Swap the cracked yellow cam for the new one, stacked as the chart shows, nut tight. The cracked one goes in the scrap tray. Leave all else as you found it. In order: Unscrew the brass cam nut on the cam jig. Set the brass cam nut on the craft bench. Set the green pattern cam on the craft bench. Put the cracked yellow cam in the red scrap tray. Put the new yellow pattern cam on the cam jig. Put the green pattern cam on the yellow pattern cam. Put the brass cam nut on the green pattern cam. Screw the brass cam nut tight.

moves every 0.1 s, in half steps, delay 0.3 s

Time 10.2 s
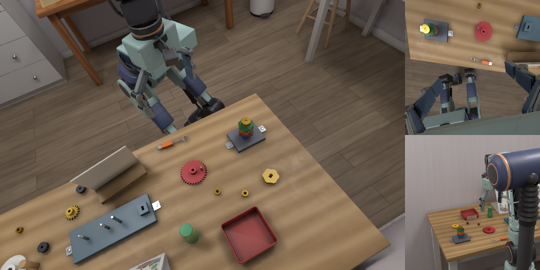C556 R467609353500600501435501424138e443521435

hold
B504497500
B513491500
B526482500
B536475500
B541472500
B540472500
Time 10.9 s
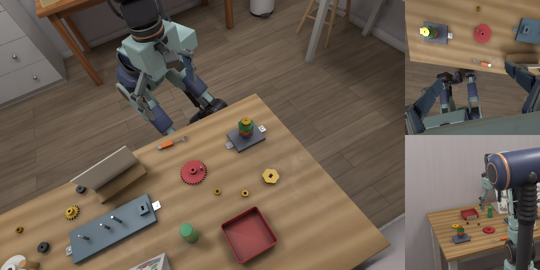C556 R468609349500600501435500424138e443521433

B535476500
B524483500
B511493500
hold
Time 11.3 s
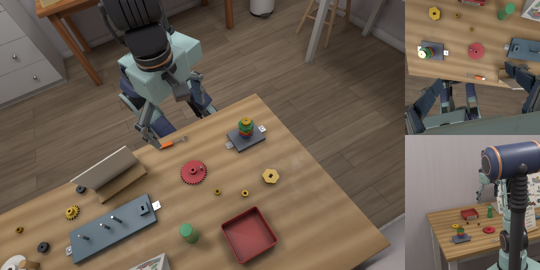C556 R474609329500600501435501424138e448521413

hold
hold
hold
hold
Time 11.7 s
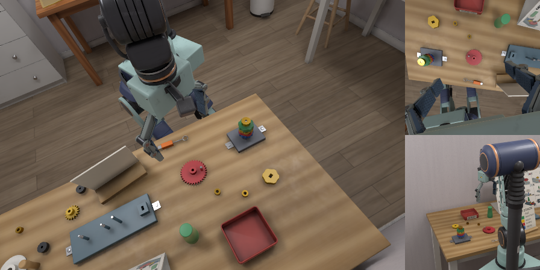C556 R475609324500600501435501424138e451521405

R507500505498520499460
R516500513498542499460
R531500525498570499460
R544500535500594500460
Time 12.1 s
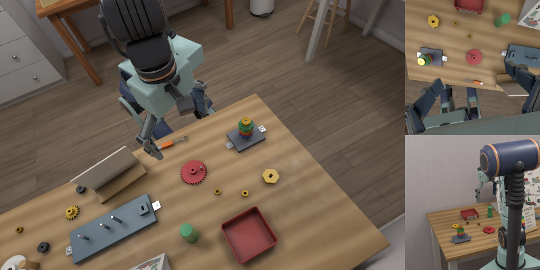C556 R475609324500600501434500425138e450521406

R561508547501604498460
R572522556501608498460
R577540560501608498460
R579558561501610498469
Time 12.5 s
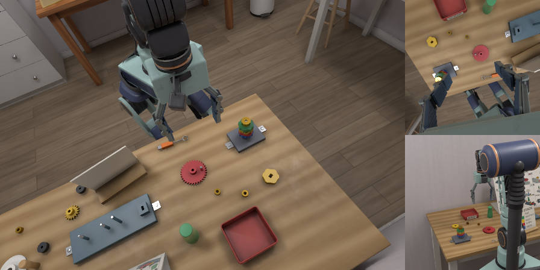C556 R481609329500600500407500464104e451520409

R577572560501608498500
R575576560501610498500
R566570552501610496500
R552556542501604496500
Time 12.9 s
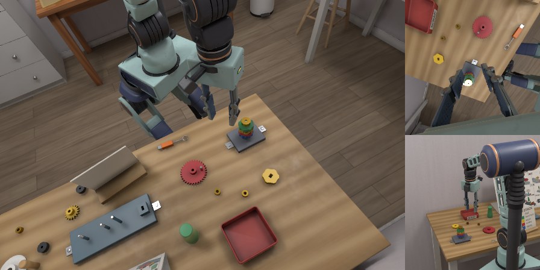C556 R500619343499600500415499552043e454520413

R534534528501584498500
R521516517501558498500
R510504506499530497500
hold
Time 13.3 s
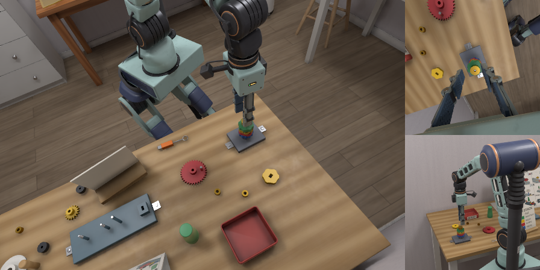C556 R513633353499600500475499597044e461521411

R500500500500500500500
hold
hold
R500506500
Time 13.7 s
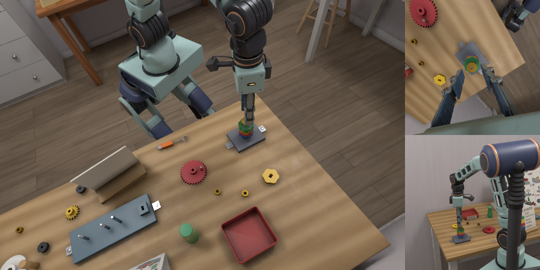C556 R515634354500600500494500600044e463522412

R500514500
R500524500
R498530499
R496528499
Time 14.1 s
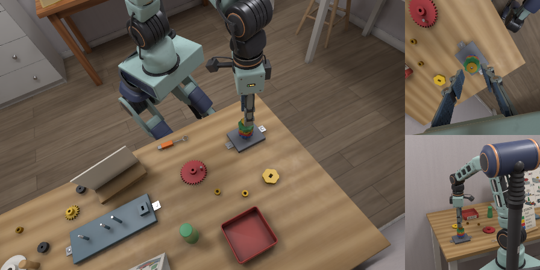C556 R515635354500600500494500600043e463522411

R495518496
hold
hold
hold
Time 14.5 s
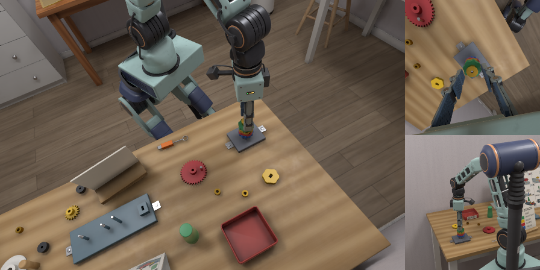C556 R514641354500600500494500600044e465523409

hold
R500502500500500500460
R500502500500500500460
R500500500500500500460
hold
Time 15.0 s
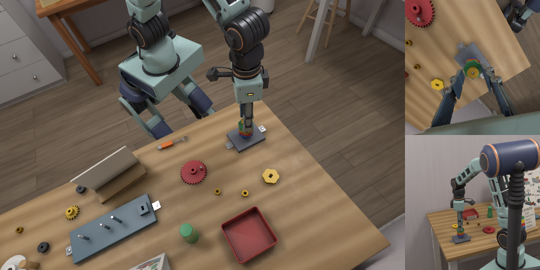C556 R514642354500600500494500600043e465523409

hold
hold
R501498498500492500500
R501498498500454500500
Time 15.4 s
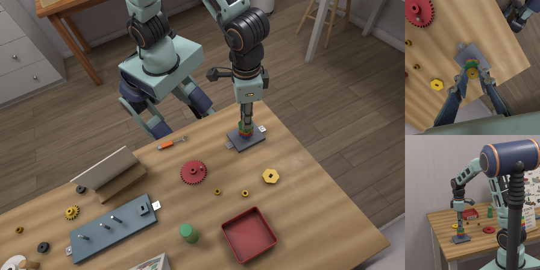C556 R514642354500600500494500600025e466523409

R501498498500412500500
R501498498499392502500
R501498498499388502500
R500498500497388501500
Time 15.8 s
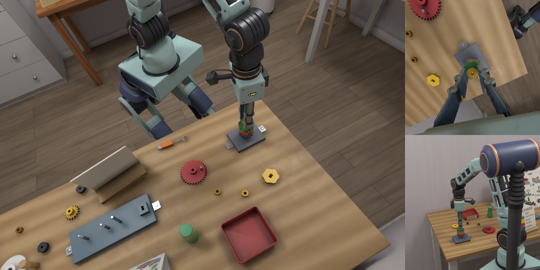C556 R514642354500600500472500596025e465523409

R500498500498388499500
R500498500500390500500
R500498500499388502500
R500498500497390501500
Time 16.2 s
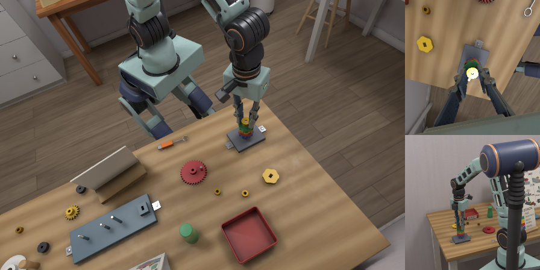C556 R514642354500600500410500544025e464523407

R500498500497390501500
R500498500499390502500
R500498500499390502500
R500498500497388501500e485500488
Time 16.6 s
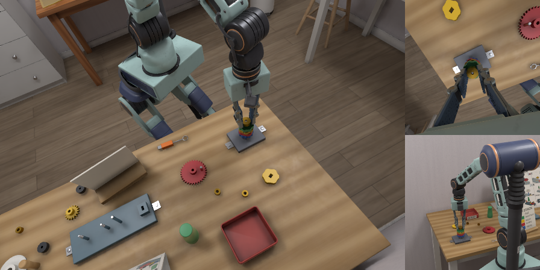C556 R514642354500600500407500463025e462523406

R500498500497390501500
R500498500497390501500
R500498500497388501500
R500498500497388501500
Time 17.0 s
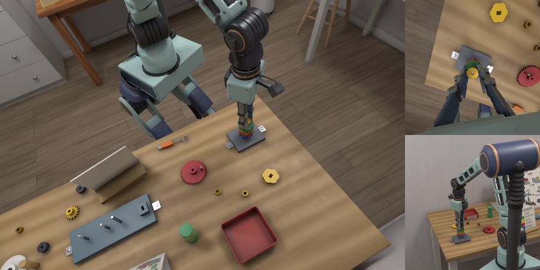C556 R514642354501600500464501407025e459523403

R500498500497390501500
R500498500497392501500
R500498500497390501500
R500498500498388499500
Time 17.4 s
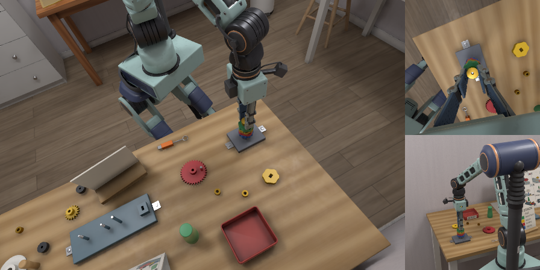C556 R514642354500600501545501411025e457523401

R500498500498390499500
R500498500498388499500
R500498500498398499500
R500498500498436499500
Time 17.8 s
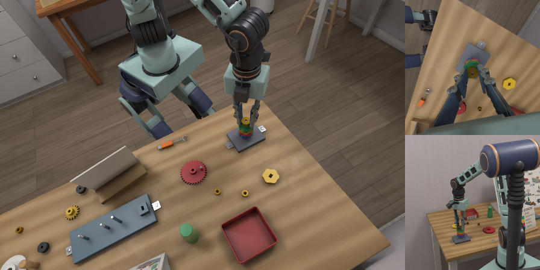C556 R514642354500600501593500462025e455524398

R500498500498476499500
hold
hold
hold
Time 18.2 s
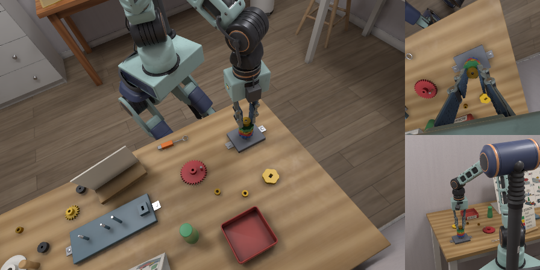C556 R514641354500600501595500531025e453525396

hold
R500496500
hold
hold
R500496500500500500511
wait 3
R500502500500524500500
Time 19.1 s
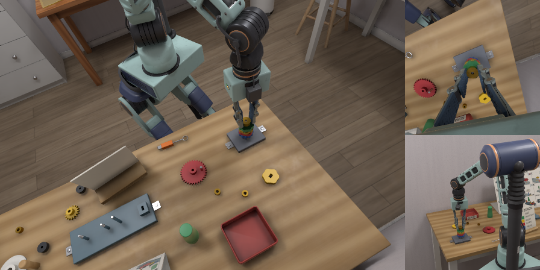C556 R514641354500600501595500532026e453525396

R500502500500566500500
R500502500500594500500
R499502502500604500500
R500500500501606498500
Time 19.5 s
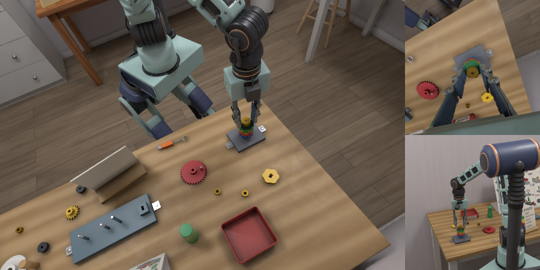C556 R514641354500600500598500519036e453524397

R500500500501604498500
R500500500500604500500
R500500500500604500500
R500500500501606498500
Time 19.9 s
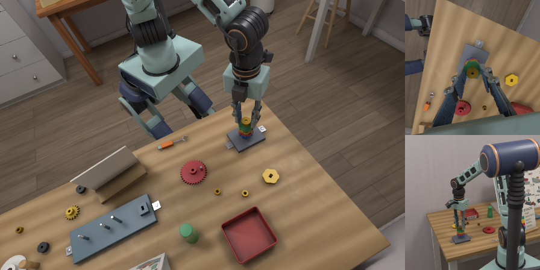C556 R514641354500600500583500444036e456524400

R500500500501606498500
R500500500500604500500
R500500500502604501500
R500500500503604499500
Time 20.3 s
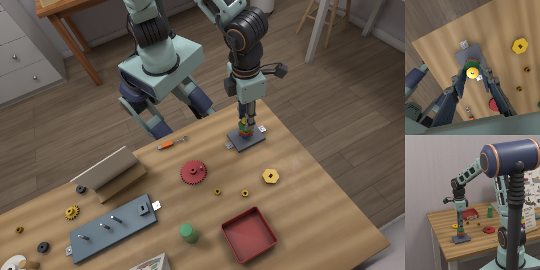C556 R514641354501600500520500402036e458523402

R500500500501606498500
R500498500500606500500
R500500500500604500500e503500503
R500500500501604498500
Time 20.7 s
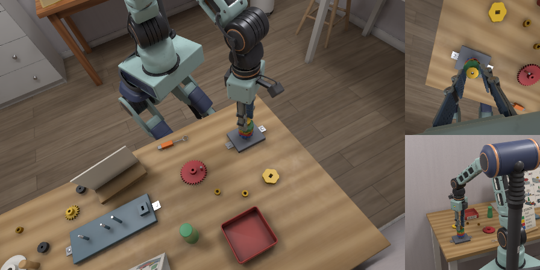C556 R514641354500600500445500417036e460523404

R498500499501604498500
R500500500500606500500
R500500500502604501500
R500500500501606498500
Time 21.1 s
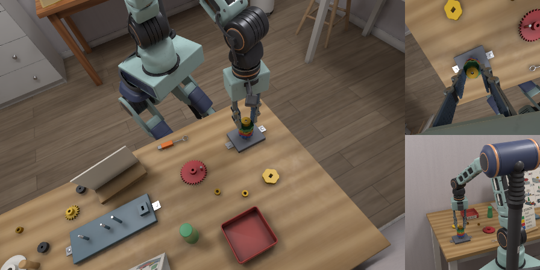C556 R514641354500600500402500480036e461523405

R500500500501604498500
R500500500500604500500
R500500500500602500500
R502500501501604498500
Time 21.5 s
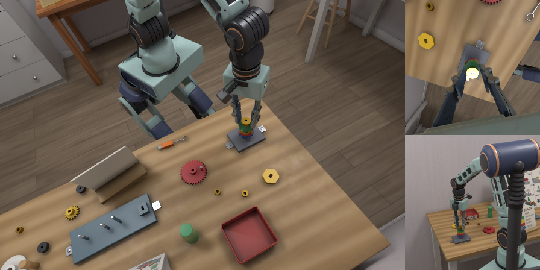C556 R514641354500600500417500556036e463523407

R500500500501604498500
R500500500500604500500
R500500500500604500500
R500500500500580500500
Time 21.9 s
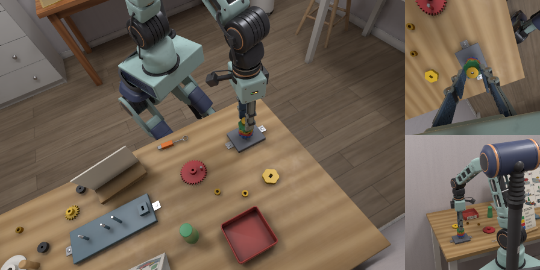C556 R514641354500600500481500598036e465523409

R500500500500540500500
hold
hold
hold
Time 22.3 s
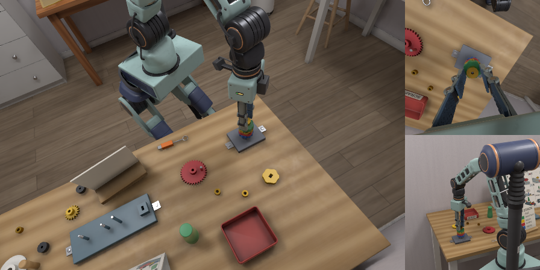C556 R514641354499600500544500590036e467523410

hold
hold
R500502500
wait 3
R500500500501500498464
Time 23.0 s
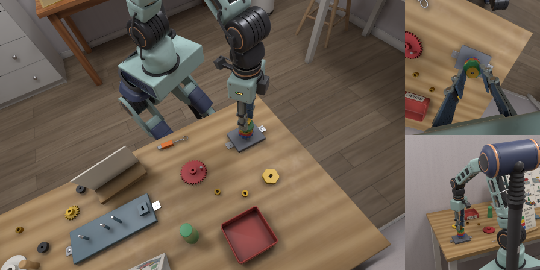C556 R514641354499600500545500589036e467523410

hold
R500500500500500500500
hold
hold
hold
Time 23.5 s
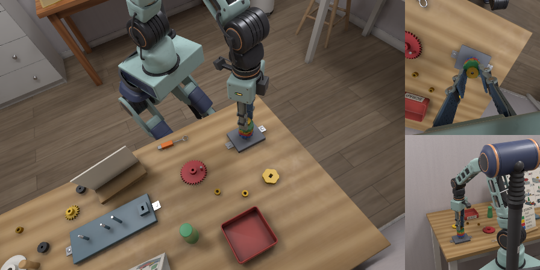C556 R514642354500600500545500589026e467523410

R500500500500474500500
R500498500499430502500
R500498500499400502500
R500498500499392502500
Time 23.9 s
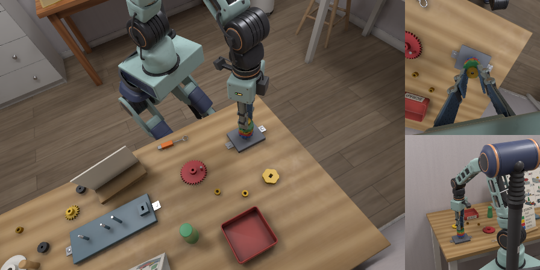C556 R514642354500600500545500589025e467523410

R500498500497392501500
R500496500497390501500
R500496500497388501500
R500496500498388499500
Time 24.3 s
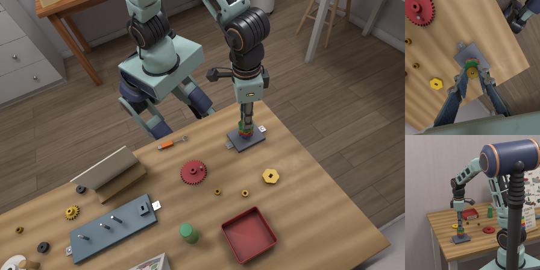C556 R514642354500600500492500600025e466523409

R500496500498388499500
R500496500497388501500
R500496500497392501500e485500490
R500496500500390500500
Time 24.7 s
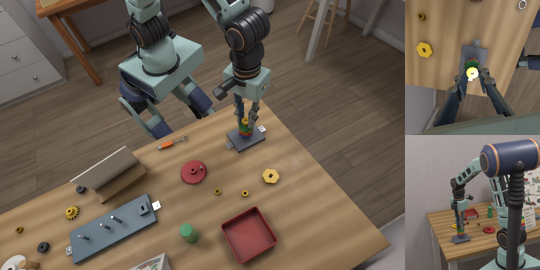C556 R514642354500600500416500554025e464523408

R500496500500390500500
R500496500499390502500
R500496500499390502500
R500496500497388501500
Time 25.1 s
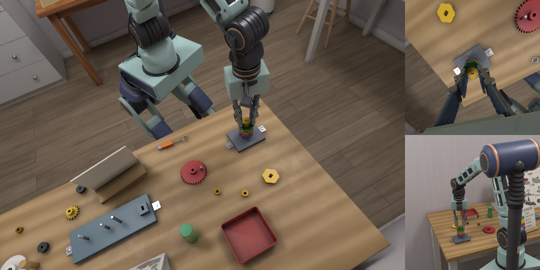C556 R514641354500600500404500474025e461523405

R500496500497388501500
R500496500497388501500
R500496500497390501500
R500496500497390501500
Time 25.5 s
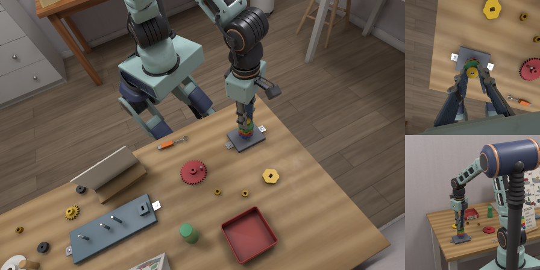C556 R514641354501600500454501411025e459523404

R500496500497390501500
R500496500497388501500
R500496500498390499500
R500496500498390499500
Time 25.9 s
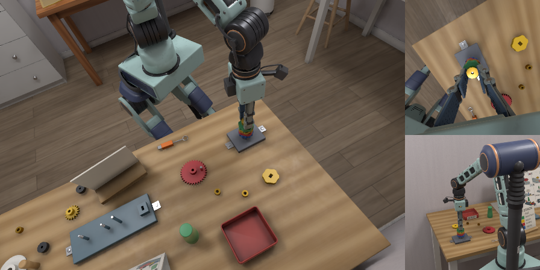C556 R514641354500600501534501406025e458523401

R500496500498390499500
R500496500498390499500e482502486
R500496500498414499500
R500496500498458499500
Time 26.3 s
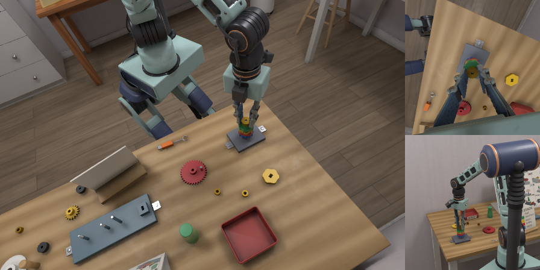C556 R514641354500600501593500462025e456524399

hold
hold
R500496500498502499511
hold
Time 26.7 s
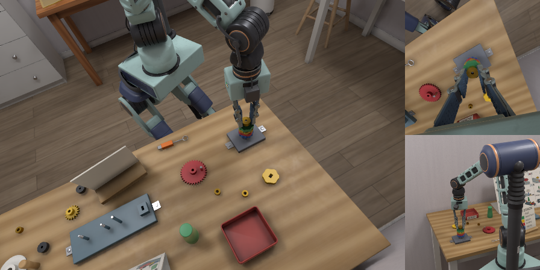C556 R514641354500600501598500521025e453525396

R499498502500500500500
hold
R500502500500508500500
R500502500500544500500
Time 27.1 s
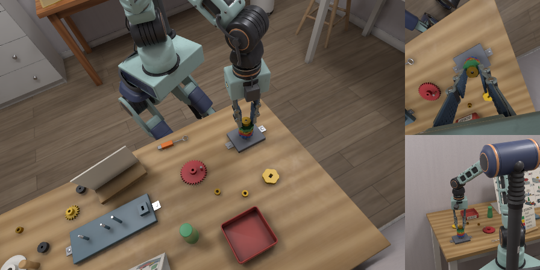C556 R514641354500600500598500521035e453524397

R499504502500582500500
R499504502501602498500
R500502500501604498500
R500500500500604500500
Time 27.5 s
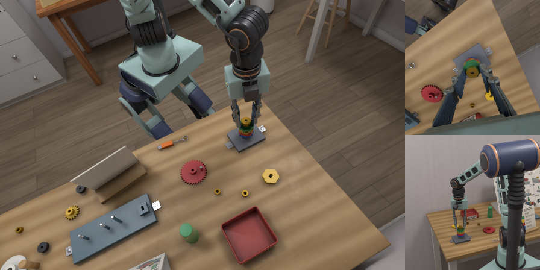C556 R514641354500600500600500508036e454524397

R500500500500606500500
R500498500501606498500
R500498500501604498500
R500500500502602501500
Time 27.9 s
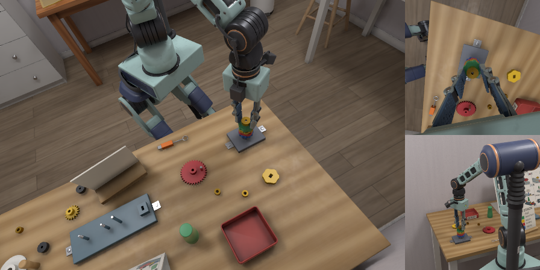C556 R514642354500600500577500436036e456524400

R500500500502604501500
R500500500501604498500
R500500500501604498500
R500500500500606500500
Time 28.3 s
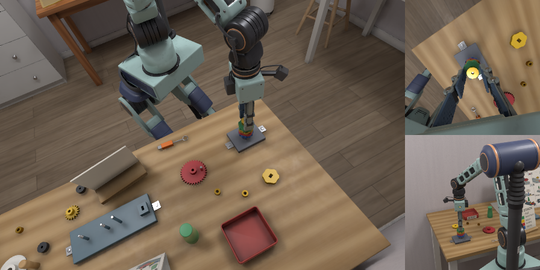C556 R514641354500600500509500400036e458523403

R500500500500604500500
R500500500500604500500
R500500500501604498500
R502500501501606498500
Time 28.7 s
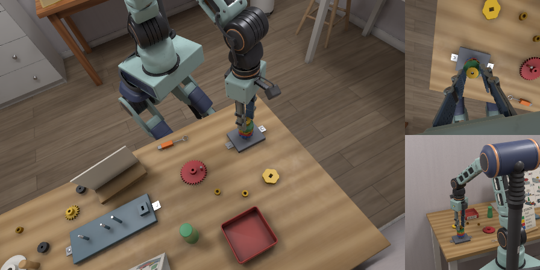C556 R514641354500600500436500424036e460523405

R500500500501604498500
R500500500500604500500
R500500500502604501500
R500500500501602498500
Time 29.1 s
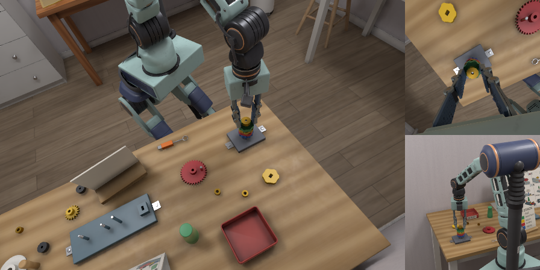C556 R514641354500600500402500482036e462523406

R500500500501604498500
R499498502501604498500
R500500500500598500500
R500500500500562500500
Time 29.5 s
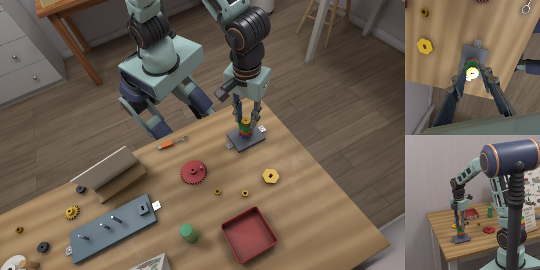C556 R514641354500600500417500556036e464523408

R500500500500522500500
hold
R500500500
R500500500500500500464
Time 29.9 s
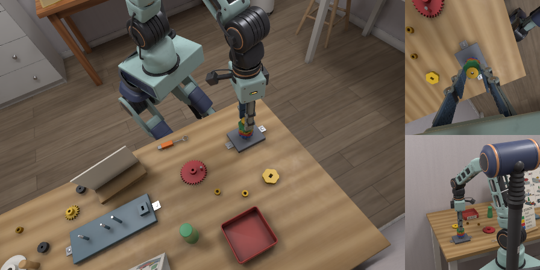C556 R514641354500600500478500598036e466523410

hold
R500500500
hold
hold
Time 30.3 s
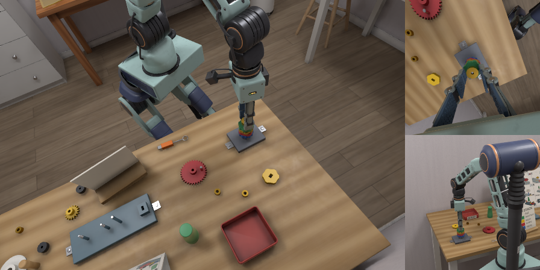C556 R514641354500600500480500598033e466523410

hold
R500500500500492500500
R500500500500452500500
R500498500499412502500e487500489
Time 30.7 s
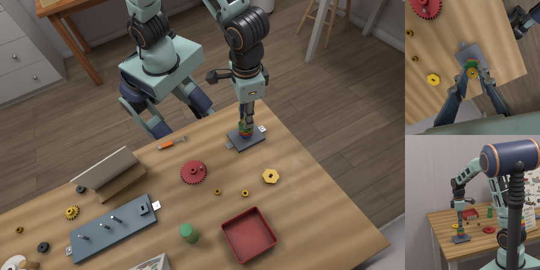C556 R514641354500600500480500598025e466523410

R500498500499394502500
R500498500500390500500
R500498500500390500500
R500498500499390502500
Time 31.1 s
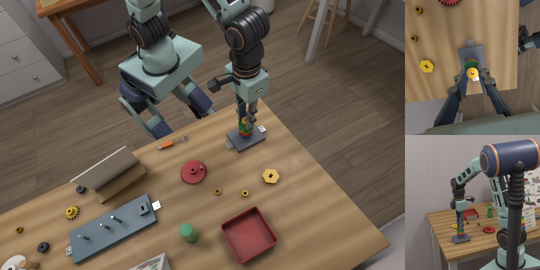C556 R514641354500600500448500585025e464523408

R500498500499388502500
R500498500499388502500
R500498500497390501500
R500498500497390501500
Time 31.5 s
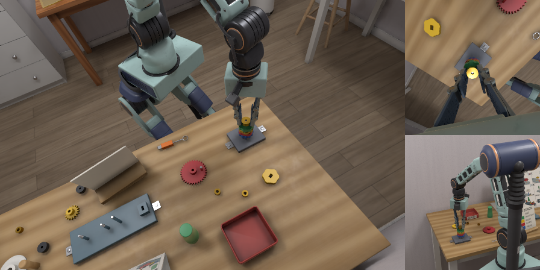C556 R514641354500600500400500510025e462523407

R500498500499388502500
R500496500499388502500
R500496500497388501500
R500496500497388501500
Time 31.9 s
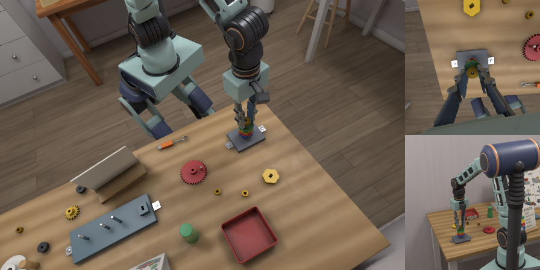C556 R514641354501600500425500433025e461523405

R500496500497390501500
R500496500497390501500
R500496500497390501500
R500496500497390501500
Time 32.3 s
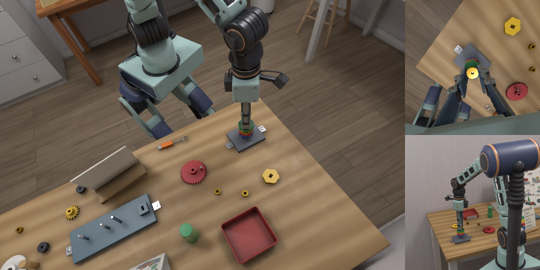C556 R514641354501600501499501400025e459523403

R500496500497390501500e485500490
R500496500498390499500
R500496500498390499500
R500496500498388499500
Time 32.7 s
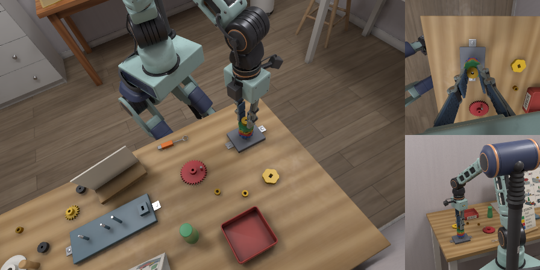C556 R514641354500600501573501432025e457524401

R500496500498390499500
R500496500498396499500
R500496500498434499500
hold
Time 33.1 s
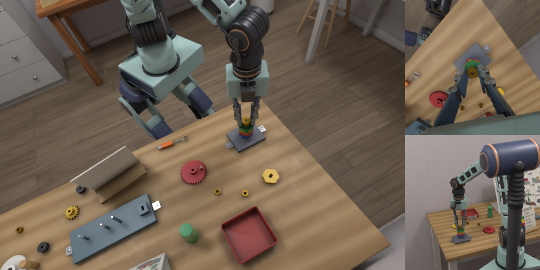C556 R514641354500600501600500507025e454524398

hold
R500496500500500500500
hold
hold
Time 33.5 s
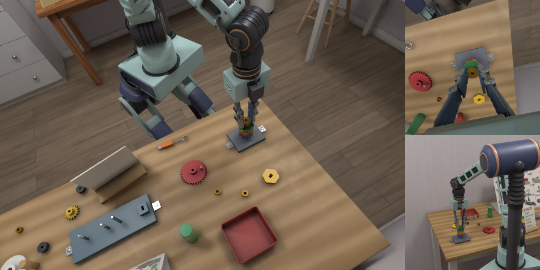C556 R514641354500600501589500545025e453525396

R500496500500500500511
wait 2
R499500502500500500500
R499502502500508500500
R500504500500544500500
R500506500500582500500
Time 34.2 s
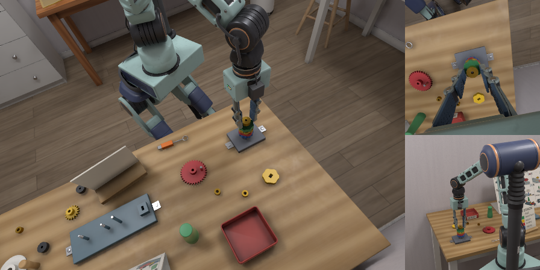C556 R514640354500600500589500545036e453524396

R500504500500600500500
R499502502501604498500
R498500499501604498500
R498498499500604500500
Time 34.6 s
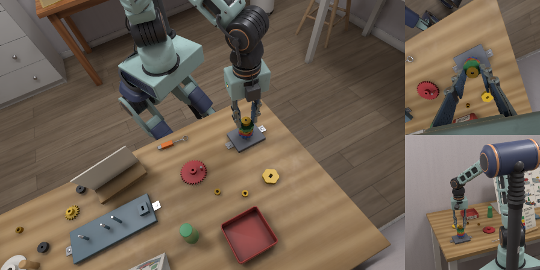C556 R514641354500600500597500525036e454524397

R500500500500606500500
R502500501501604498500
R500500500501604498500
R500498500502606501500
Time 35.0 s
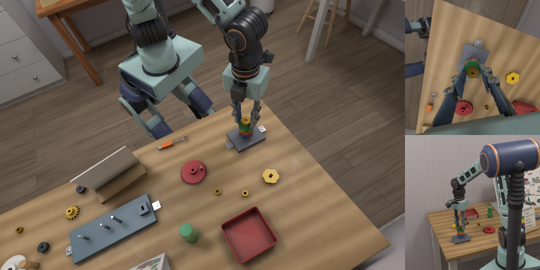C556 R514641354500600500581500441036e456523401

R500500500502602501500
R500500500501604498500
R500500500501604498500
R500500500500604500500
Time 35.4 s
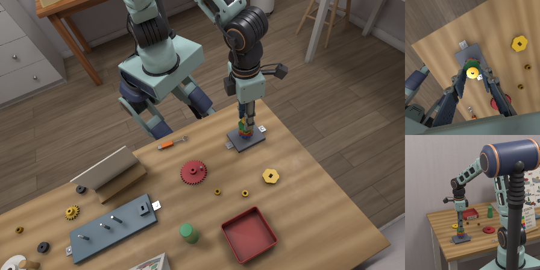C556 R514641354500600500516500401036e459523403

R500500500500604500500
R500500500500604500500
R500500500501606498500
R500500500501604498500
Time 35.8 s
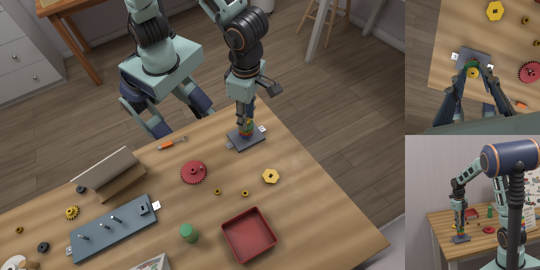C556 R514641354500600500441500419036e461523405

R500498500501604498500
R500500500503604499500
R500500500502604501500
R500500500500604500500
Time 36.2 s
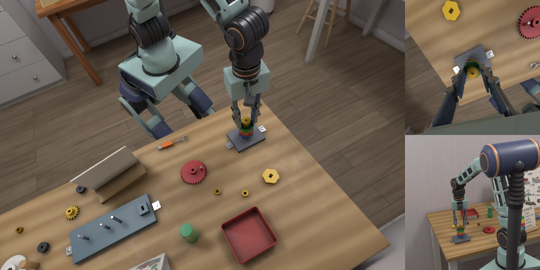C556 R514641354500600499401500484036e462523407

R502500501500604500500
R500500500501598498500e501500503
R500500500500560500500
R498500499500522500500
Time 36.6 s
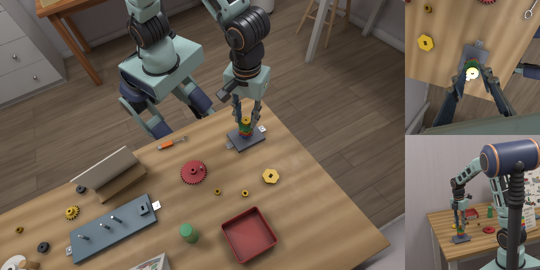C556 R514641354500600500419500558036e464523408

hold
hold
R500500500500500500464
hold
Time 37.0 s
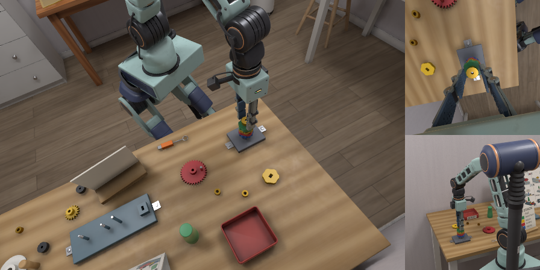C556 R514641354500600500454500589036e465523409

hold
hold
hold
hold
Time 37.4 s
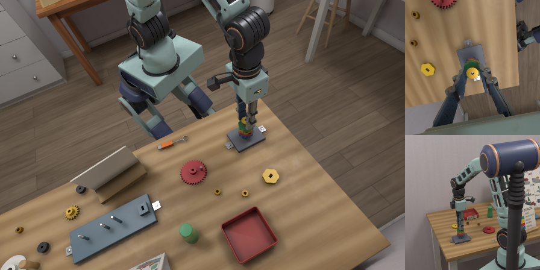C556 R514641354500600500455500589026e465523408

R500500500500492500500
R500498500500456500500
R500498500500418500500
R500496500497400501500
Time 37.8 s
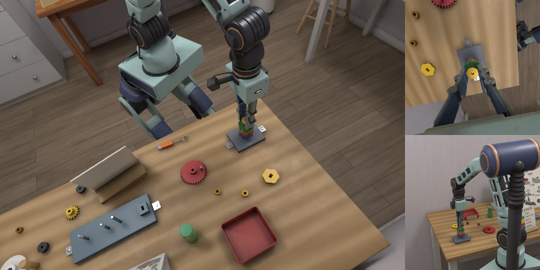C556 R514641354500600500455500589025e465523408

R499496502497394501500
R499496502500394500500
R499496502500396500500
R499496502499398502500
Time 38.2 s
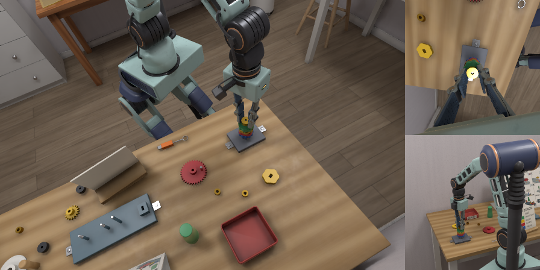C556 R514641354500600500417500556025e464523408

R499496502499398502500
R499496502499396502500
R497496501499396502500
R497496501499396502500
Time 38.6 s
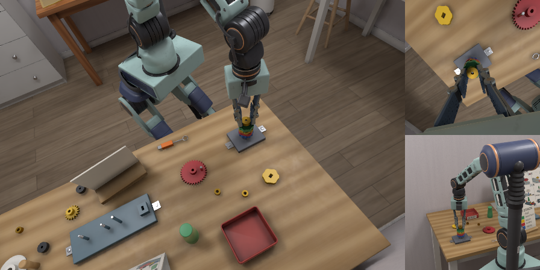C556 R514641354500600500402500480025e462523406

R497496501497396501500
R497496501497396501500
R498496499497396501500
R498496499497396501500
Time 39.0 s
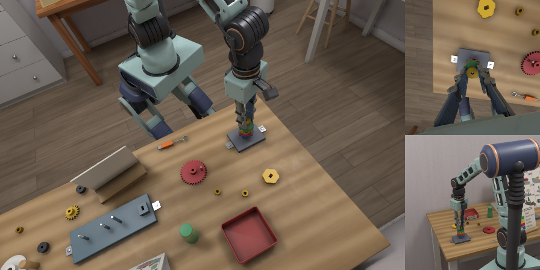C556 R514641354500600500444501417025e460523405

R498496499497396501500e487500489
R498494499497396501500
R498494499497396501500
R498494499497396501500
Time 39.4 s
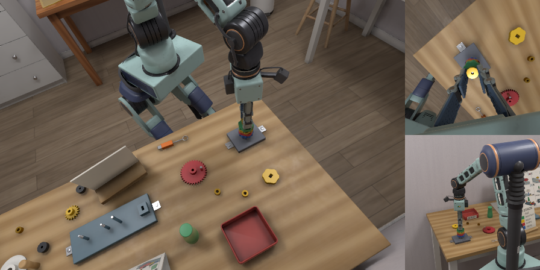C556 R514641354501600501509501400025e459523403

R498494499497404501500
R498494499497438501500
R500500500
R500502500500498500500
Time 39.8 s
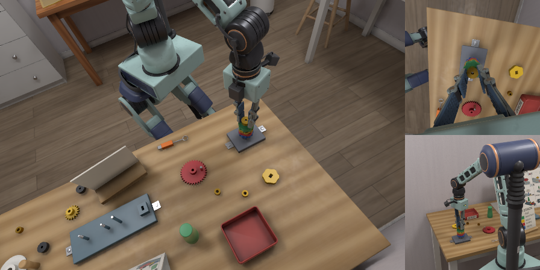C556 R514641354500600501582501443025e456524400

hold
R500498500
R500490500
R500482500
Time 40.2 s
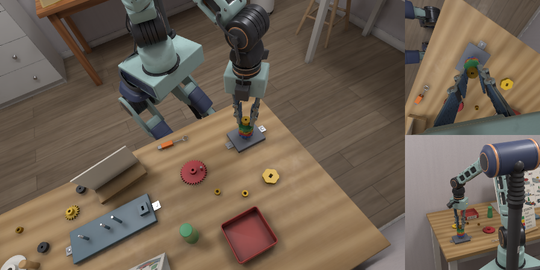C556 R514640354500600500595500468025e456523400

R500476500
R500476500
R500484500
R496496500500504500500
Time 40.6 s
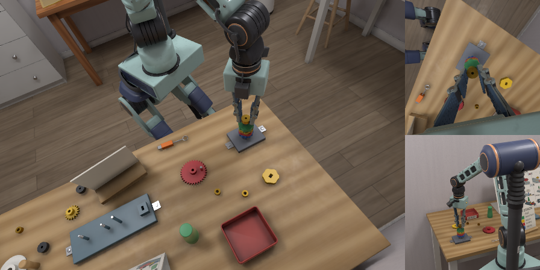C556 R514638354500600500595500468025e455523401

R483500500500524500500
R466500500501546498500
R442498501501570498500
R418502502500588500500
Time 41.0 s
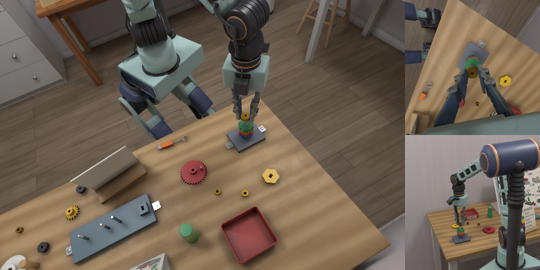C556 R513635354500600500593500464025e454522403

R409510503500594500500
R409522501502594501500
R429540500502580501500
R451556500501562503500
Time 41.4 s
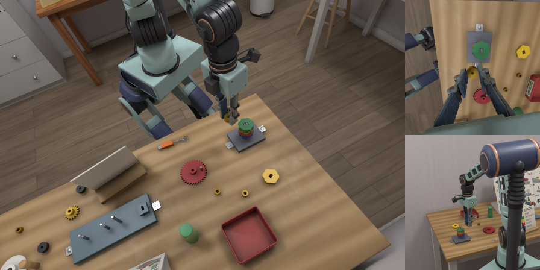C556 R499636354501600500560499420025e451520410

R474566501501536503500
R491570501500514500500
R500566500
R500556500
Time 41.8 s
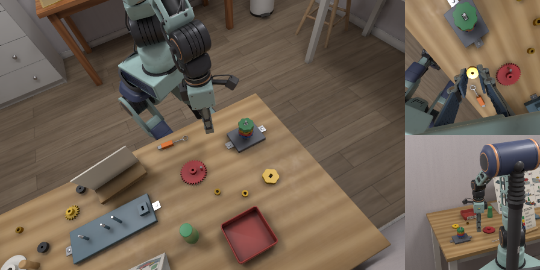C556 R486644354500600500513500401025e449519413

R500538500
R500524500
R500512500
R500506500
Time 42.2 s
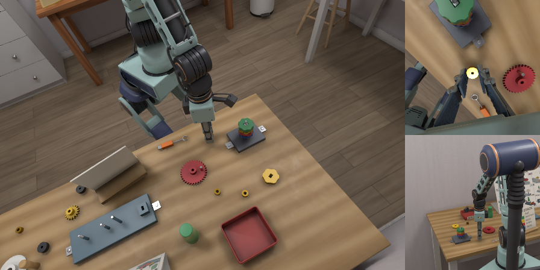C556 R485659355500600501506501400025e451522402

hold
hold
R500502500500500500537
hold
hold
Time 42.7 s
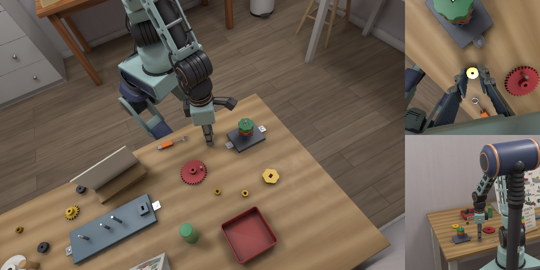C556 R485661355500600500506500400025e452523400

hold
hold
hold
R500494500
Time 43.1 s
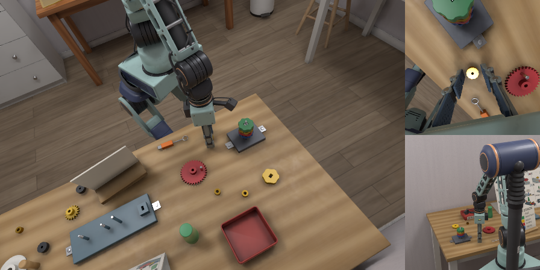C556 R485662355500600500506500400049e452523399

R500486500
R500468500
R500448500
R500434500
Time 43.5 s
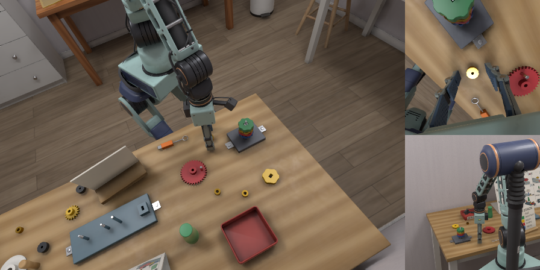C556 R485661355500600500506500400062e452523400

R500428500
R504428500500506500500
R511436500500514500500
R528450500502536501500
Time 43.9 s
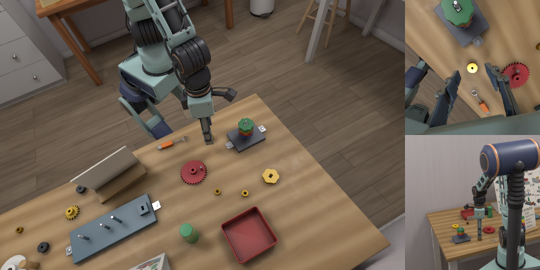C556 R485651355501600500507500400062e450520408

R550470498502564501500
R574488499500584500500
R595496499501596498500
R594500500501596498500
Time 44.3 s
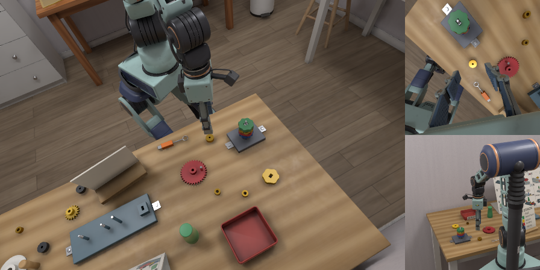C556 R488637355500600500493500400062e448518417

R582502500501592498500
R556500500501572498500e521512474
R530500499501544498500
R511504498499520497500
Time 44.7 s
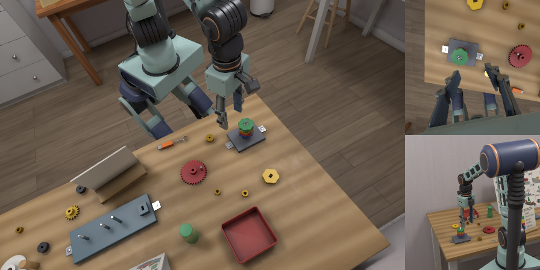C556 R506635354500600500432500426062e454520410

R504512500499506497500
R500524500
R498538499
R500540500
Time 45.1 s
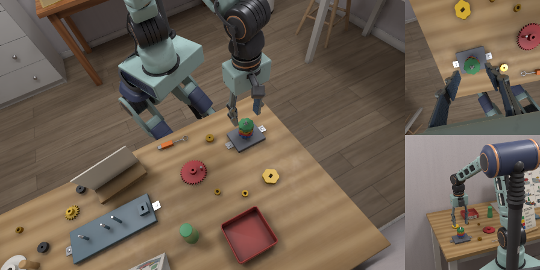C556 R514636354500600500410500456062e457522406

R500532500
R500518500
R500506500500500500500
hold
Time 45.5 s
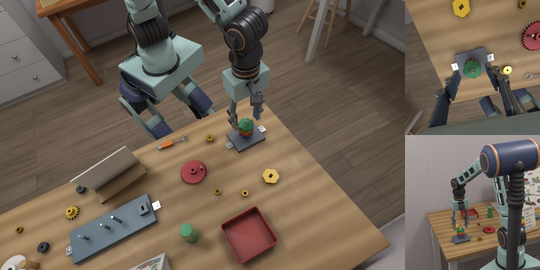C556 R514642354500600500410500456062e459523403

hold
R500500500500500500460
R500500500500500500460
R500500500500500500460
R500500500500500500460
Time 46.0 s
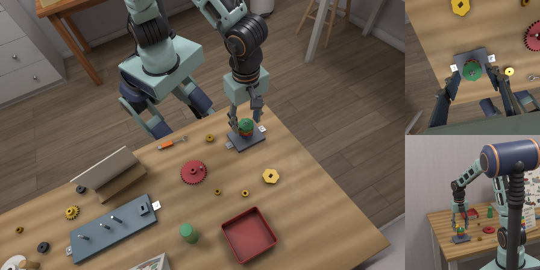C556 R514645354500600500410500456062e460524402

R500500500500500500490
R500500500500500500490
R500498500500500500490
R500490500
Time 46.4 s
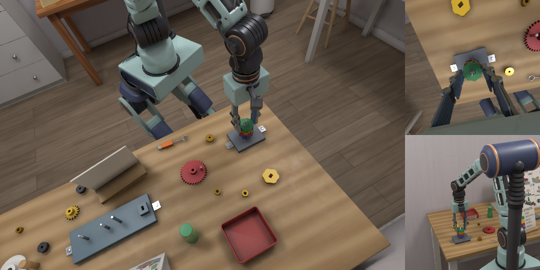C556 R514645354500600500410500456045e460524402

R500478500
R500464500
R500456500
R500464500
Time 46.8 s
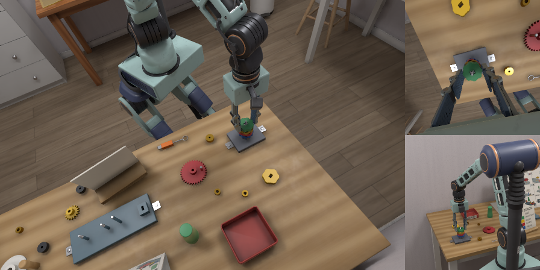C556 R514644354500600500410500456045e460524402

R500480496
R493494480
R484498464
R477500439
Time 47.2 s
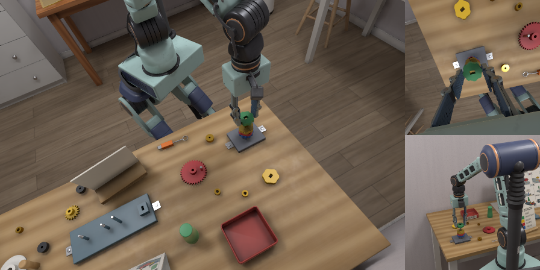C556 R514636354500600499410500456045e457522406

R469502421
R463512413
R466520418
R474538436
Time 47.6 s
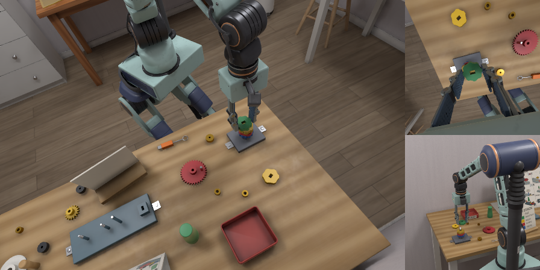C556 R511635346500600500410500456045e457523403

R484554457
R493566480
R497572492
R500568500e508520469
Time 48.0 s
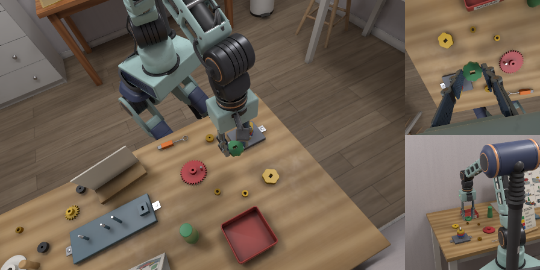C556 R504640330500600501410501456045e458528392

R501558503
R500540500
R500526500
R500514500
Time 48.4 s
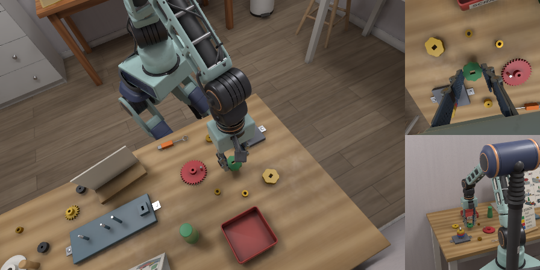C556 R503655327500600500410500456045e461532384

hold
R500502500
hold
hold
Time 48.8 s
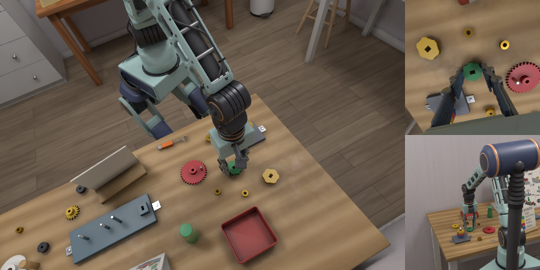C556 R503661327500600500410500456045e462535381

R500502500500500500517
hold
hold
hold
R500494500
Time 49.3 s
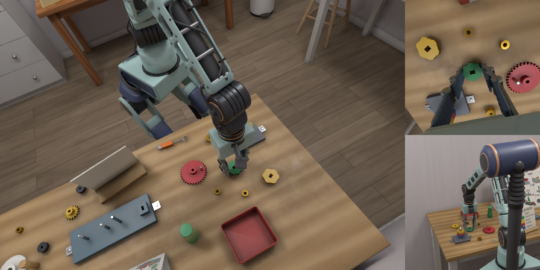C556 R503661327500600500410500456047e462535381

R500484500
R500468500
R500448500
R500434500
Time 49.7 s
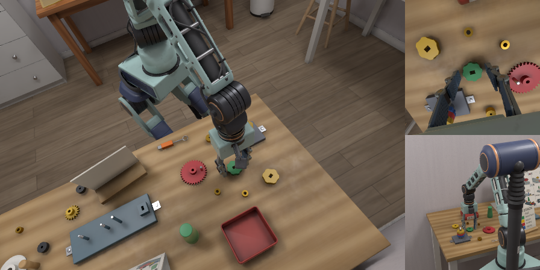C556 R503662327500600500410500456062e462535381

R499426502
R505428510
R511436526
R522450549
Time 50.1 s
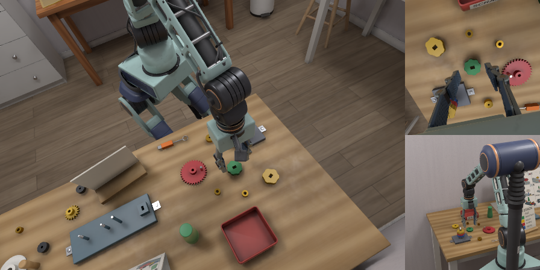C556 R503651327500600500410500456062e460531386

R530468572
R535486587
R535496587
R531500574
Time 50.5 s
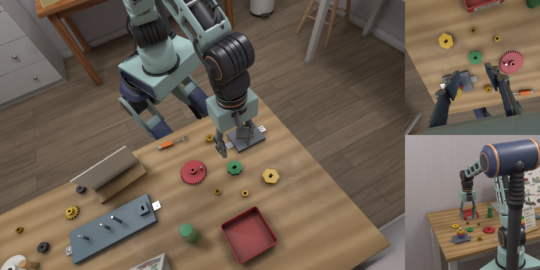C556 R505637332501600500410500456062e457526395

R523500552
R512502529
R504504512
R501512503
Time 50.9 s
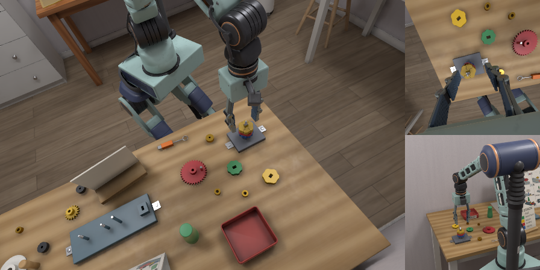C556 R513635350500600499410500456062e457522405

R500526500
R500540500
R500548500
R500546500
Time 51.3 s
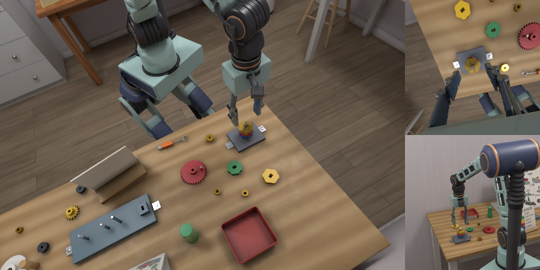C556 R514636354500600499410500456062e458522406

R500532500
R500518500
hold
hold
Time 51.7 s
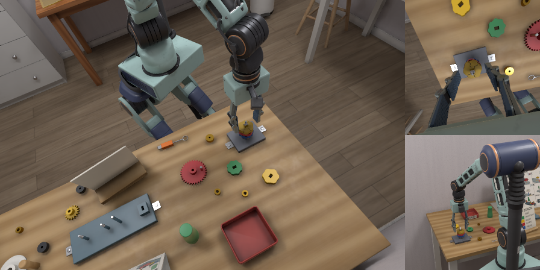C556 R514646354500600500410500456062e461524401

hold
R498500499500500500460
R498500499500500500460
R500500500500500500460
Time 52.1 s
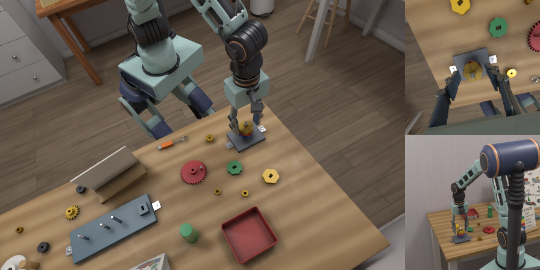C556 R514648354500600500410500456062e461525400

R502500501500500500460
R500500500500500500460
R500500500500500500490
R500494500500500500490
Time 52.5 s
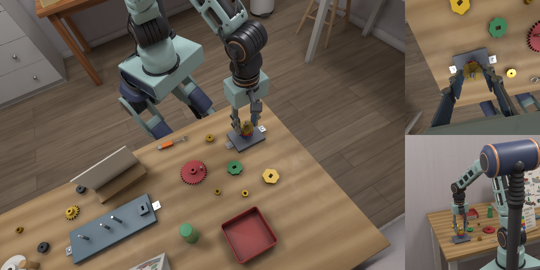C556 R514648354500600500410500456045e461525400

R500482500500500500490
R498466499
R498448499
R500446500
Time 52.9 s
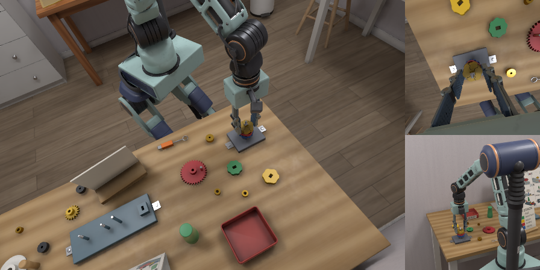C556 R514647354500600500410500456044e461524401

R500460500
R500478494
R500492485
R497500463
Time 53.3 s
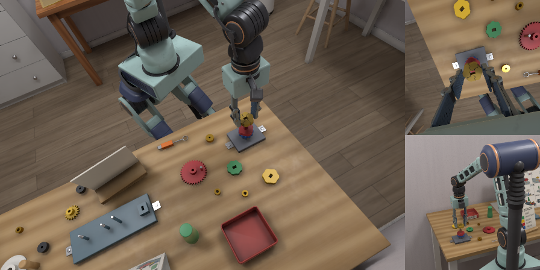C556 R514637354500600500410500456044e458522405

R495500436
R492500411e507522443
R491500391e508530430
R490500382
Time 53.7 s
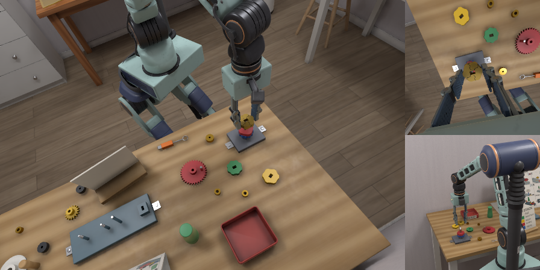C556 R514635348500600500410500456044e458523404

R492500379
R492502379
R490502378
R490510382
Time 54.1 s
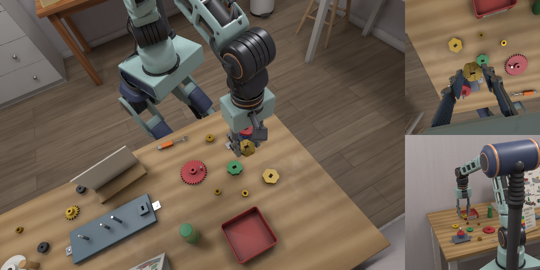C556 R512635325500600501410501456044e461529390

R491524380
R492540389
R493552403
R496550428496500500500
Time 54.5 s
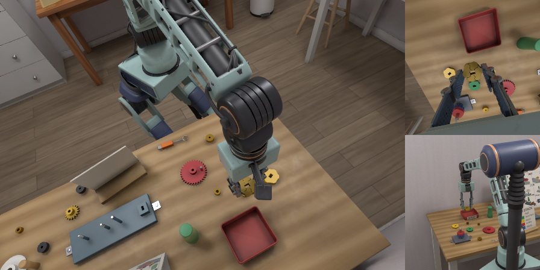C556 R509637299500600501410501456044e464542373

R499536452
R501518477
hold
hold
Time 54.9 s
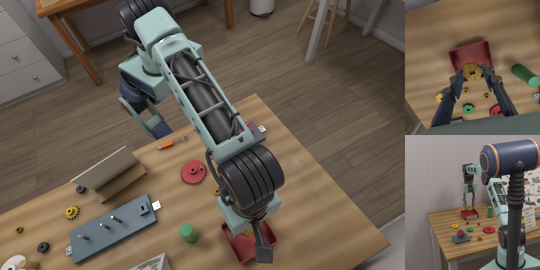C556 R507647280500600501410500457044e468561358

hold
hold
R502506501
R502516501
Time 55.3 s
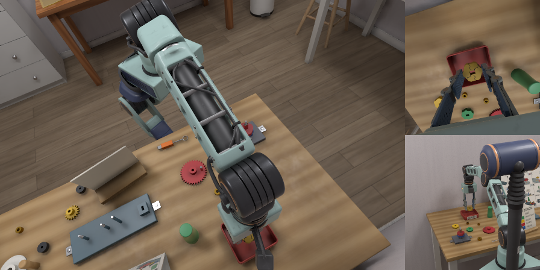C556 R507648278500600499410500456044e469564356

R500528500
R500536500
R500540500
R500538500
R501528503
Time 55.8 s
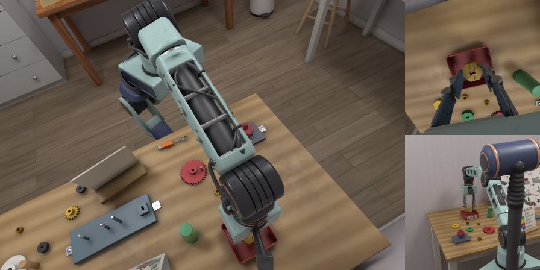C556 R508651278500600499410500456044e469565356

R504516506
R502508505
R501504503
R500502500
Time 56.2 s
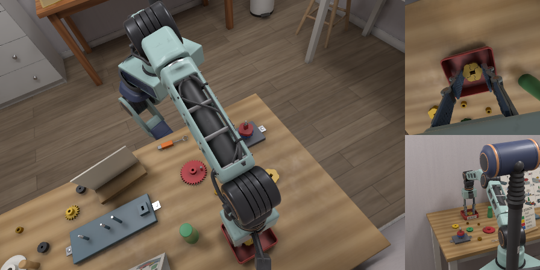C556 R508659278500600500410500456044e469567355

hold
hold
R500500500500500500512
hold
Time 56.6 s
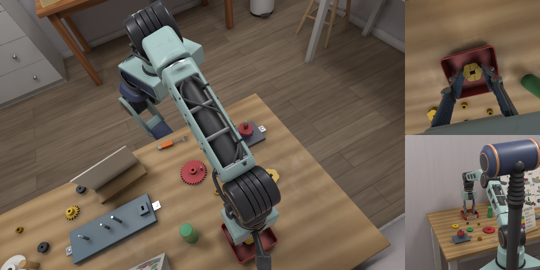C556 R508661279500600499410500456044e469567355

hold
hold
R500498500
R500490500
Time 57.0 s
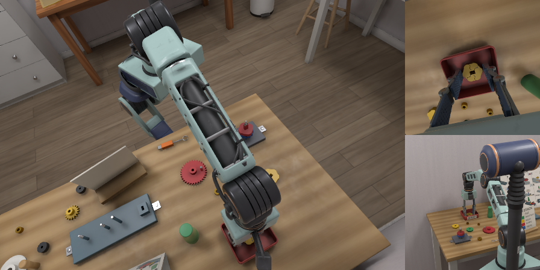C556 R508661279500600499410500456051e469567355

R500478500
R500464500
R500456500
R501466503
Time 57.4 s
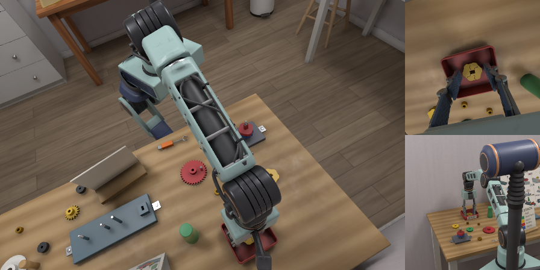C556 R508659279500600499410500456057e469566355

R503484508502498501500
R513496522502492501500
R523500541500486500500
R534500567500480500500e497452531
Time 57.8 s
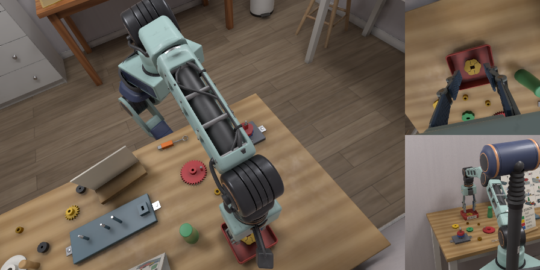C556 R508652279500600499410500456057e469564356

R543498588500474500500e497444540
R551498600500468500500e502446544
R552500602500464500500
R547502594502468501500
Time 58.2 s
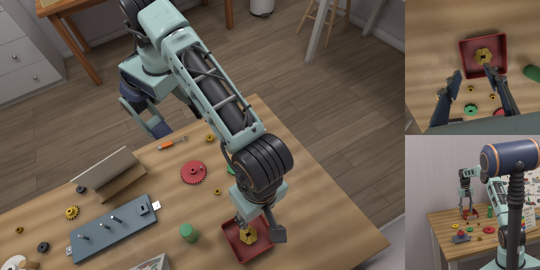C556 R513652288500600500415500448057e469557360

R540502580502474501500
R529506557502484501500
R516510530500492500500
R508508514503496499500
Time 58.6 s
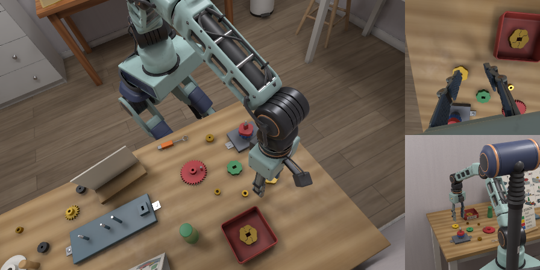C556 R525652311500600499432500427057e470547370

hold
R498502499500500500500
hold
R500500500
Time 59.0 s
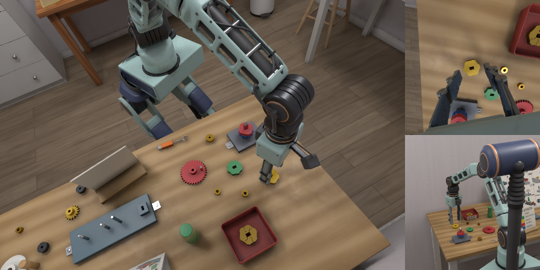C556 R528653317500600500436500423057e471544373

R501500498500500500505
R500508500
R500518500
R500528500
R500534500
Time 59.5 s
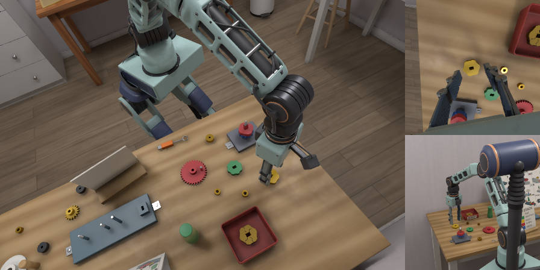C556 R528653317500600500436500423057e471544373

R501530503
R502520505
R500508504
hold
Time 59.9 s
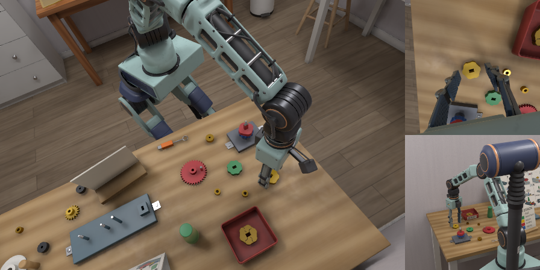C556 R528659317500600500436500423062e473546371

hold
hold
R502500501500500500460
R502500501500500500460
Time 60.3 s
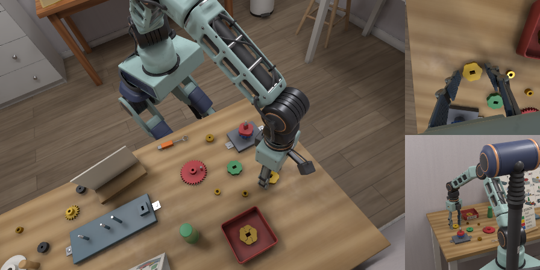C556 R528661318500600500436500423062e473547371

R500500500500500500460
R500500500500500500460
R500500500500500500490
R500500500500500500490
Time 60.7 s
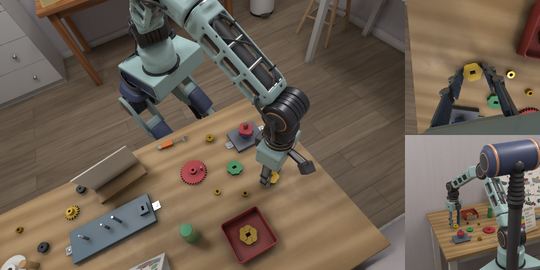C556 R528661318500600500436500423049e473547371

R500498500500500500490
R500490500
R499476502
R499454504500502500500
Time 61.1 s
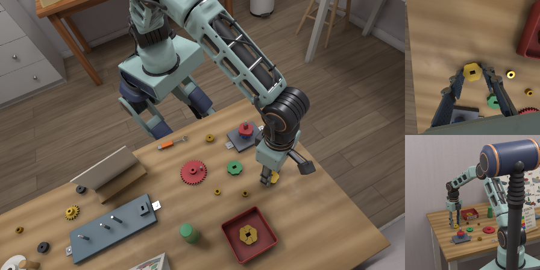C556 R528661318500600500436500423045e473547371

R496434509500504500500
R488424525502510501500
R479422548502520501500
R467430573500530500500
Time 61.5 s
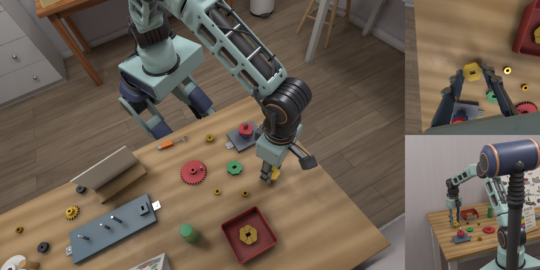C556 R528654319500600499436500423044e472545373

R459442594500538500500
R456464597502540501500
R462484586504536501500
R474496561504526501500
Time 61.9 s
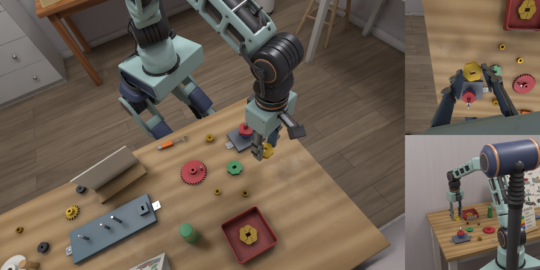C556 R524640328500600499426500433044e466533385

R484500537502514501500
R492502516502506501500
hold
hold
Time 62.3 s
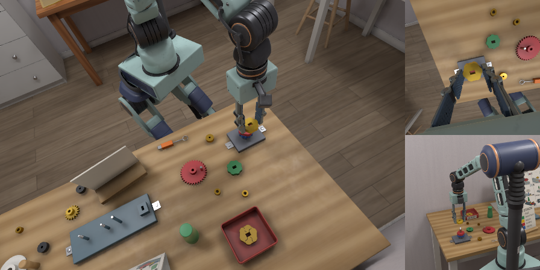C556 R516635347500600499411500455044e460524401

hold
R499502513
R497504525
R495508528
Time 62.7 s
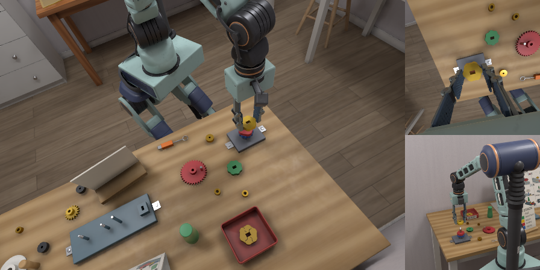C556 R515635348500600500410500456044e459523402

R495516524
R499524513
R500526504
R500524500
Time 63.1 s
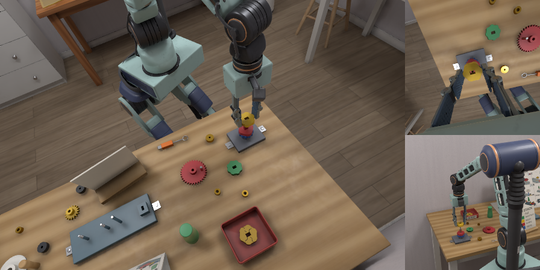C556 R514636353500600500410500456044e458522405

R498522499
R498520499
R500520500
R500520500
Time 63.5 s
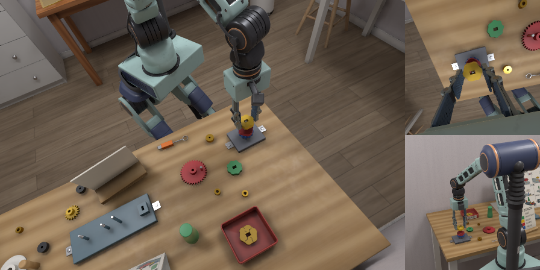C556 R514642354500600500410500456044e460523404

R500520500
R500514500
R500508500
hold
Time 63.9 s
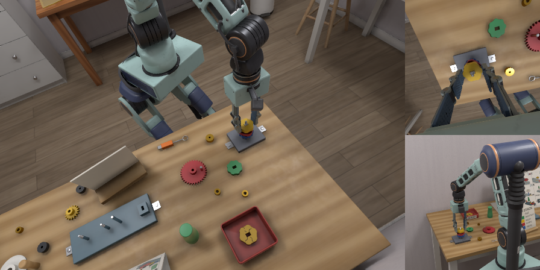C556 R514646354500600500410500456044e461524402

hold
R500500500500500500517
hold
hold
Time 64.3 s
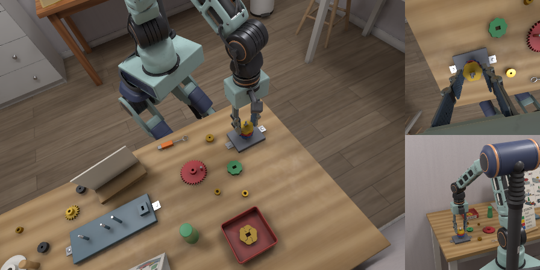C556 R514648354500600500410500456044e462525401

hold
hold
R500490500
R500478500
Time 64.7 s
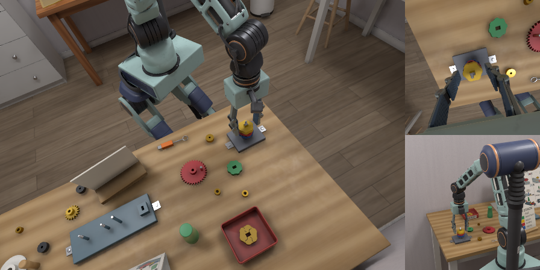C556 R514648354500600500410500456062e462525401

R500460500
R500448500
R500454500
R500468500
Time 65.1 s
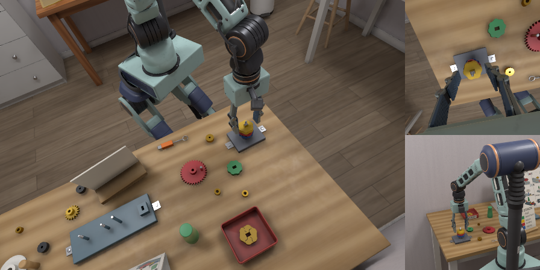C556 R514644354500600500410500456062e461524402

R501484498
R499494497
R495500485
R486500469
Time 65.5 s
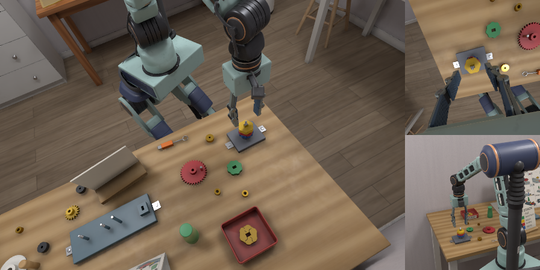C556 R514635354500600500410500456062e458522406

R477500444e495508470
R470502424
R465512413
R466524416
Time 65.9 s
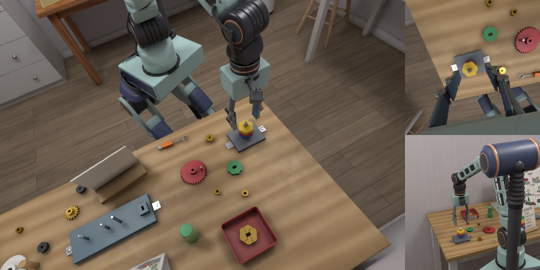C556 R512635349500600500410500456062e458522405

R473540431
R481554454
R490560477
R497556490
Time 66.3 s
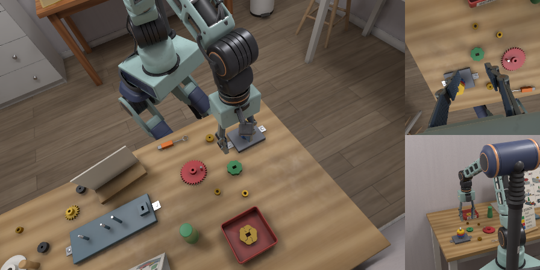C556 R505639331500600501410500456062e458526394

R501540498
R500526500
R499512502
hold
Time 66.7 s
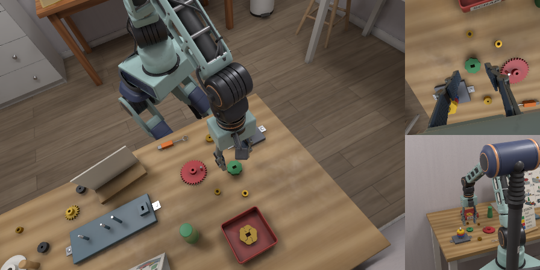C556 R503651327500600501410500456062e460531386

hold
hold
R500508500
R500516500
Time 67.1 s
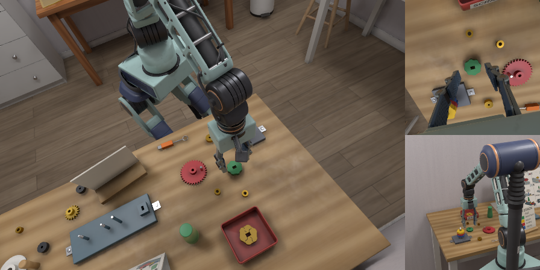C556 R503653327500600500410500456062e461532385

R500528500
R500534500
R500530500
R500520500
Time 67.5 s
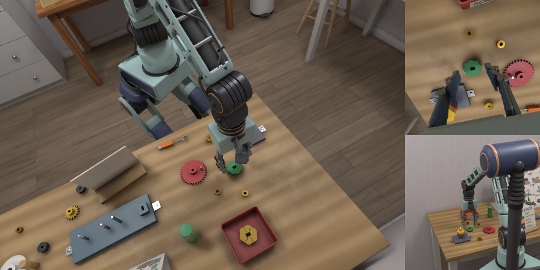C556 R503656327500600500410500456062e461533384

R500508500
hold
hold
R500500500500500500460
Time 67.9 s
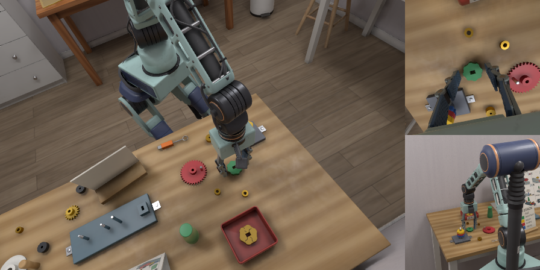C556 R503661327500600500410500456062e463535381

R500500500500500500460
R500500500500500500460
R500500500500500500460
R500500500500500500490
R500500500500500500490
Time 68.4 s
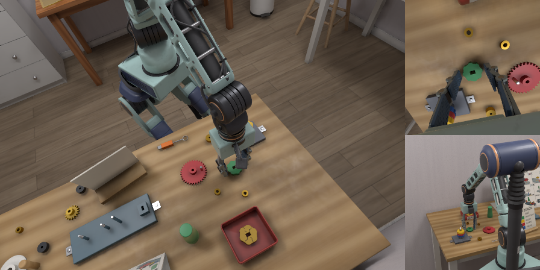C556 R503661327500600500410500456053e463535381

R500498500500500500490
R500492500
R500480500
R500460500
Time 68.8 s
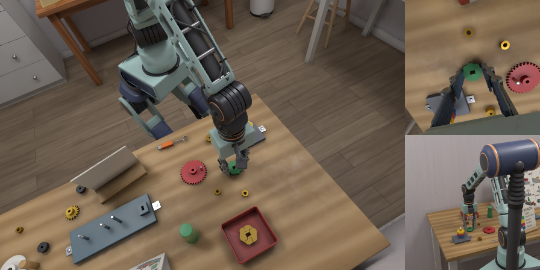C556 R503661327500600500410500456045e463535381

R500442500
R499432502
R501430503
R508432514
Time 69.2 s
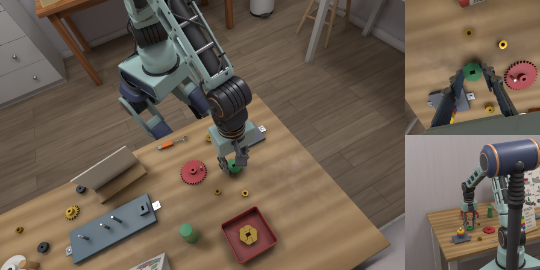C556 R503657327500600500410500456044e462533383

R517440528
R528454550
R538472567
R541490570
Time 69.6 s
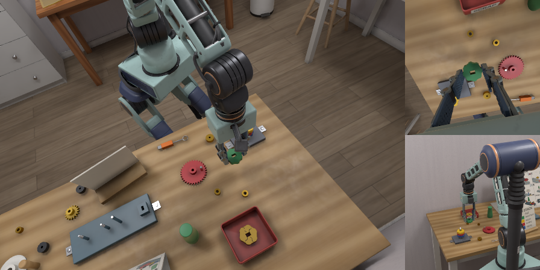C556 R504642328500600500410500456044e459528390

R538498567
R527500547
R517500528
R508500512
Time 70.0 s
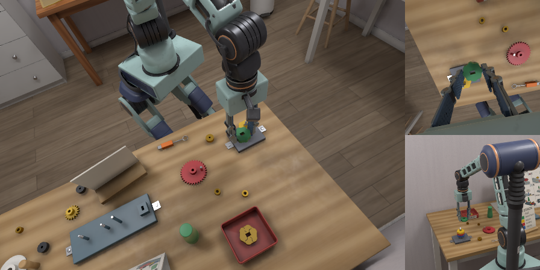C556 R511635341500600499410500456044e459524399

hold
hold
hold
R497502514
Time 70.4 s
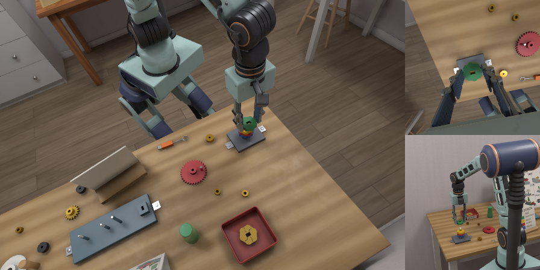C556 R515635348500600500410500456044e460524402

R494504528
R495508530
R496514522
R497524512
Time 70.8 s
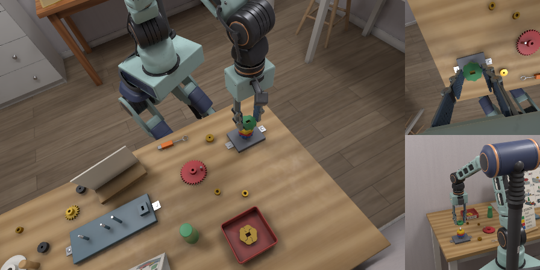C556 R515635350500600500410500456044e459523403

R499528504
R500526500
R500520500
R500516500
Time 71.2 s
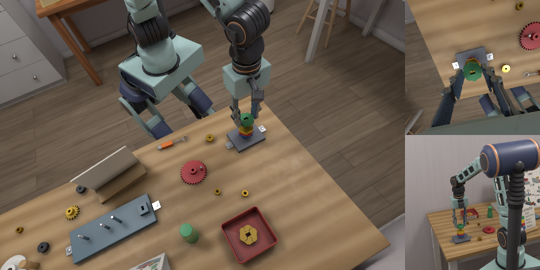C556 R514639354500600500410500456044e459522405

R500514500
R500512500
R500508500
hold
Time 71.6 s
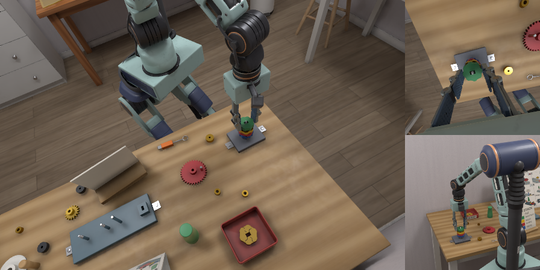C556 R514643354500600500410500456044e460523403

hold
R500500500500500500517
hold
hold
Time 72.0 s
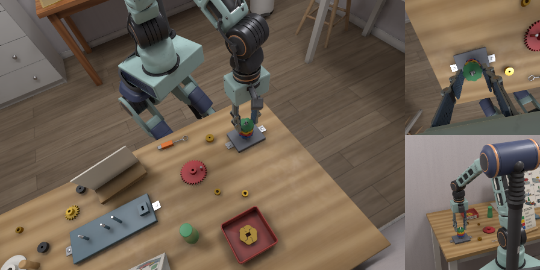C556 R514645354500600500410500456044e461524402

hold
R500498500
R500490500
R500480500
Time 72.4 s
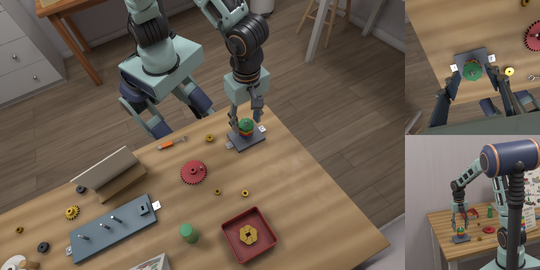C556 R514645354500600500410500456062e461524402

R500466500
R500456500
R500464500
R498480499500494500500
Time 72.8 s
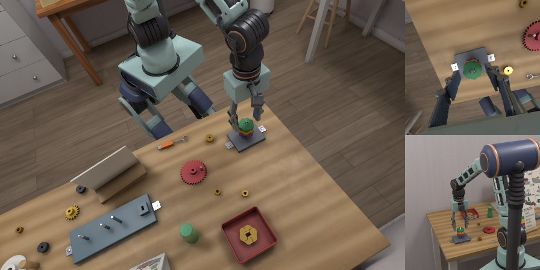C556 R514642354500600500410500456062e460523403

R489494500500472500500
R481500499500448500500
R470500501500424500500
R459500501499408502500
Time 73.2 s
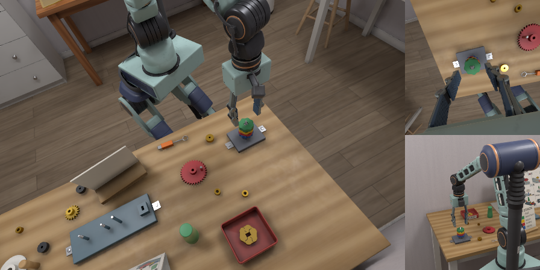C556 R514635354500600500412500452062e458522406

R444500502499402502500
R434502500499398502500
R429508500500398500500
R433518502499398502500
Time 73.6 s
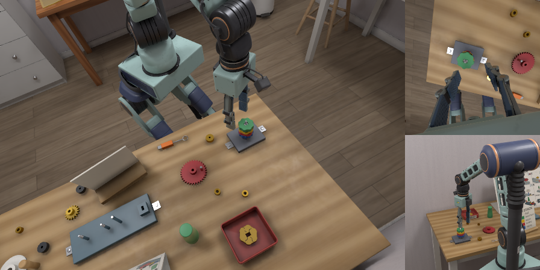C556 R506635354500600500453500412062e454521409

R442534501499400502500
R453550499499400502500e488502482
R466558500499416502500
R478554500499440502500
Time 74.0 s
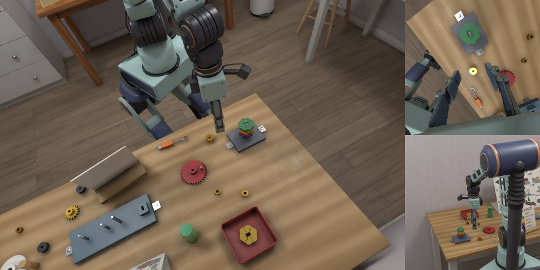C556 R492638354501600500527500404062e449519414

R491540501499466502500
R496526500500488500500
R498512499
hold
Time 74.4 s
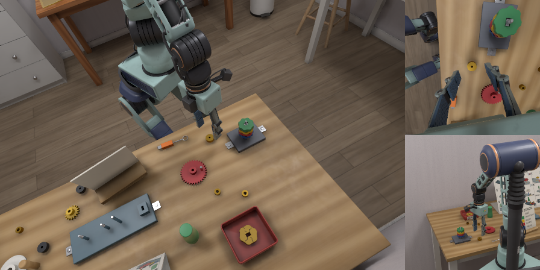C556 R485649355500600500571500430062e448520408

hold
hold
R500508500500500500482
R500518500
R500530500
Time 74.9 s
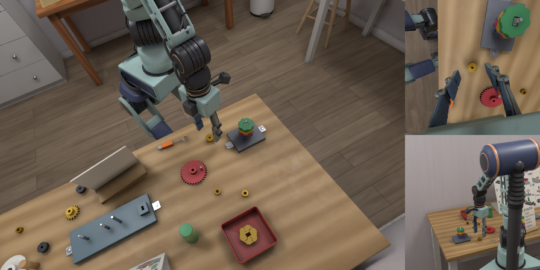C556 R485652354500600500575500434062e448521406

R500536500
R499534502
R500524500
R500510500
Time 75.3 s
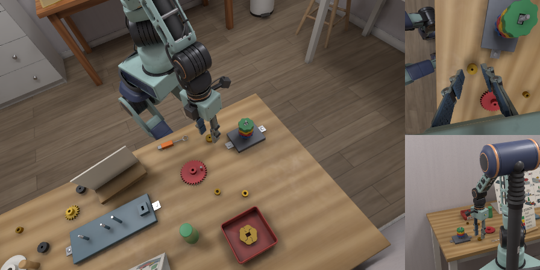C556 R485657354500600501575500434044e448522403

R500502500
hold
hold
R500500500500500500460
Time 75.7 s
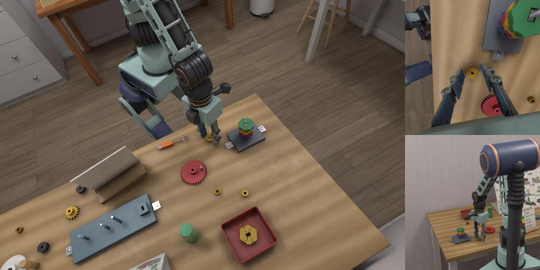C556 R485661355500600501575500434044e450523398

R500500500500500500460
R500500500500500500460
R500500500500500500463
hold
hold
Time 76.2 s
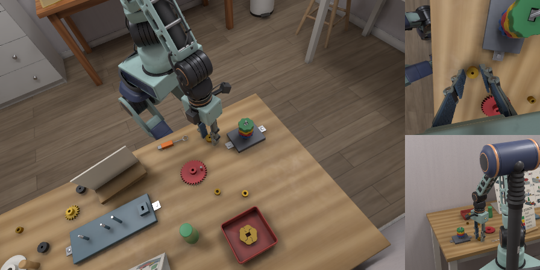C556 R485661355500600500575500434031e450523398

R500498500
R500490500
R500478500
R500460500
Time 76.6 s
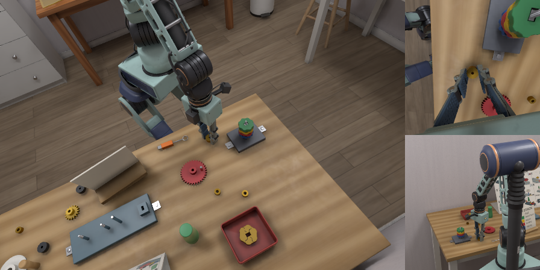C556 R485661355500600500575500434025e450523398

R502444501500498500500
R506432500500490500500
R514428501499478502500
R532432502499452502500
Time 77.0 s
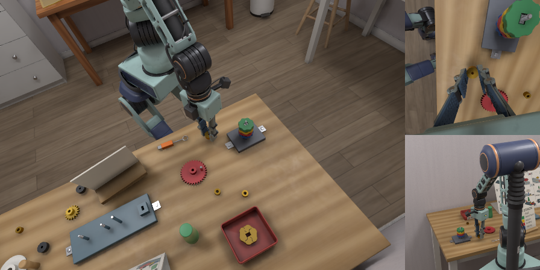C556 R485655355501600500575500434025e449522403

R554440504502426501500
R575458506502412501500
R587476508500406500500
R585490508500404500500
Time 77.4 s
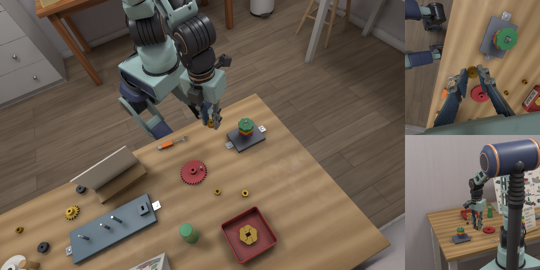C556 R490640355500600500590500457025e447519413

R575498506500410500500
R552502505501432498500
R529500503499454497500
R513500501499476497500
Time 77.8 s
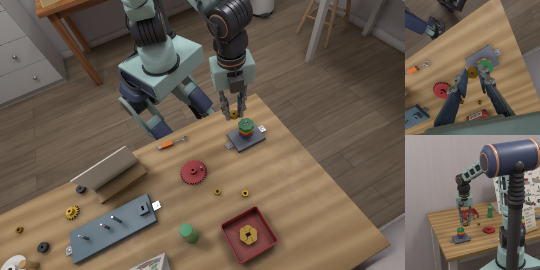C556 R506635356499600500599501517025e450520408

hold
R500500500
hold
R501500498
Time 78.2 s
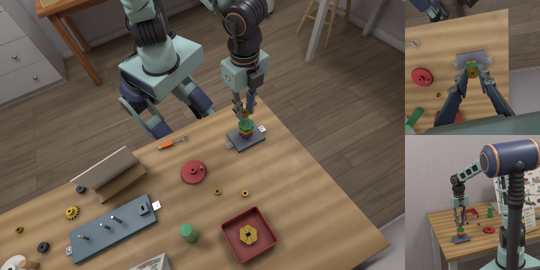C556 R513635357500600500585500553025e452522403

R502504490
R504508484
R503510486
R501512492
R501512496
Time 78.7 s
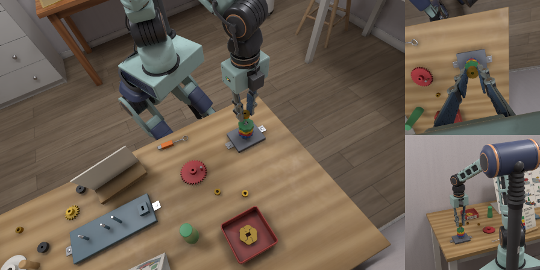C556 R514636355500600500585500552025e452522402

R500512500500504500500
R500512500500524500500
R500512500500548500500
R500512500500574500500
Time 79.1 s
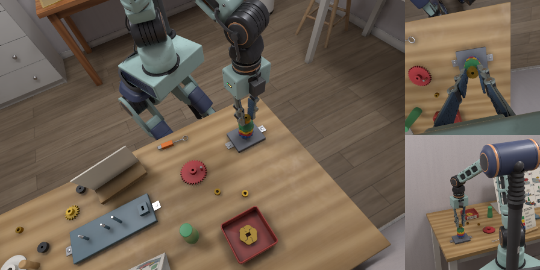C556 R514638354500600500586500552025e453523399

R498508499500588500500
R498504499500562500500
hold
hold
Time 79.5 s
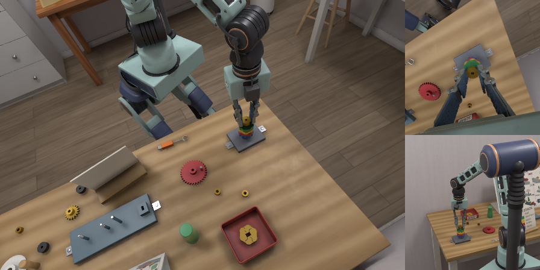C556 R514641354500600500599500512025e455524399

R498502499500500500500
R498502499500508500500
R500500500500546500500
R500500500500586500500
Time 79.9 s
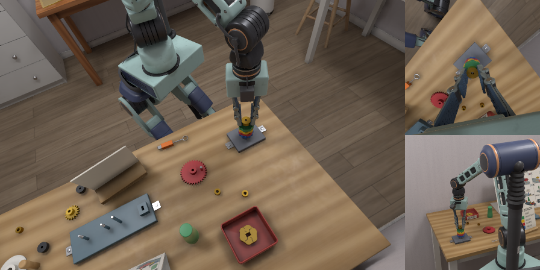C556 R514641354500600500600500494025e456524400

R500500500501606498500
R500500500501610498500
R500500500501612498500
R500500500501610498500
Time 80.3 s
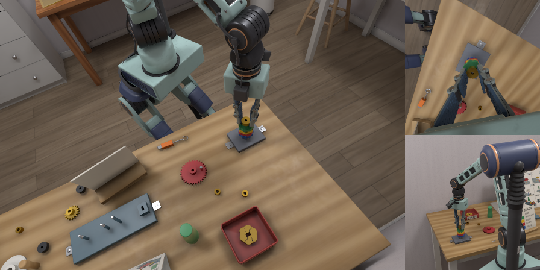C556 R514641354500600500588500453025e457523401

R500500500501612498500
R500500500501610498500
R500500500501610498500
R500500500501610498500
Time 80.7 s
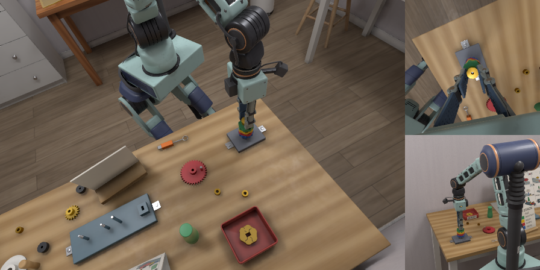C556 R514641354500600500524500403025e459523403

R500500500501610498500
R500500500501612498500
R500500500501610498500
R500500500501610496500
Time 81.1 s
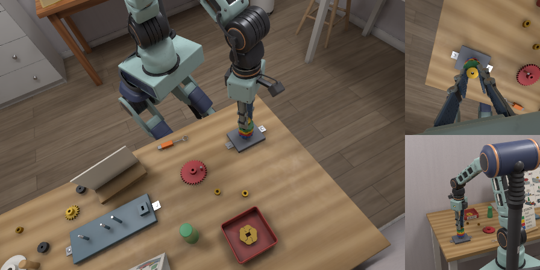C556 R514641354500600500454500411025e461523405

R500498500501612496500
R500498500501610498500
R500498500501610498500
R500498500501610496500e501500503
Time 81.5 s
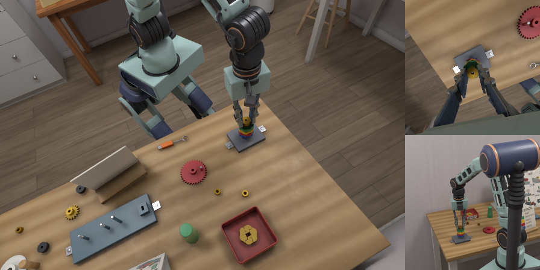C556 R514641354500600500403500474025e463523407

R500498500501610496500
R500498500501612498500
R500498500501612498500
R500498500501610498500
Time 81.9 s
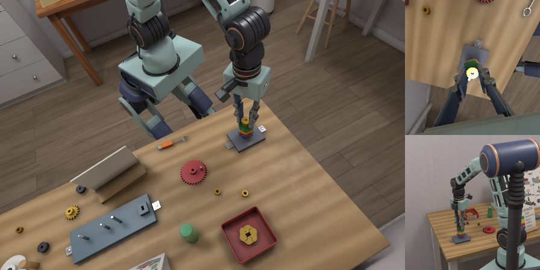C556 R514641354500600500421500562025e464523408

R500498500501610498500
R500498500501604498500
R500498500500564500500
R500498500500524500500
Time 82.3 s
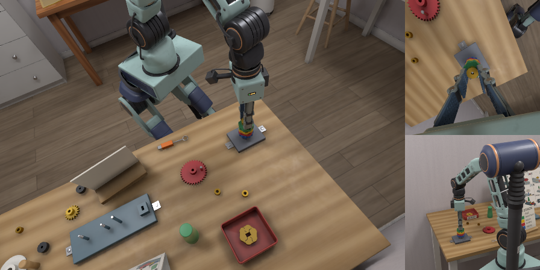C556 R514641354500600500493500600025e466523410

hold
hold
R500498500500500500511
hold
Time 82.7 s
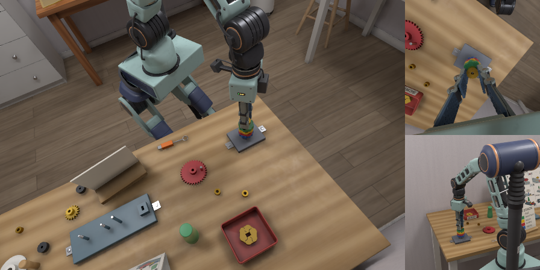C556 R514641354500600500532500595025e467523411

hold
R500500500
R500500500500476500500
R500502500499434502500
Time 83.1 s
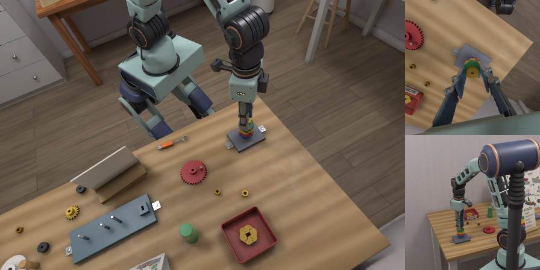C556 R514641354500600500532500595036e467523411

R500502500499406502500
R500500500499396502500
R498500499500396500500
R500500500500394500500
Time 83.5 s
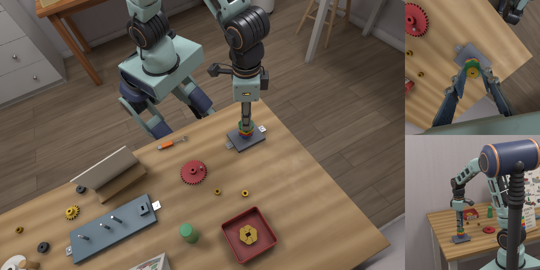C556 R514641354500600500501500600036e467523411

R500500500500396500500
R500500500499394502500
R500500500499396502500
R500500500500394500500
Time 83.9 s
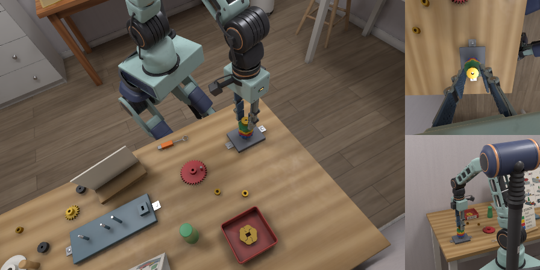C556 R514641354500600500430500571036e465523409

R500500500500396500500
R500500500499396502500
R500502500499394502500
R500502500500396500500
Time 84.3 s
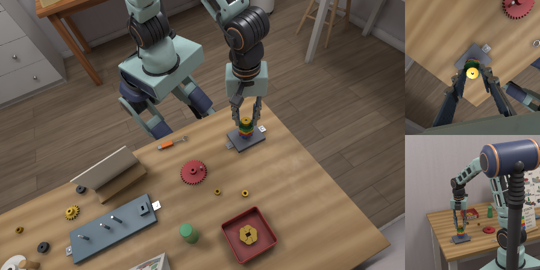C556 R514641354500600500400500500036e463523408

R500500500500396500500
R500500500499396502500
R500500500499396502500e485500488
R500500500500396500500
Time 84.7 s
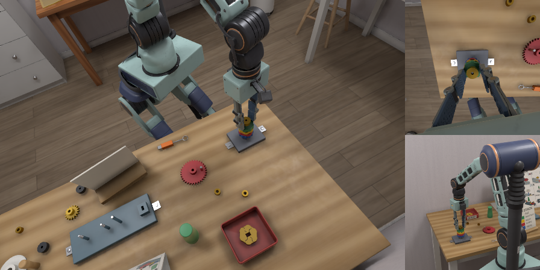C556 R514641354500600500429500430036e462523406

R498500499500396500500
R502500501500396500500
R500500500500396500500
R500500500498396499500
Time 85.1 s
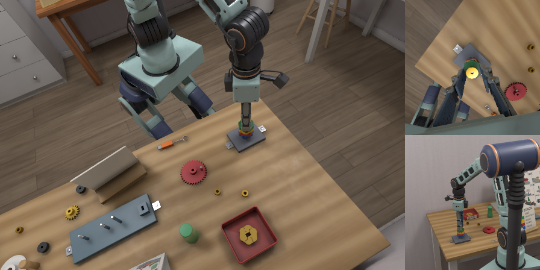C556 R514641354500600500500500400036e459523403

R500500500497394501500
R500500500499396502500
R500500500500418500500
R500500500500460500500
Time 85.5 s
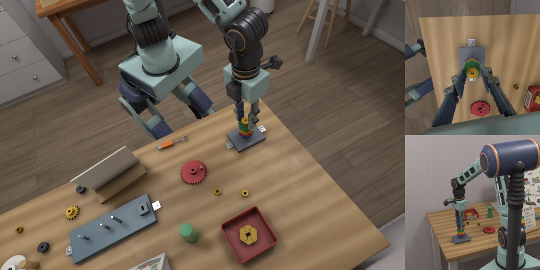C556 R514641354501600500571500429036e457523402

hold
hold
hold
R500500500500500500464
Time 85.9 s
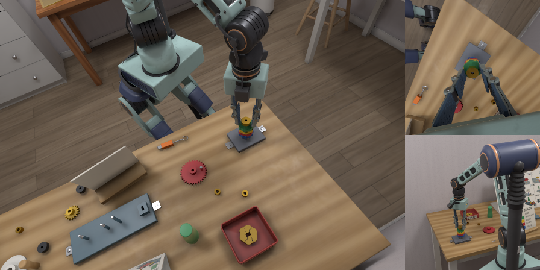C556 R514641354500600500595500469036e456524400

hold
hold
hold
hold
hold
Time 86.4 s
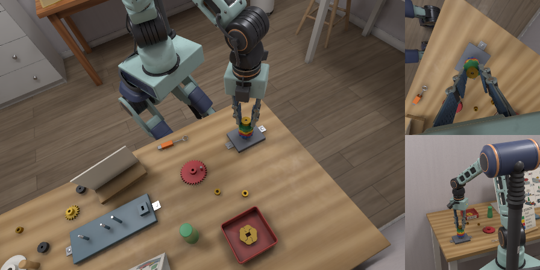C556 R514641354500600500595500469026e456524400

R500500500500526500500
R500500500500570500500
R500500500501598498500
R500500500501608498500
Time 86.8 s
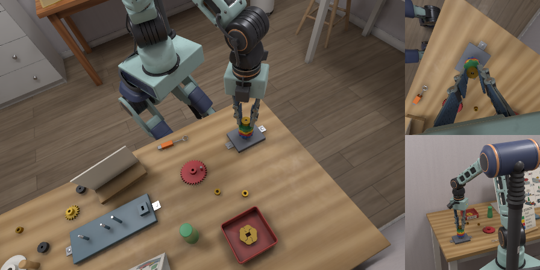C556 R514641354500600500595500469025e456524400

R500500500501610498500
R500500500501610498500
R500500500501610498500
R500500500501610498500
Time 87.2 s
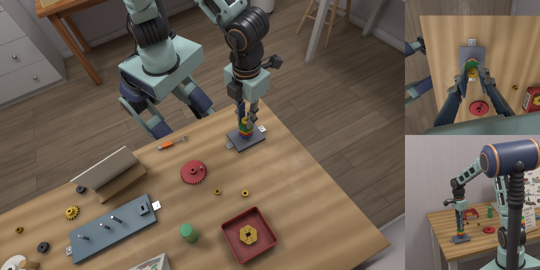C556 R514641354500600500557500418025e458523402

R500500500501610498500
R500500500501612498500
R500500500501610498500
R500500500501612498500
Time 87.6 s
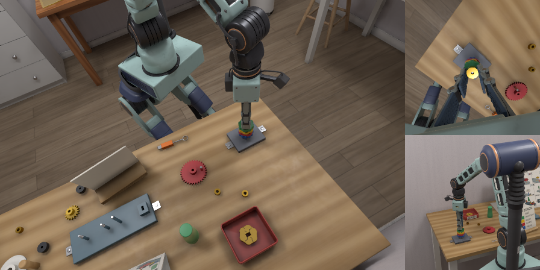C556 R514641354500600500479500402025e460523404

R500500500501612498500
R500500500501610498500
R500500500501610498500
R500500500501610498500
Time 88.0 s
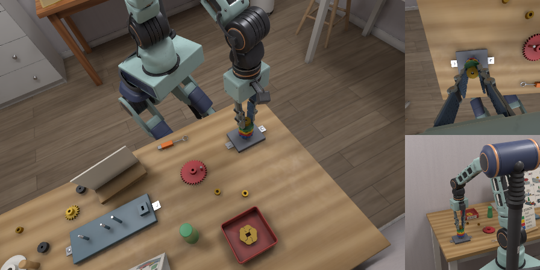C556 R514641354500600500413499450025e462523406

R500500500499610497500
R500500500499610497500
R500498500500612496500
R500498500499612497500
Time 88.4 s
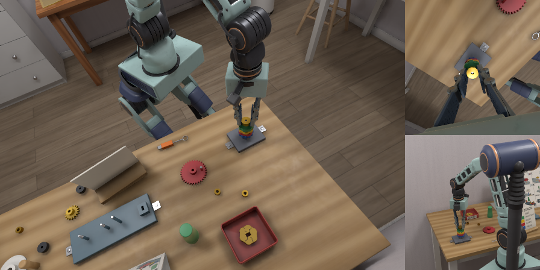C556 R514641354499600500405499530025e464523408

R500498500499612497500
R500498500499610497500
R501498498501610498500
R501498498501608498500
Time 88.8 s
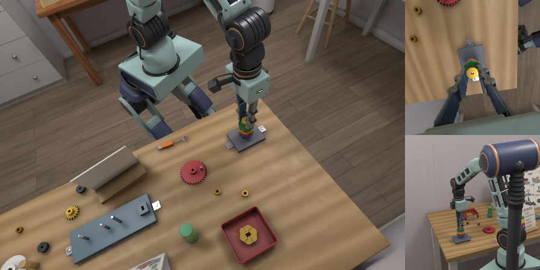C556 R514641354499600500458499591025e466523409

R501498498500584500500e499500502
R500498500500542500500
hold
hold
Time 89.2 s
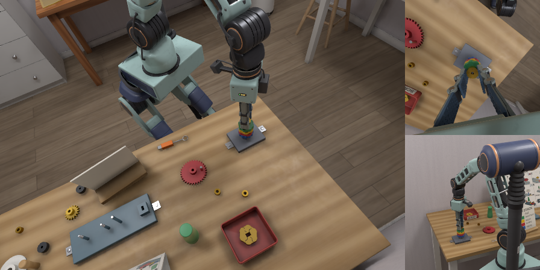C556 R514642354500600500538500592025e468523411

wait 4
R501496498
hold
hold
R501496498500500500511
hold
R500498500
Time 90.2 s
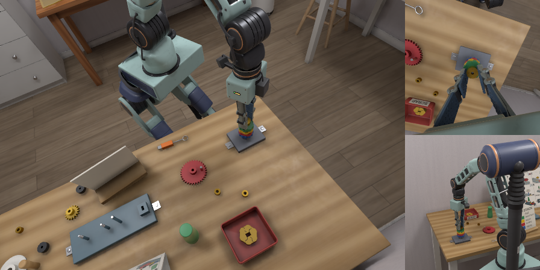C556 R514642354499600500555500584025e468523411

hold
R499502502500476500500
R499500502500434500500
R498500499500406500500
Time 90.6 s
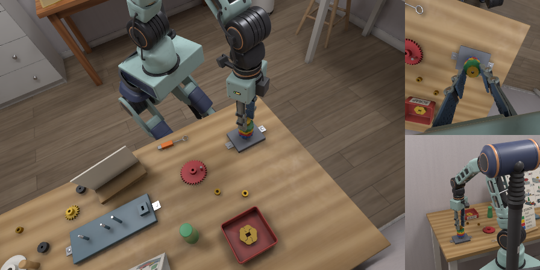C556 R514641354500600500555500584036e468523411

R498500499500396500500
R500500500500396500500
R500500500497396501500
R500500500497394501500
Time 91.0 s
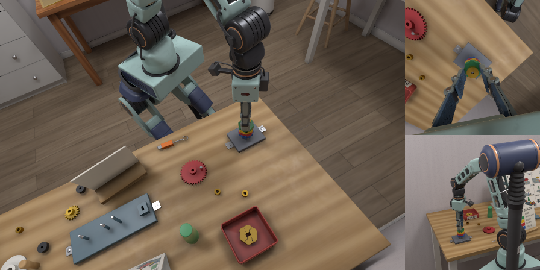C556 R514641354500600500516500599036e467523410

R500500500500394500500
R500500500500396500500
R500500500499396502500
R499500502499396502500
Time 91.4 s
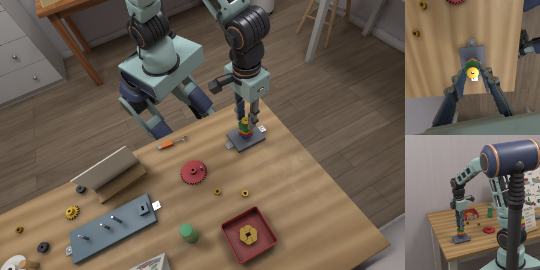C556 R514641354500600499434500575036e465523409

R500502500499396502500
R500500500500396500500
R500500500500394500500
R500500500499396502500
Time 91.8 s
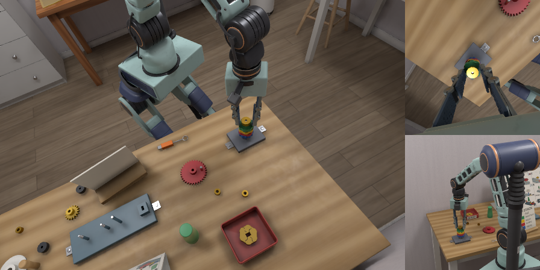C556 R514641354500600500400500507036e463523408

R500500500499396502500
R500500500500396500500
R498500499500396500500
R500500500499396502500
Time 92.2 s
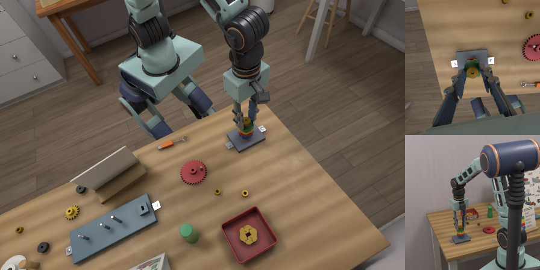C556 R514641354500600500425500434036e462523406

R500500500499396502500
R500500500500394500500
R500500500500396500500
R500500500499396502500
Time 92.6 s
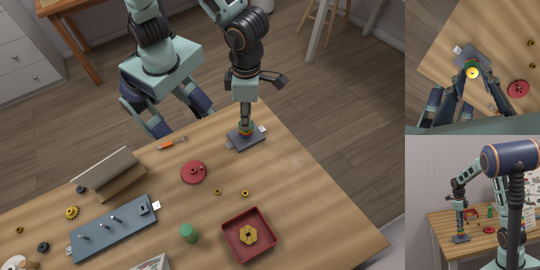C556 R514641354500600500494500400036e460523404

R500500500497396501500e486500486
R500500500500420500500
R500500500500460500500
R502500501500488500500
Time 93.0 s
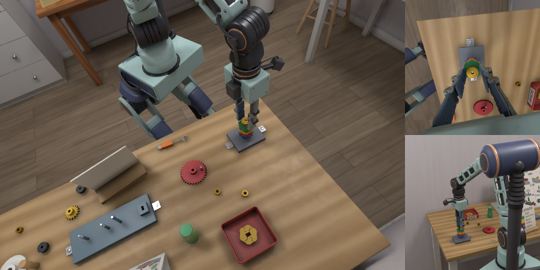C556 R514641354500600500566500425036e458523402

R500500500
hold
R500500500500502500464
hold
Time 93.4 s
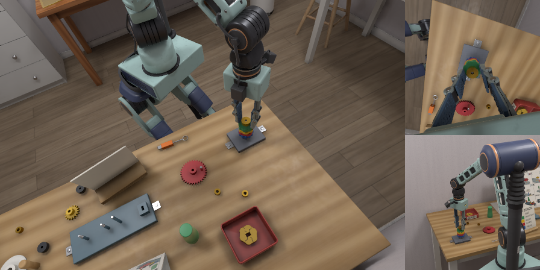C556 R514641354500600500584500446036e457523401

hold
hold
hold
hold
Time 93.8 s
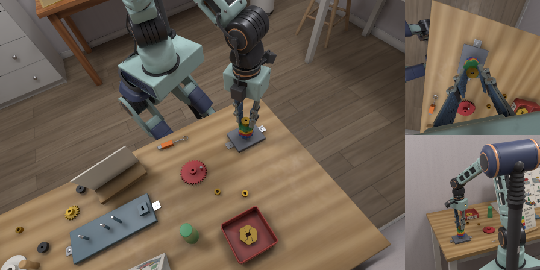C556 R514641354500600500584500445025e457523401

R500500500500524500500
R500500500501568498500
R500500500501600498500
R500500500501610498500
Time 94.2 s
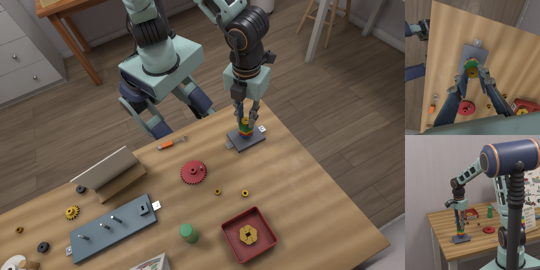C556 R514641354500600500583500444025e457523401

R500500500501610498500
R500500500501610498500
R500500500501612498500
R500500500501610498500
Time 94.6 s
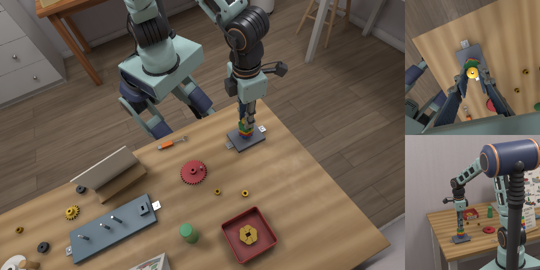C556 R514641354500600500524500403025e459523403

R500500500501610498500
R500500500501610498500
R500500500501610498500
R500498500501612498500
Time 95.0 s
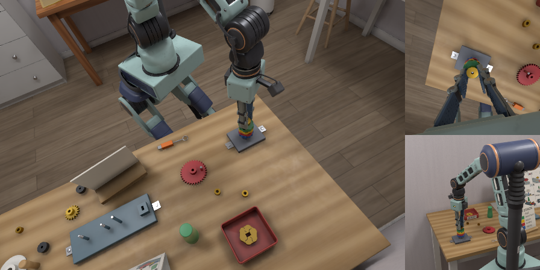C556 R514641354500600500445500417025e461523405

R500498500501610498500
R500498500501610498500
R500498500501612496500
R498498499500610496500
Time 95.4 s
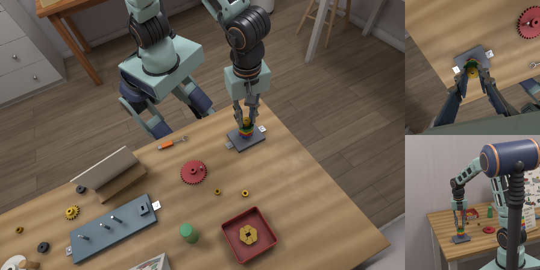C556 R514641354499600500401499484025e463523407

R498498499499610497500
R500498500501612498500
R500498500501610498500
R500498500501610498500
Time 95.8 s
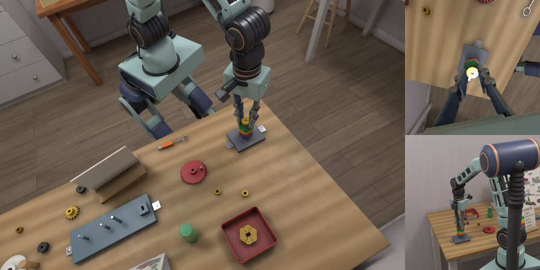C556 R514641354499600500422499562025e465523408

R500498500500612500500
R500498500500610500500
R500498500500584500500
R500498500500542500500
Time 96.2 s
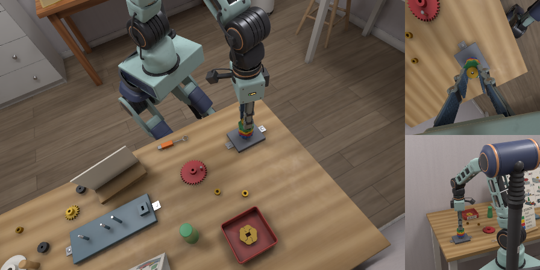C556 R514641354500600500493500600025e467523410

hold
hold
R500498500500500500511
hold
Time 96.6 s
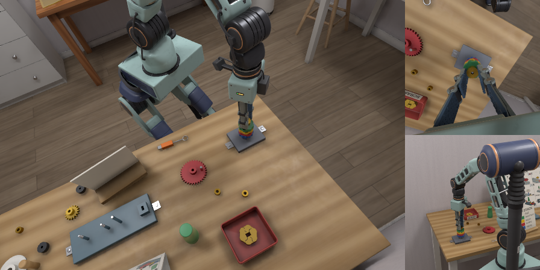C556 R514641354499600500541500591025e468523411

hold
hold
R500500500500492500500
R498500499500456500500
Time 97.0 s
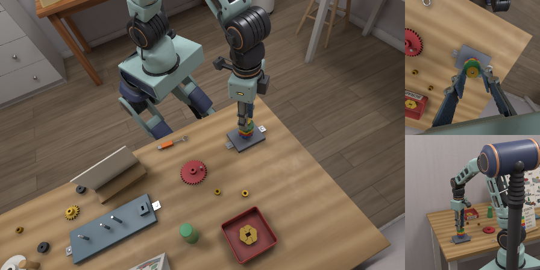C556 R514641354499600500542500591036e468523411

R498502499500418500500
R500502500500400500500
R500500500498396499500
R500500500498394499500
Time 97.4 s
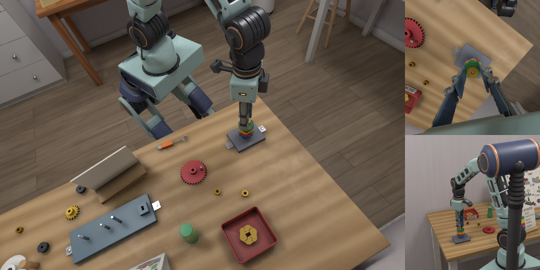C556 R514641354500600500520500598036e468523411

R500500500499394502500
R500502500499396502500
R500500500499396502500
R500500500500396500500
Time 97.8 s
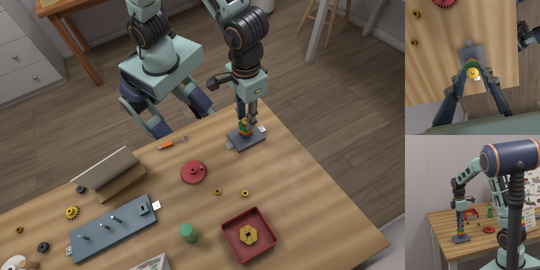C556 R514641354500600500445500584036e466523410

R500500500500396500500
R500502500499396502500e487500489
R500500500499394502500
R500500500500396500500
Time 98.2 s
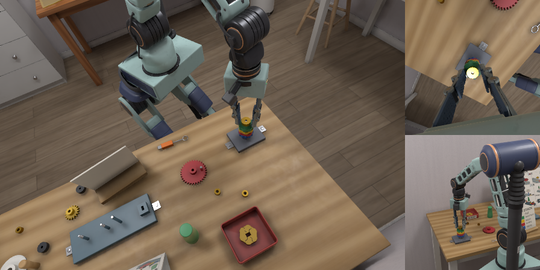C556 R514641354500600500402500521036e464523408

R500500500500394500500
R500500500499396502500
R500500500499396502500
R499500502500396500500
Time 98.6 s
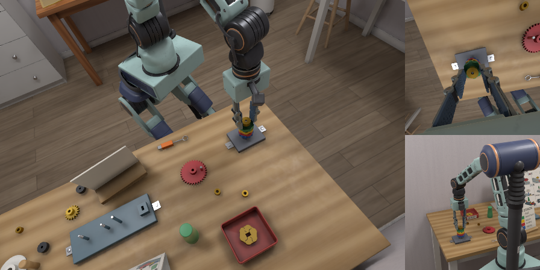C556 R514641354500600500416500446036e462523406

R500500500500394500500
R500500500499394502500
R500500500499394502500
R500500500500396500500
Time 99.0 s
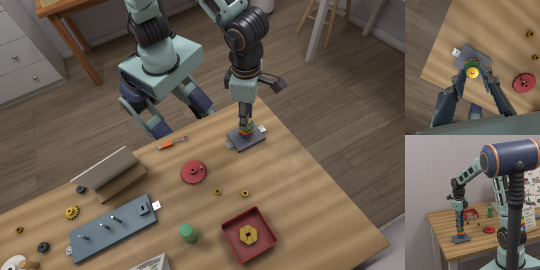C556 R514641354500600500479500402036e460523404

R500500500500396500500
R500500500498394499500
R500500500498402499500
R500500500500438500500
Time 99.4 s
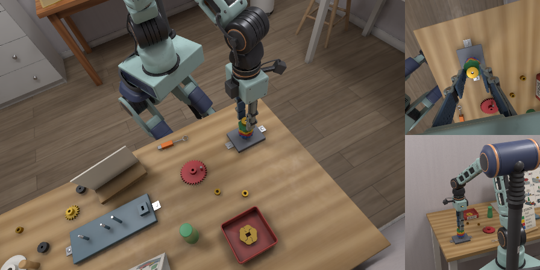C556 R514641354500600500555500416036e459523402

hold
hold
hold
hold
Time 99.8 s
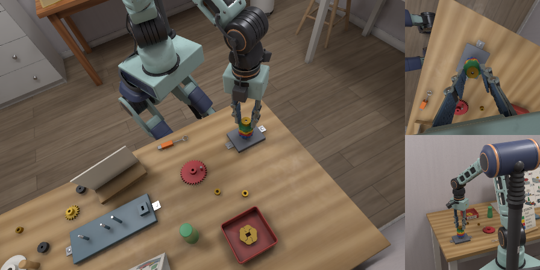C556 R514641354500600500591500459036e457523401

hold
R500502500
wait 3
R500500500500500500464
hold
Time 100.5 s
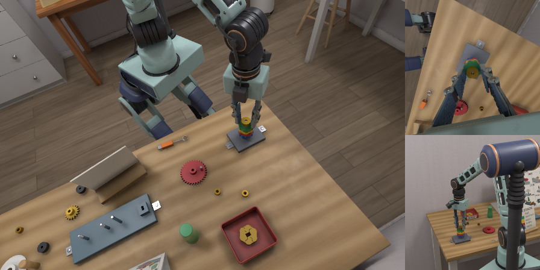C556 R514642354500600500591500459036e457523401

hold
hold
hold
hold
R500500500500522500500
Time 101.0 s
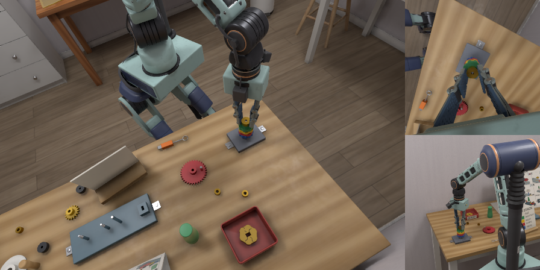C556 R514642354500600500591500458025e457523401

R500500500500564500500
R498500499500592500500
R498500499500600500500
R498500499501602498500
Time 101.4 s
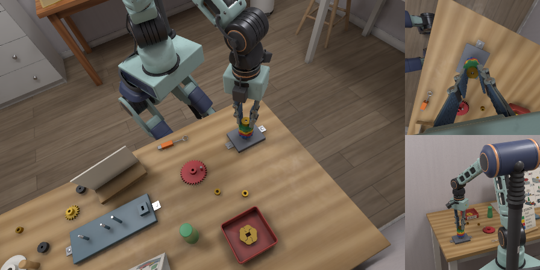C556 R514642354500600500588500453025e457523401

R498500499501602498500
R500500500501602498500
R500500500500602500500
R500500500501602498500
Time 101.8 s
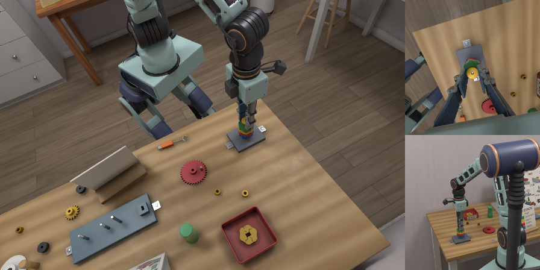C556 R514642354500600500535500406025e459523403

R500500500501604498500
R500500500501602498500
R500500500501602498500
R500500500501602498500
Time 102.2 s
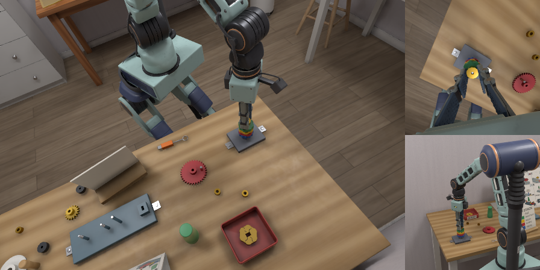C556 R514642354500600500460500409025e461523405

R500500500501602498500
R500500500501602496500
R500500500501602496500
R500500500501602498500
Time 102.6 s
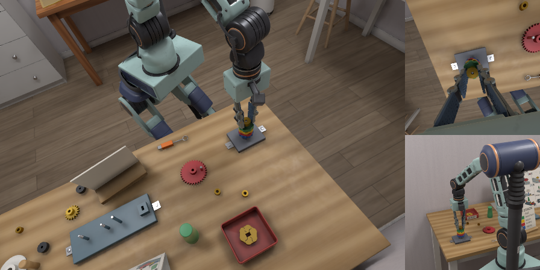C556 R514642354499600499407499462025e463523407

R500500500501604498500
R500500500499602497500
R500498500499604497500e499500504
R500498500499604497500
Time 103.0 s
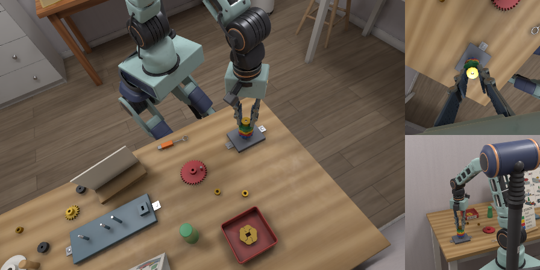C556 R514642354499600500407499537025e465523408

R500498500499602497500
R501498498499596497500
R501498498499584497500
R500498500501572498500
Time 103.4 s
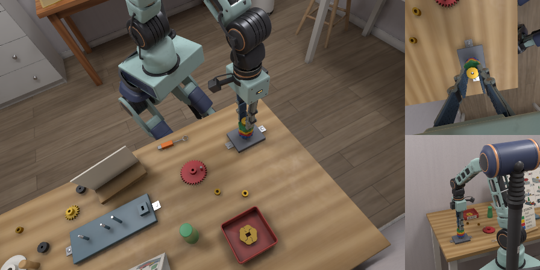C556 R514642354499600500459499591025e466523409

R500498500500558500500
R500498500500540500500
hold
hold
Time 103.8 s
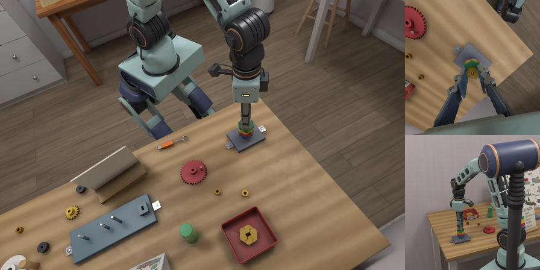C556 R514642354500600500520500598025e467523410

hold
hold
hold
hold
hold
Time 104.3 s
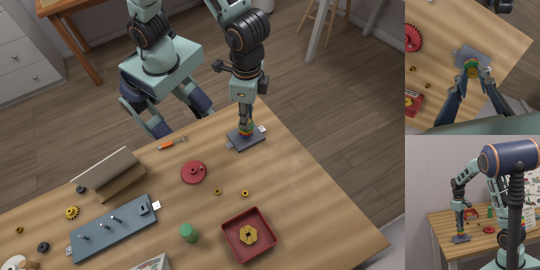C556 R514642354500600500535500594025e468523411

R498496499500504500540
hold
hold
R500500500
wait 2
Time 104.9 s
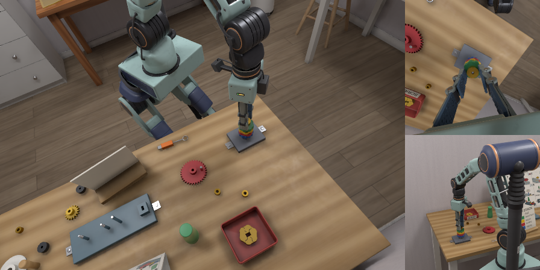C556 R514641354500600500536500593031e467523411

hold
hold
R500496500
R500488500
R500472500
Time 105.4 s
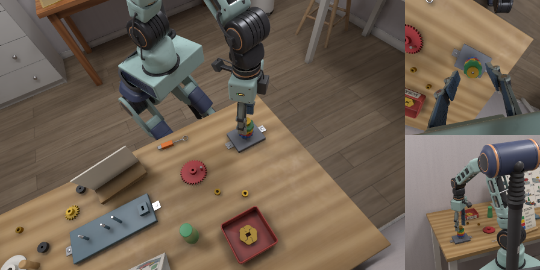C556 R514641354500600500537500593065e467523411

R499456502
R495440507
R485434518
R478432524
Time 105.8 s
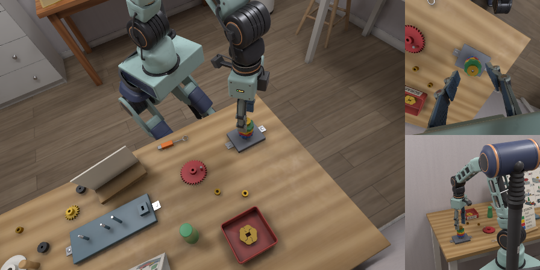C556 R514637354500600500537500593065e466523412

R475436525
R483450517
R493466508
R499482502
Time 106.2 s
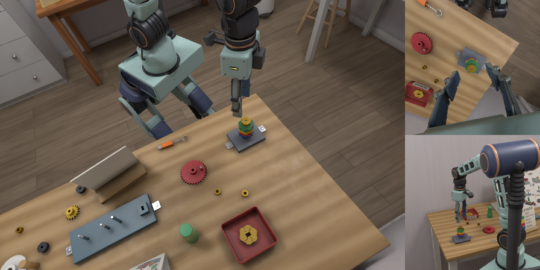C556 R511623358500600500537500593065e458520418

hold
hold
hold
hold
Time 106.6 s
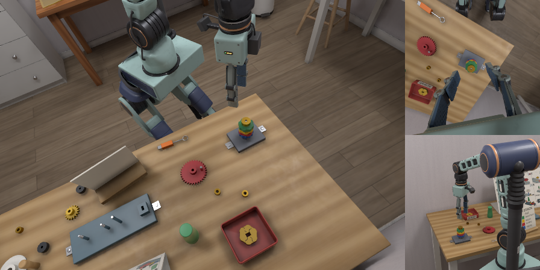C556 R509616359500600500537500593065e453518421

hold
R500502500
hold
hold
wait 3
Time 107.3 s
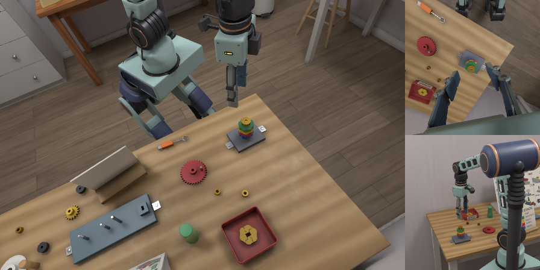C556 R509617359500600500537500593065e453518421

hold
hold
hold
hold
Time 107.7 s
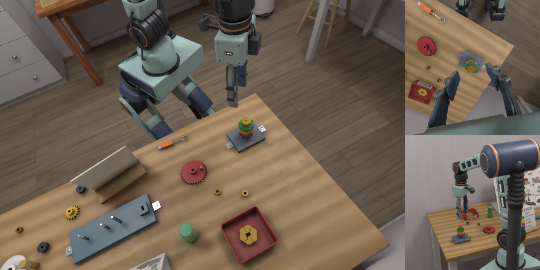C556 R509617359500600500537500593065e453518421

hold
hold
hold
hold
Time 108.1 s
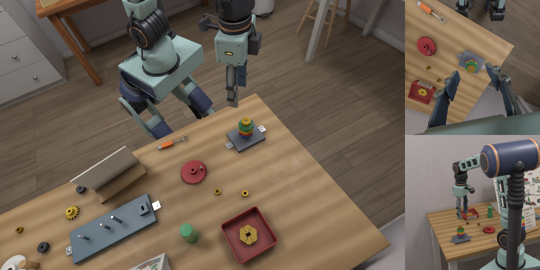C556 R509617359500600500537500593065e453518421

done
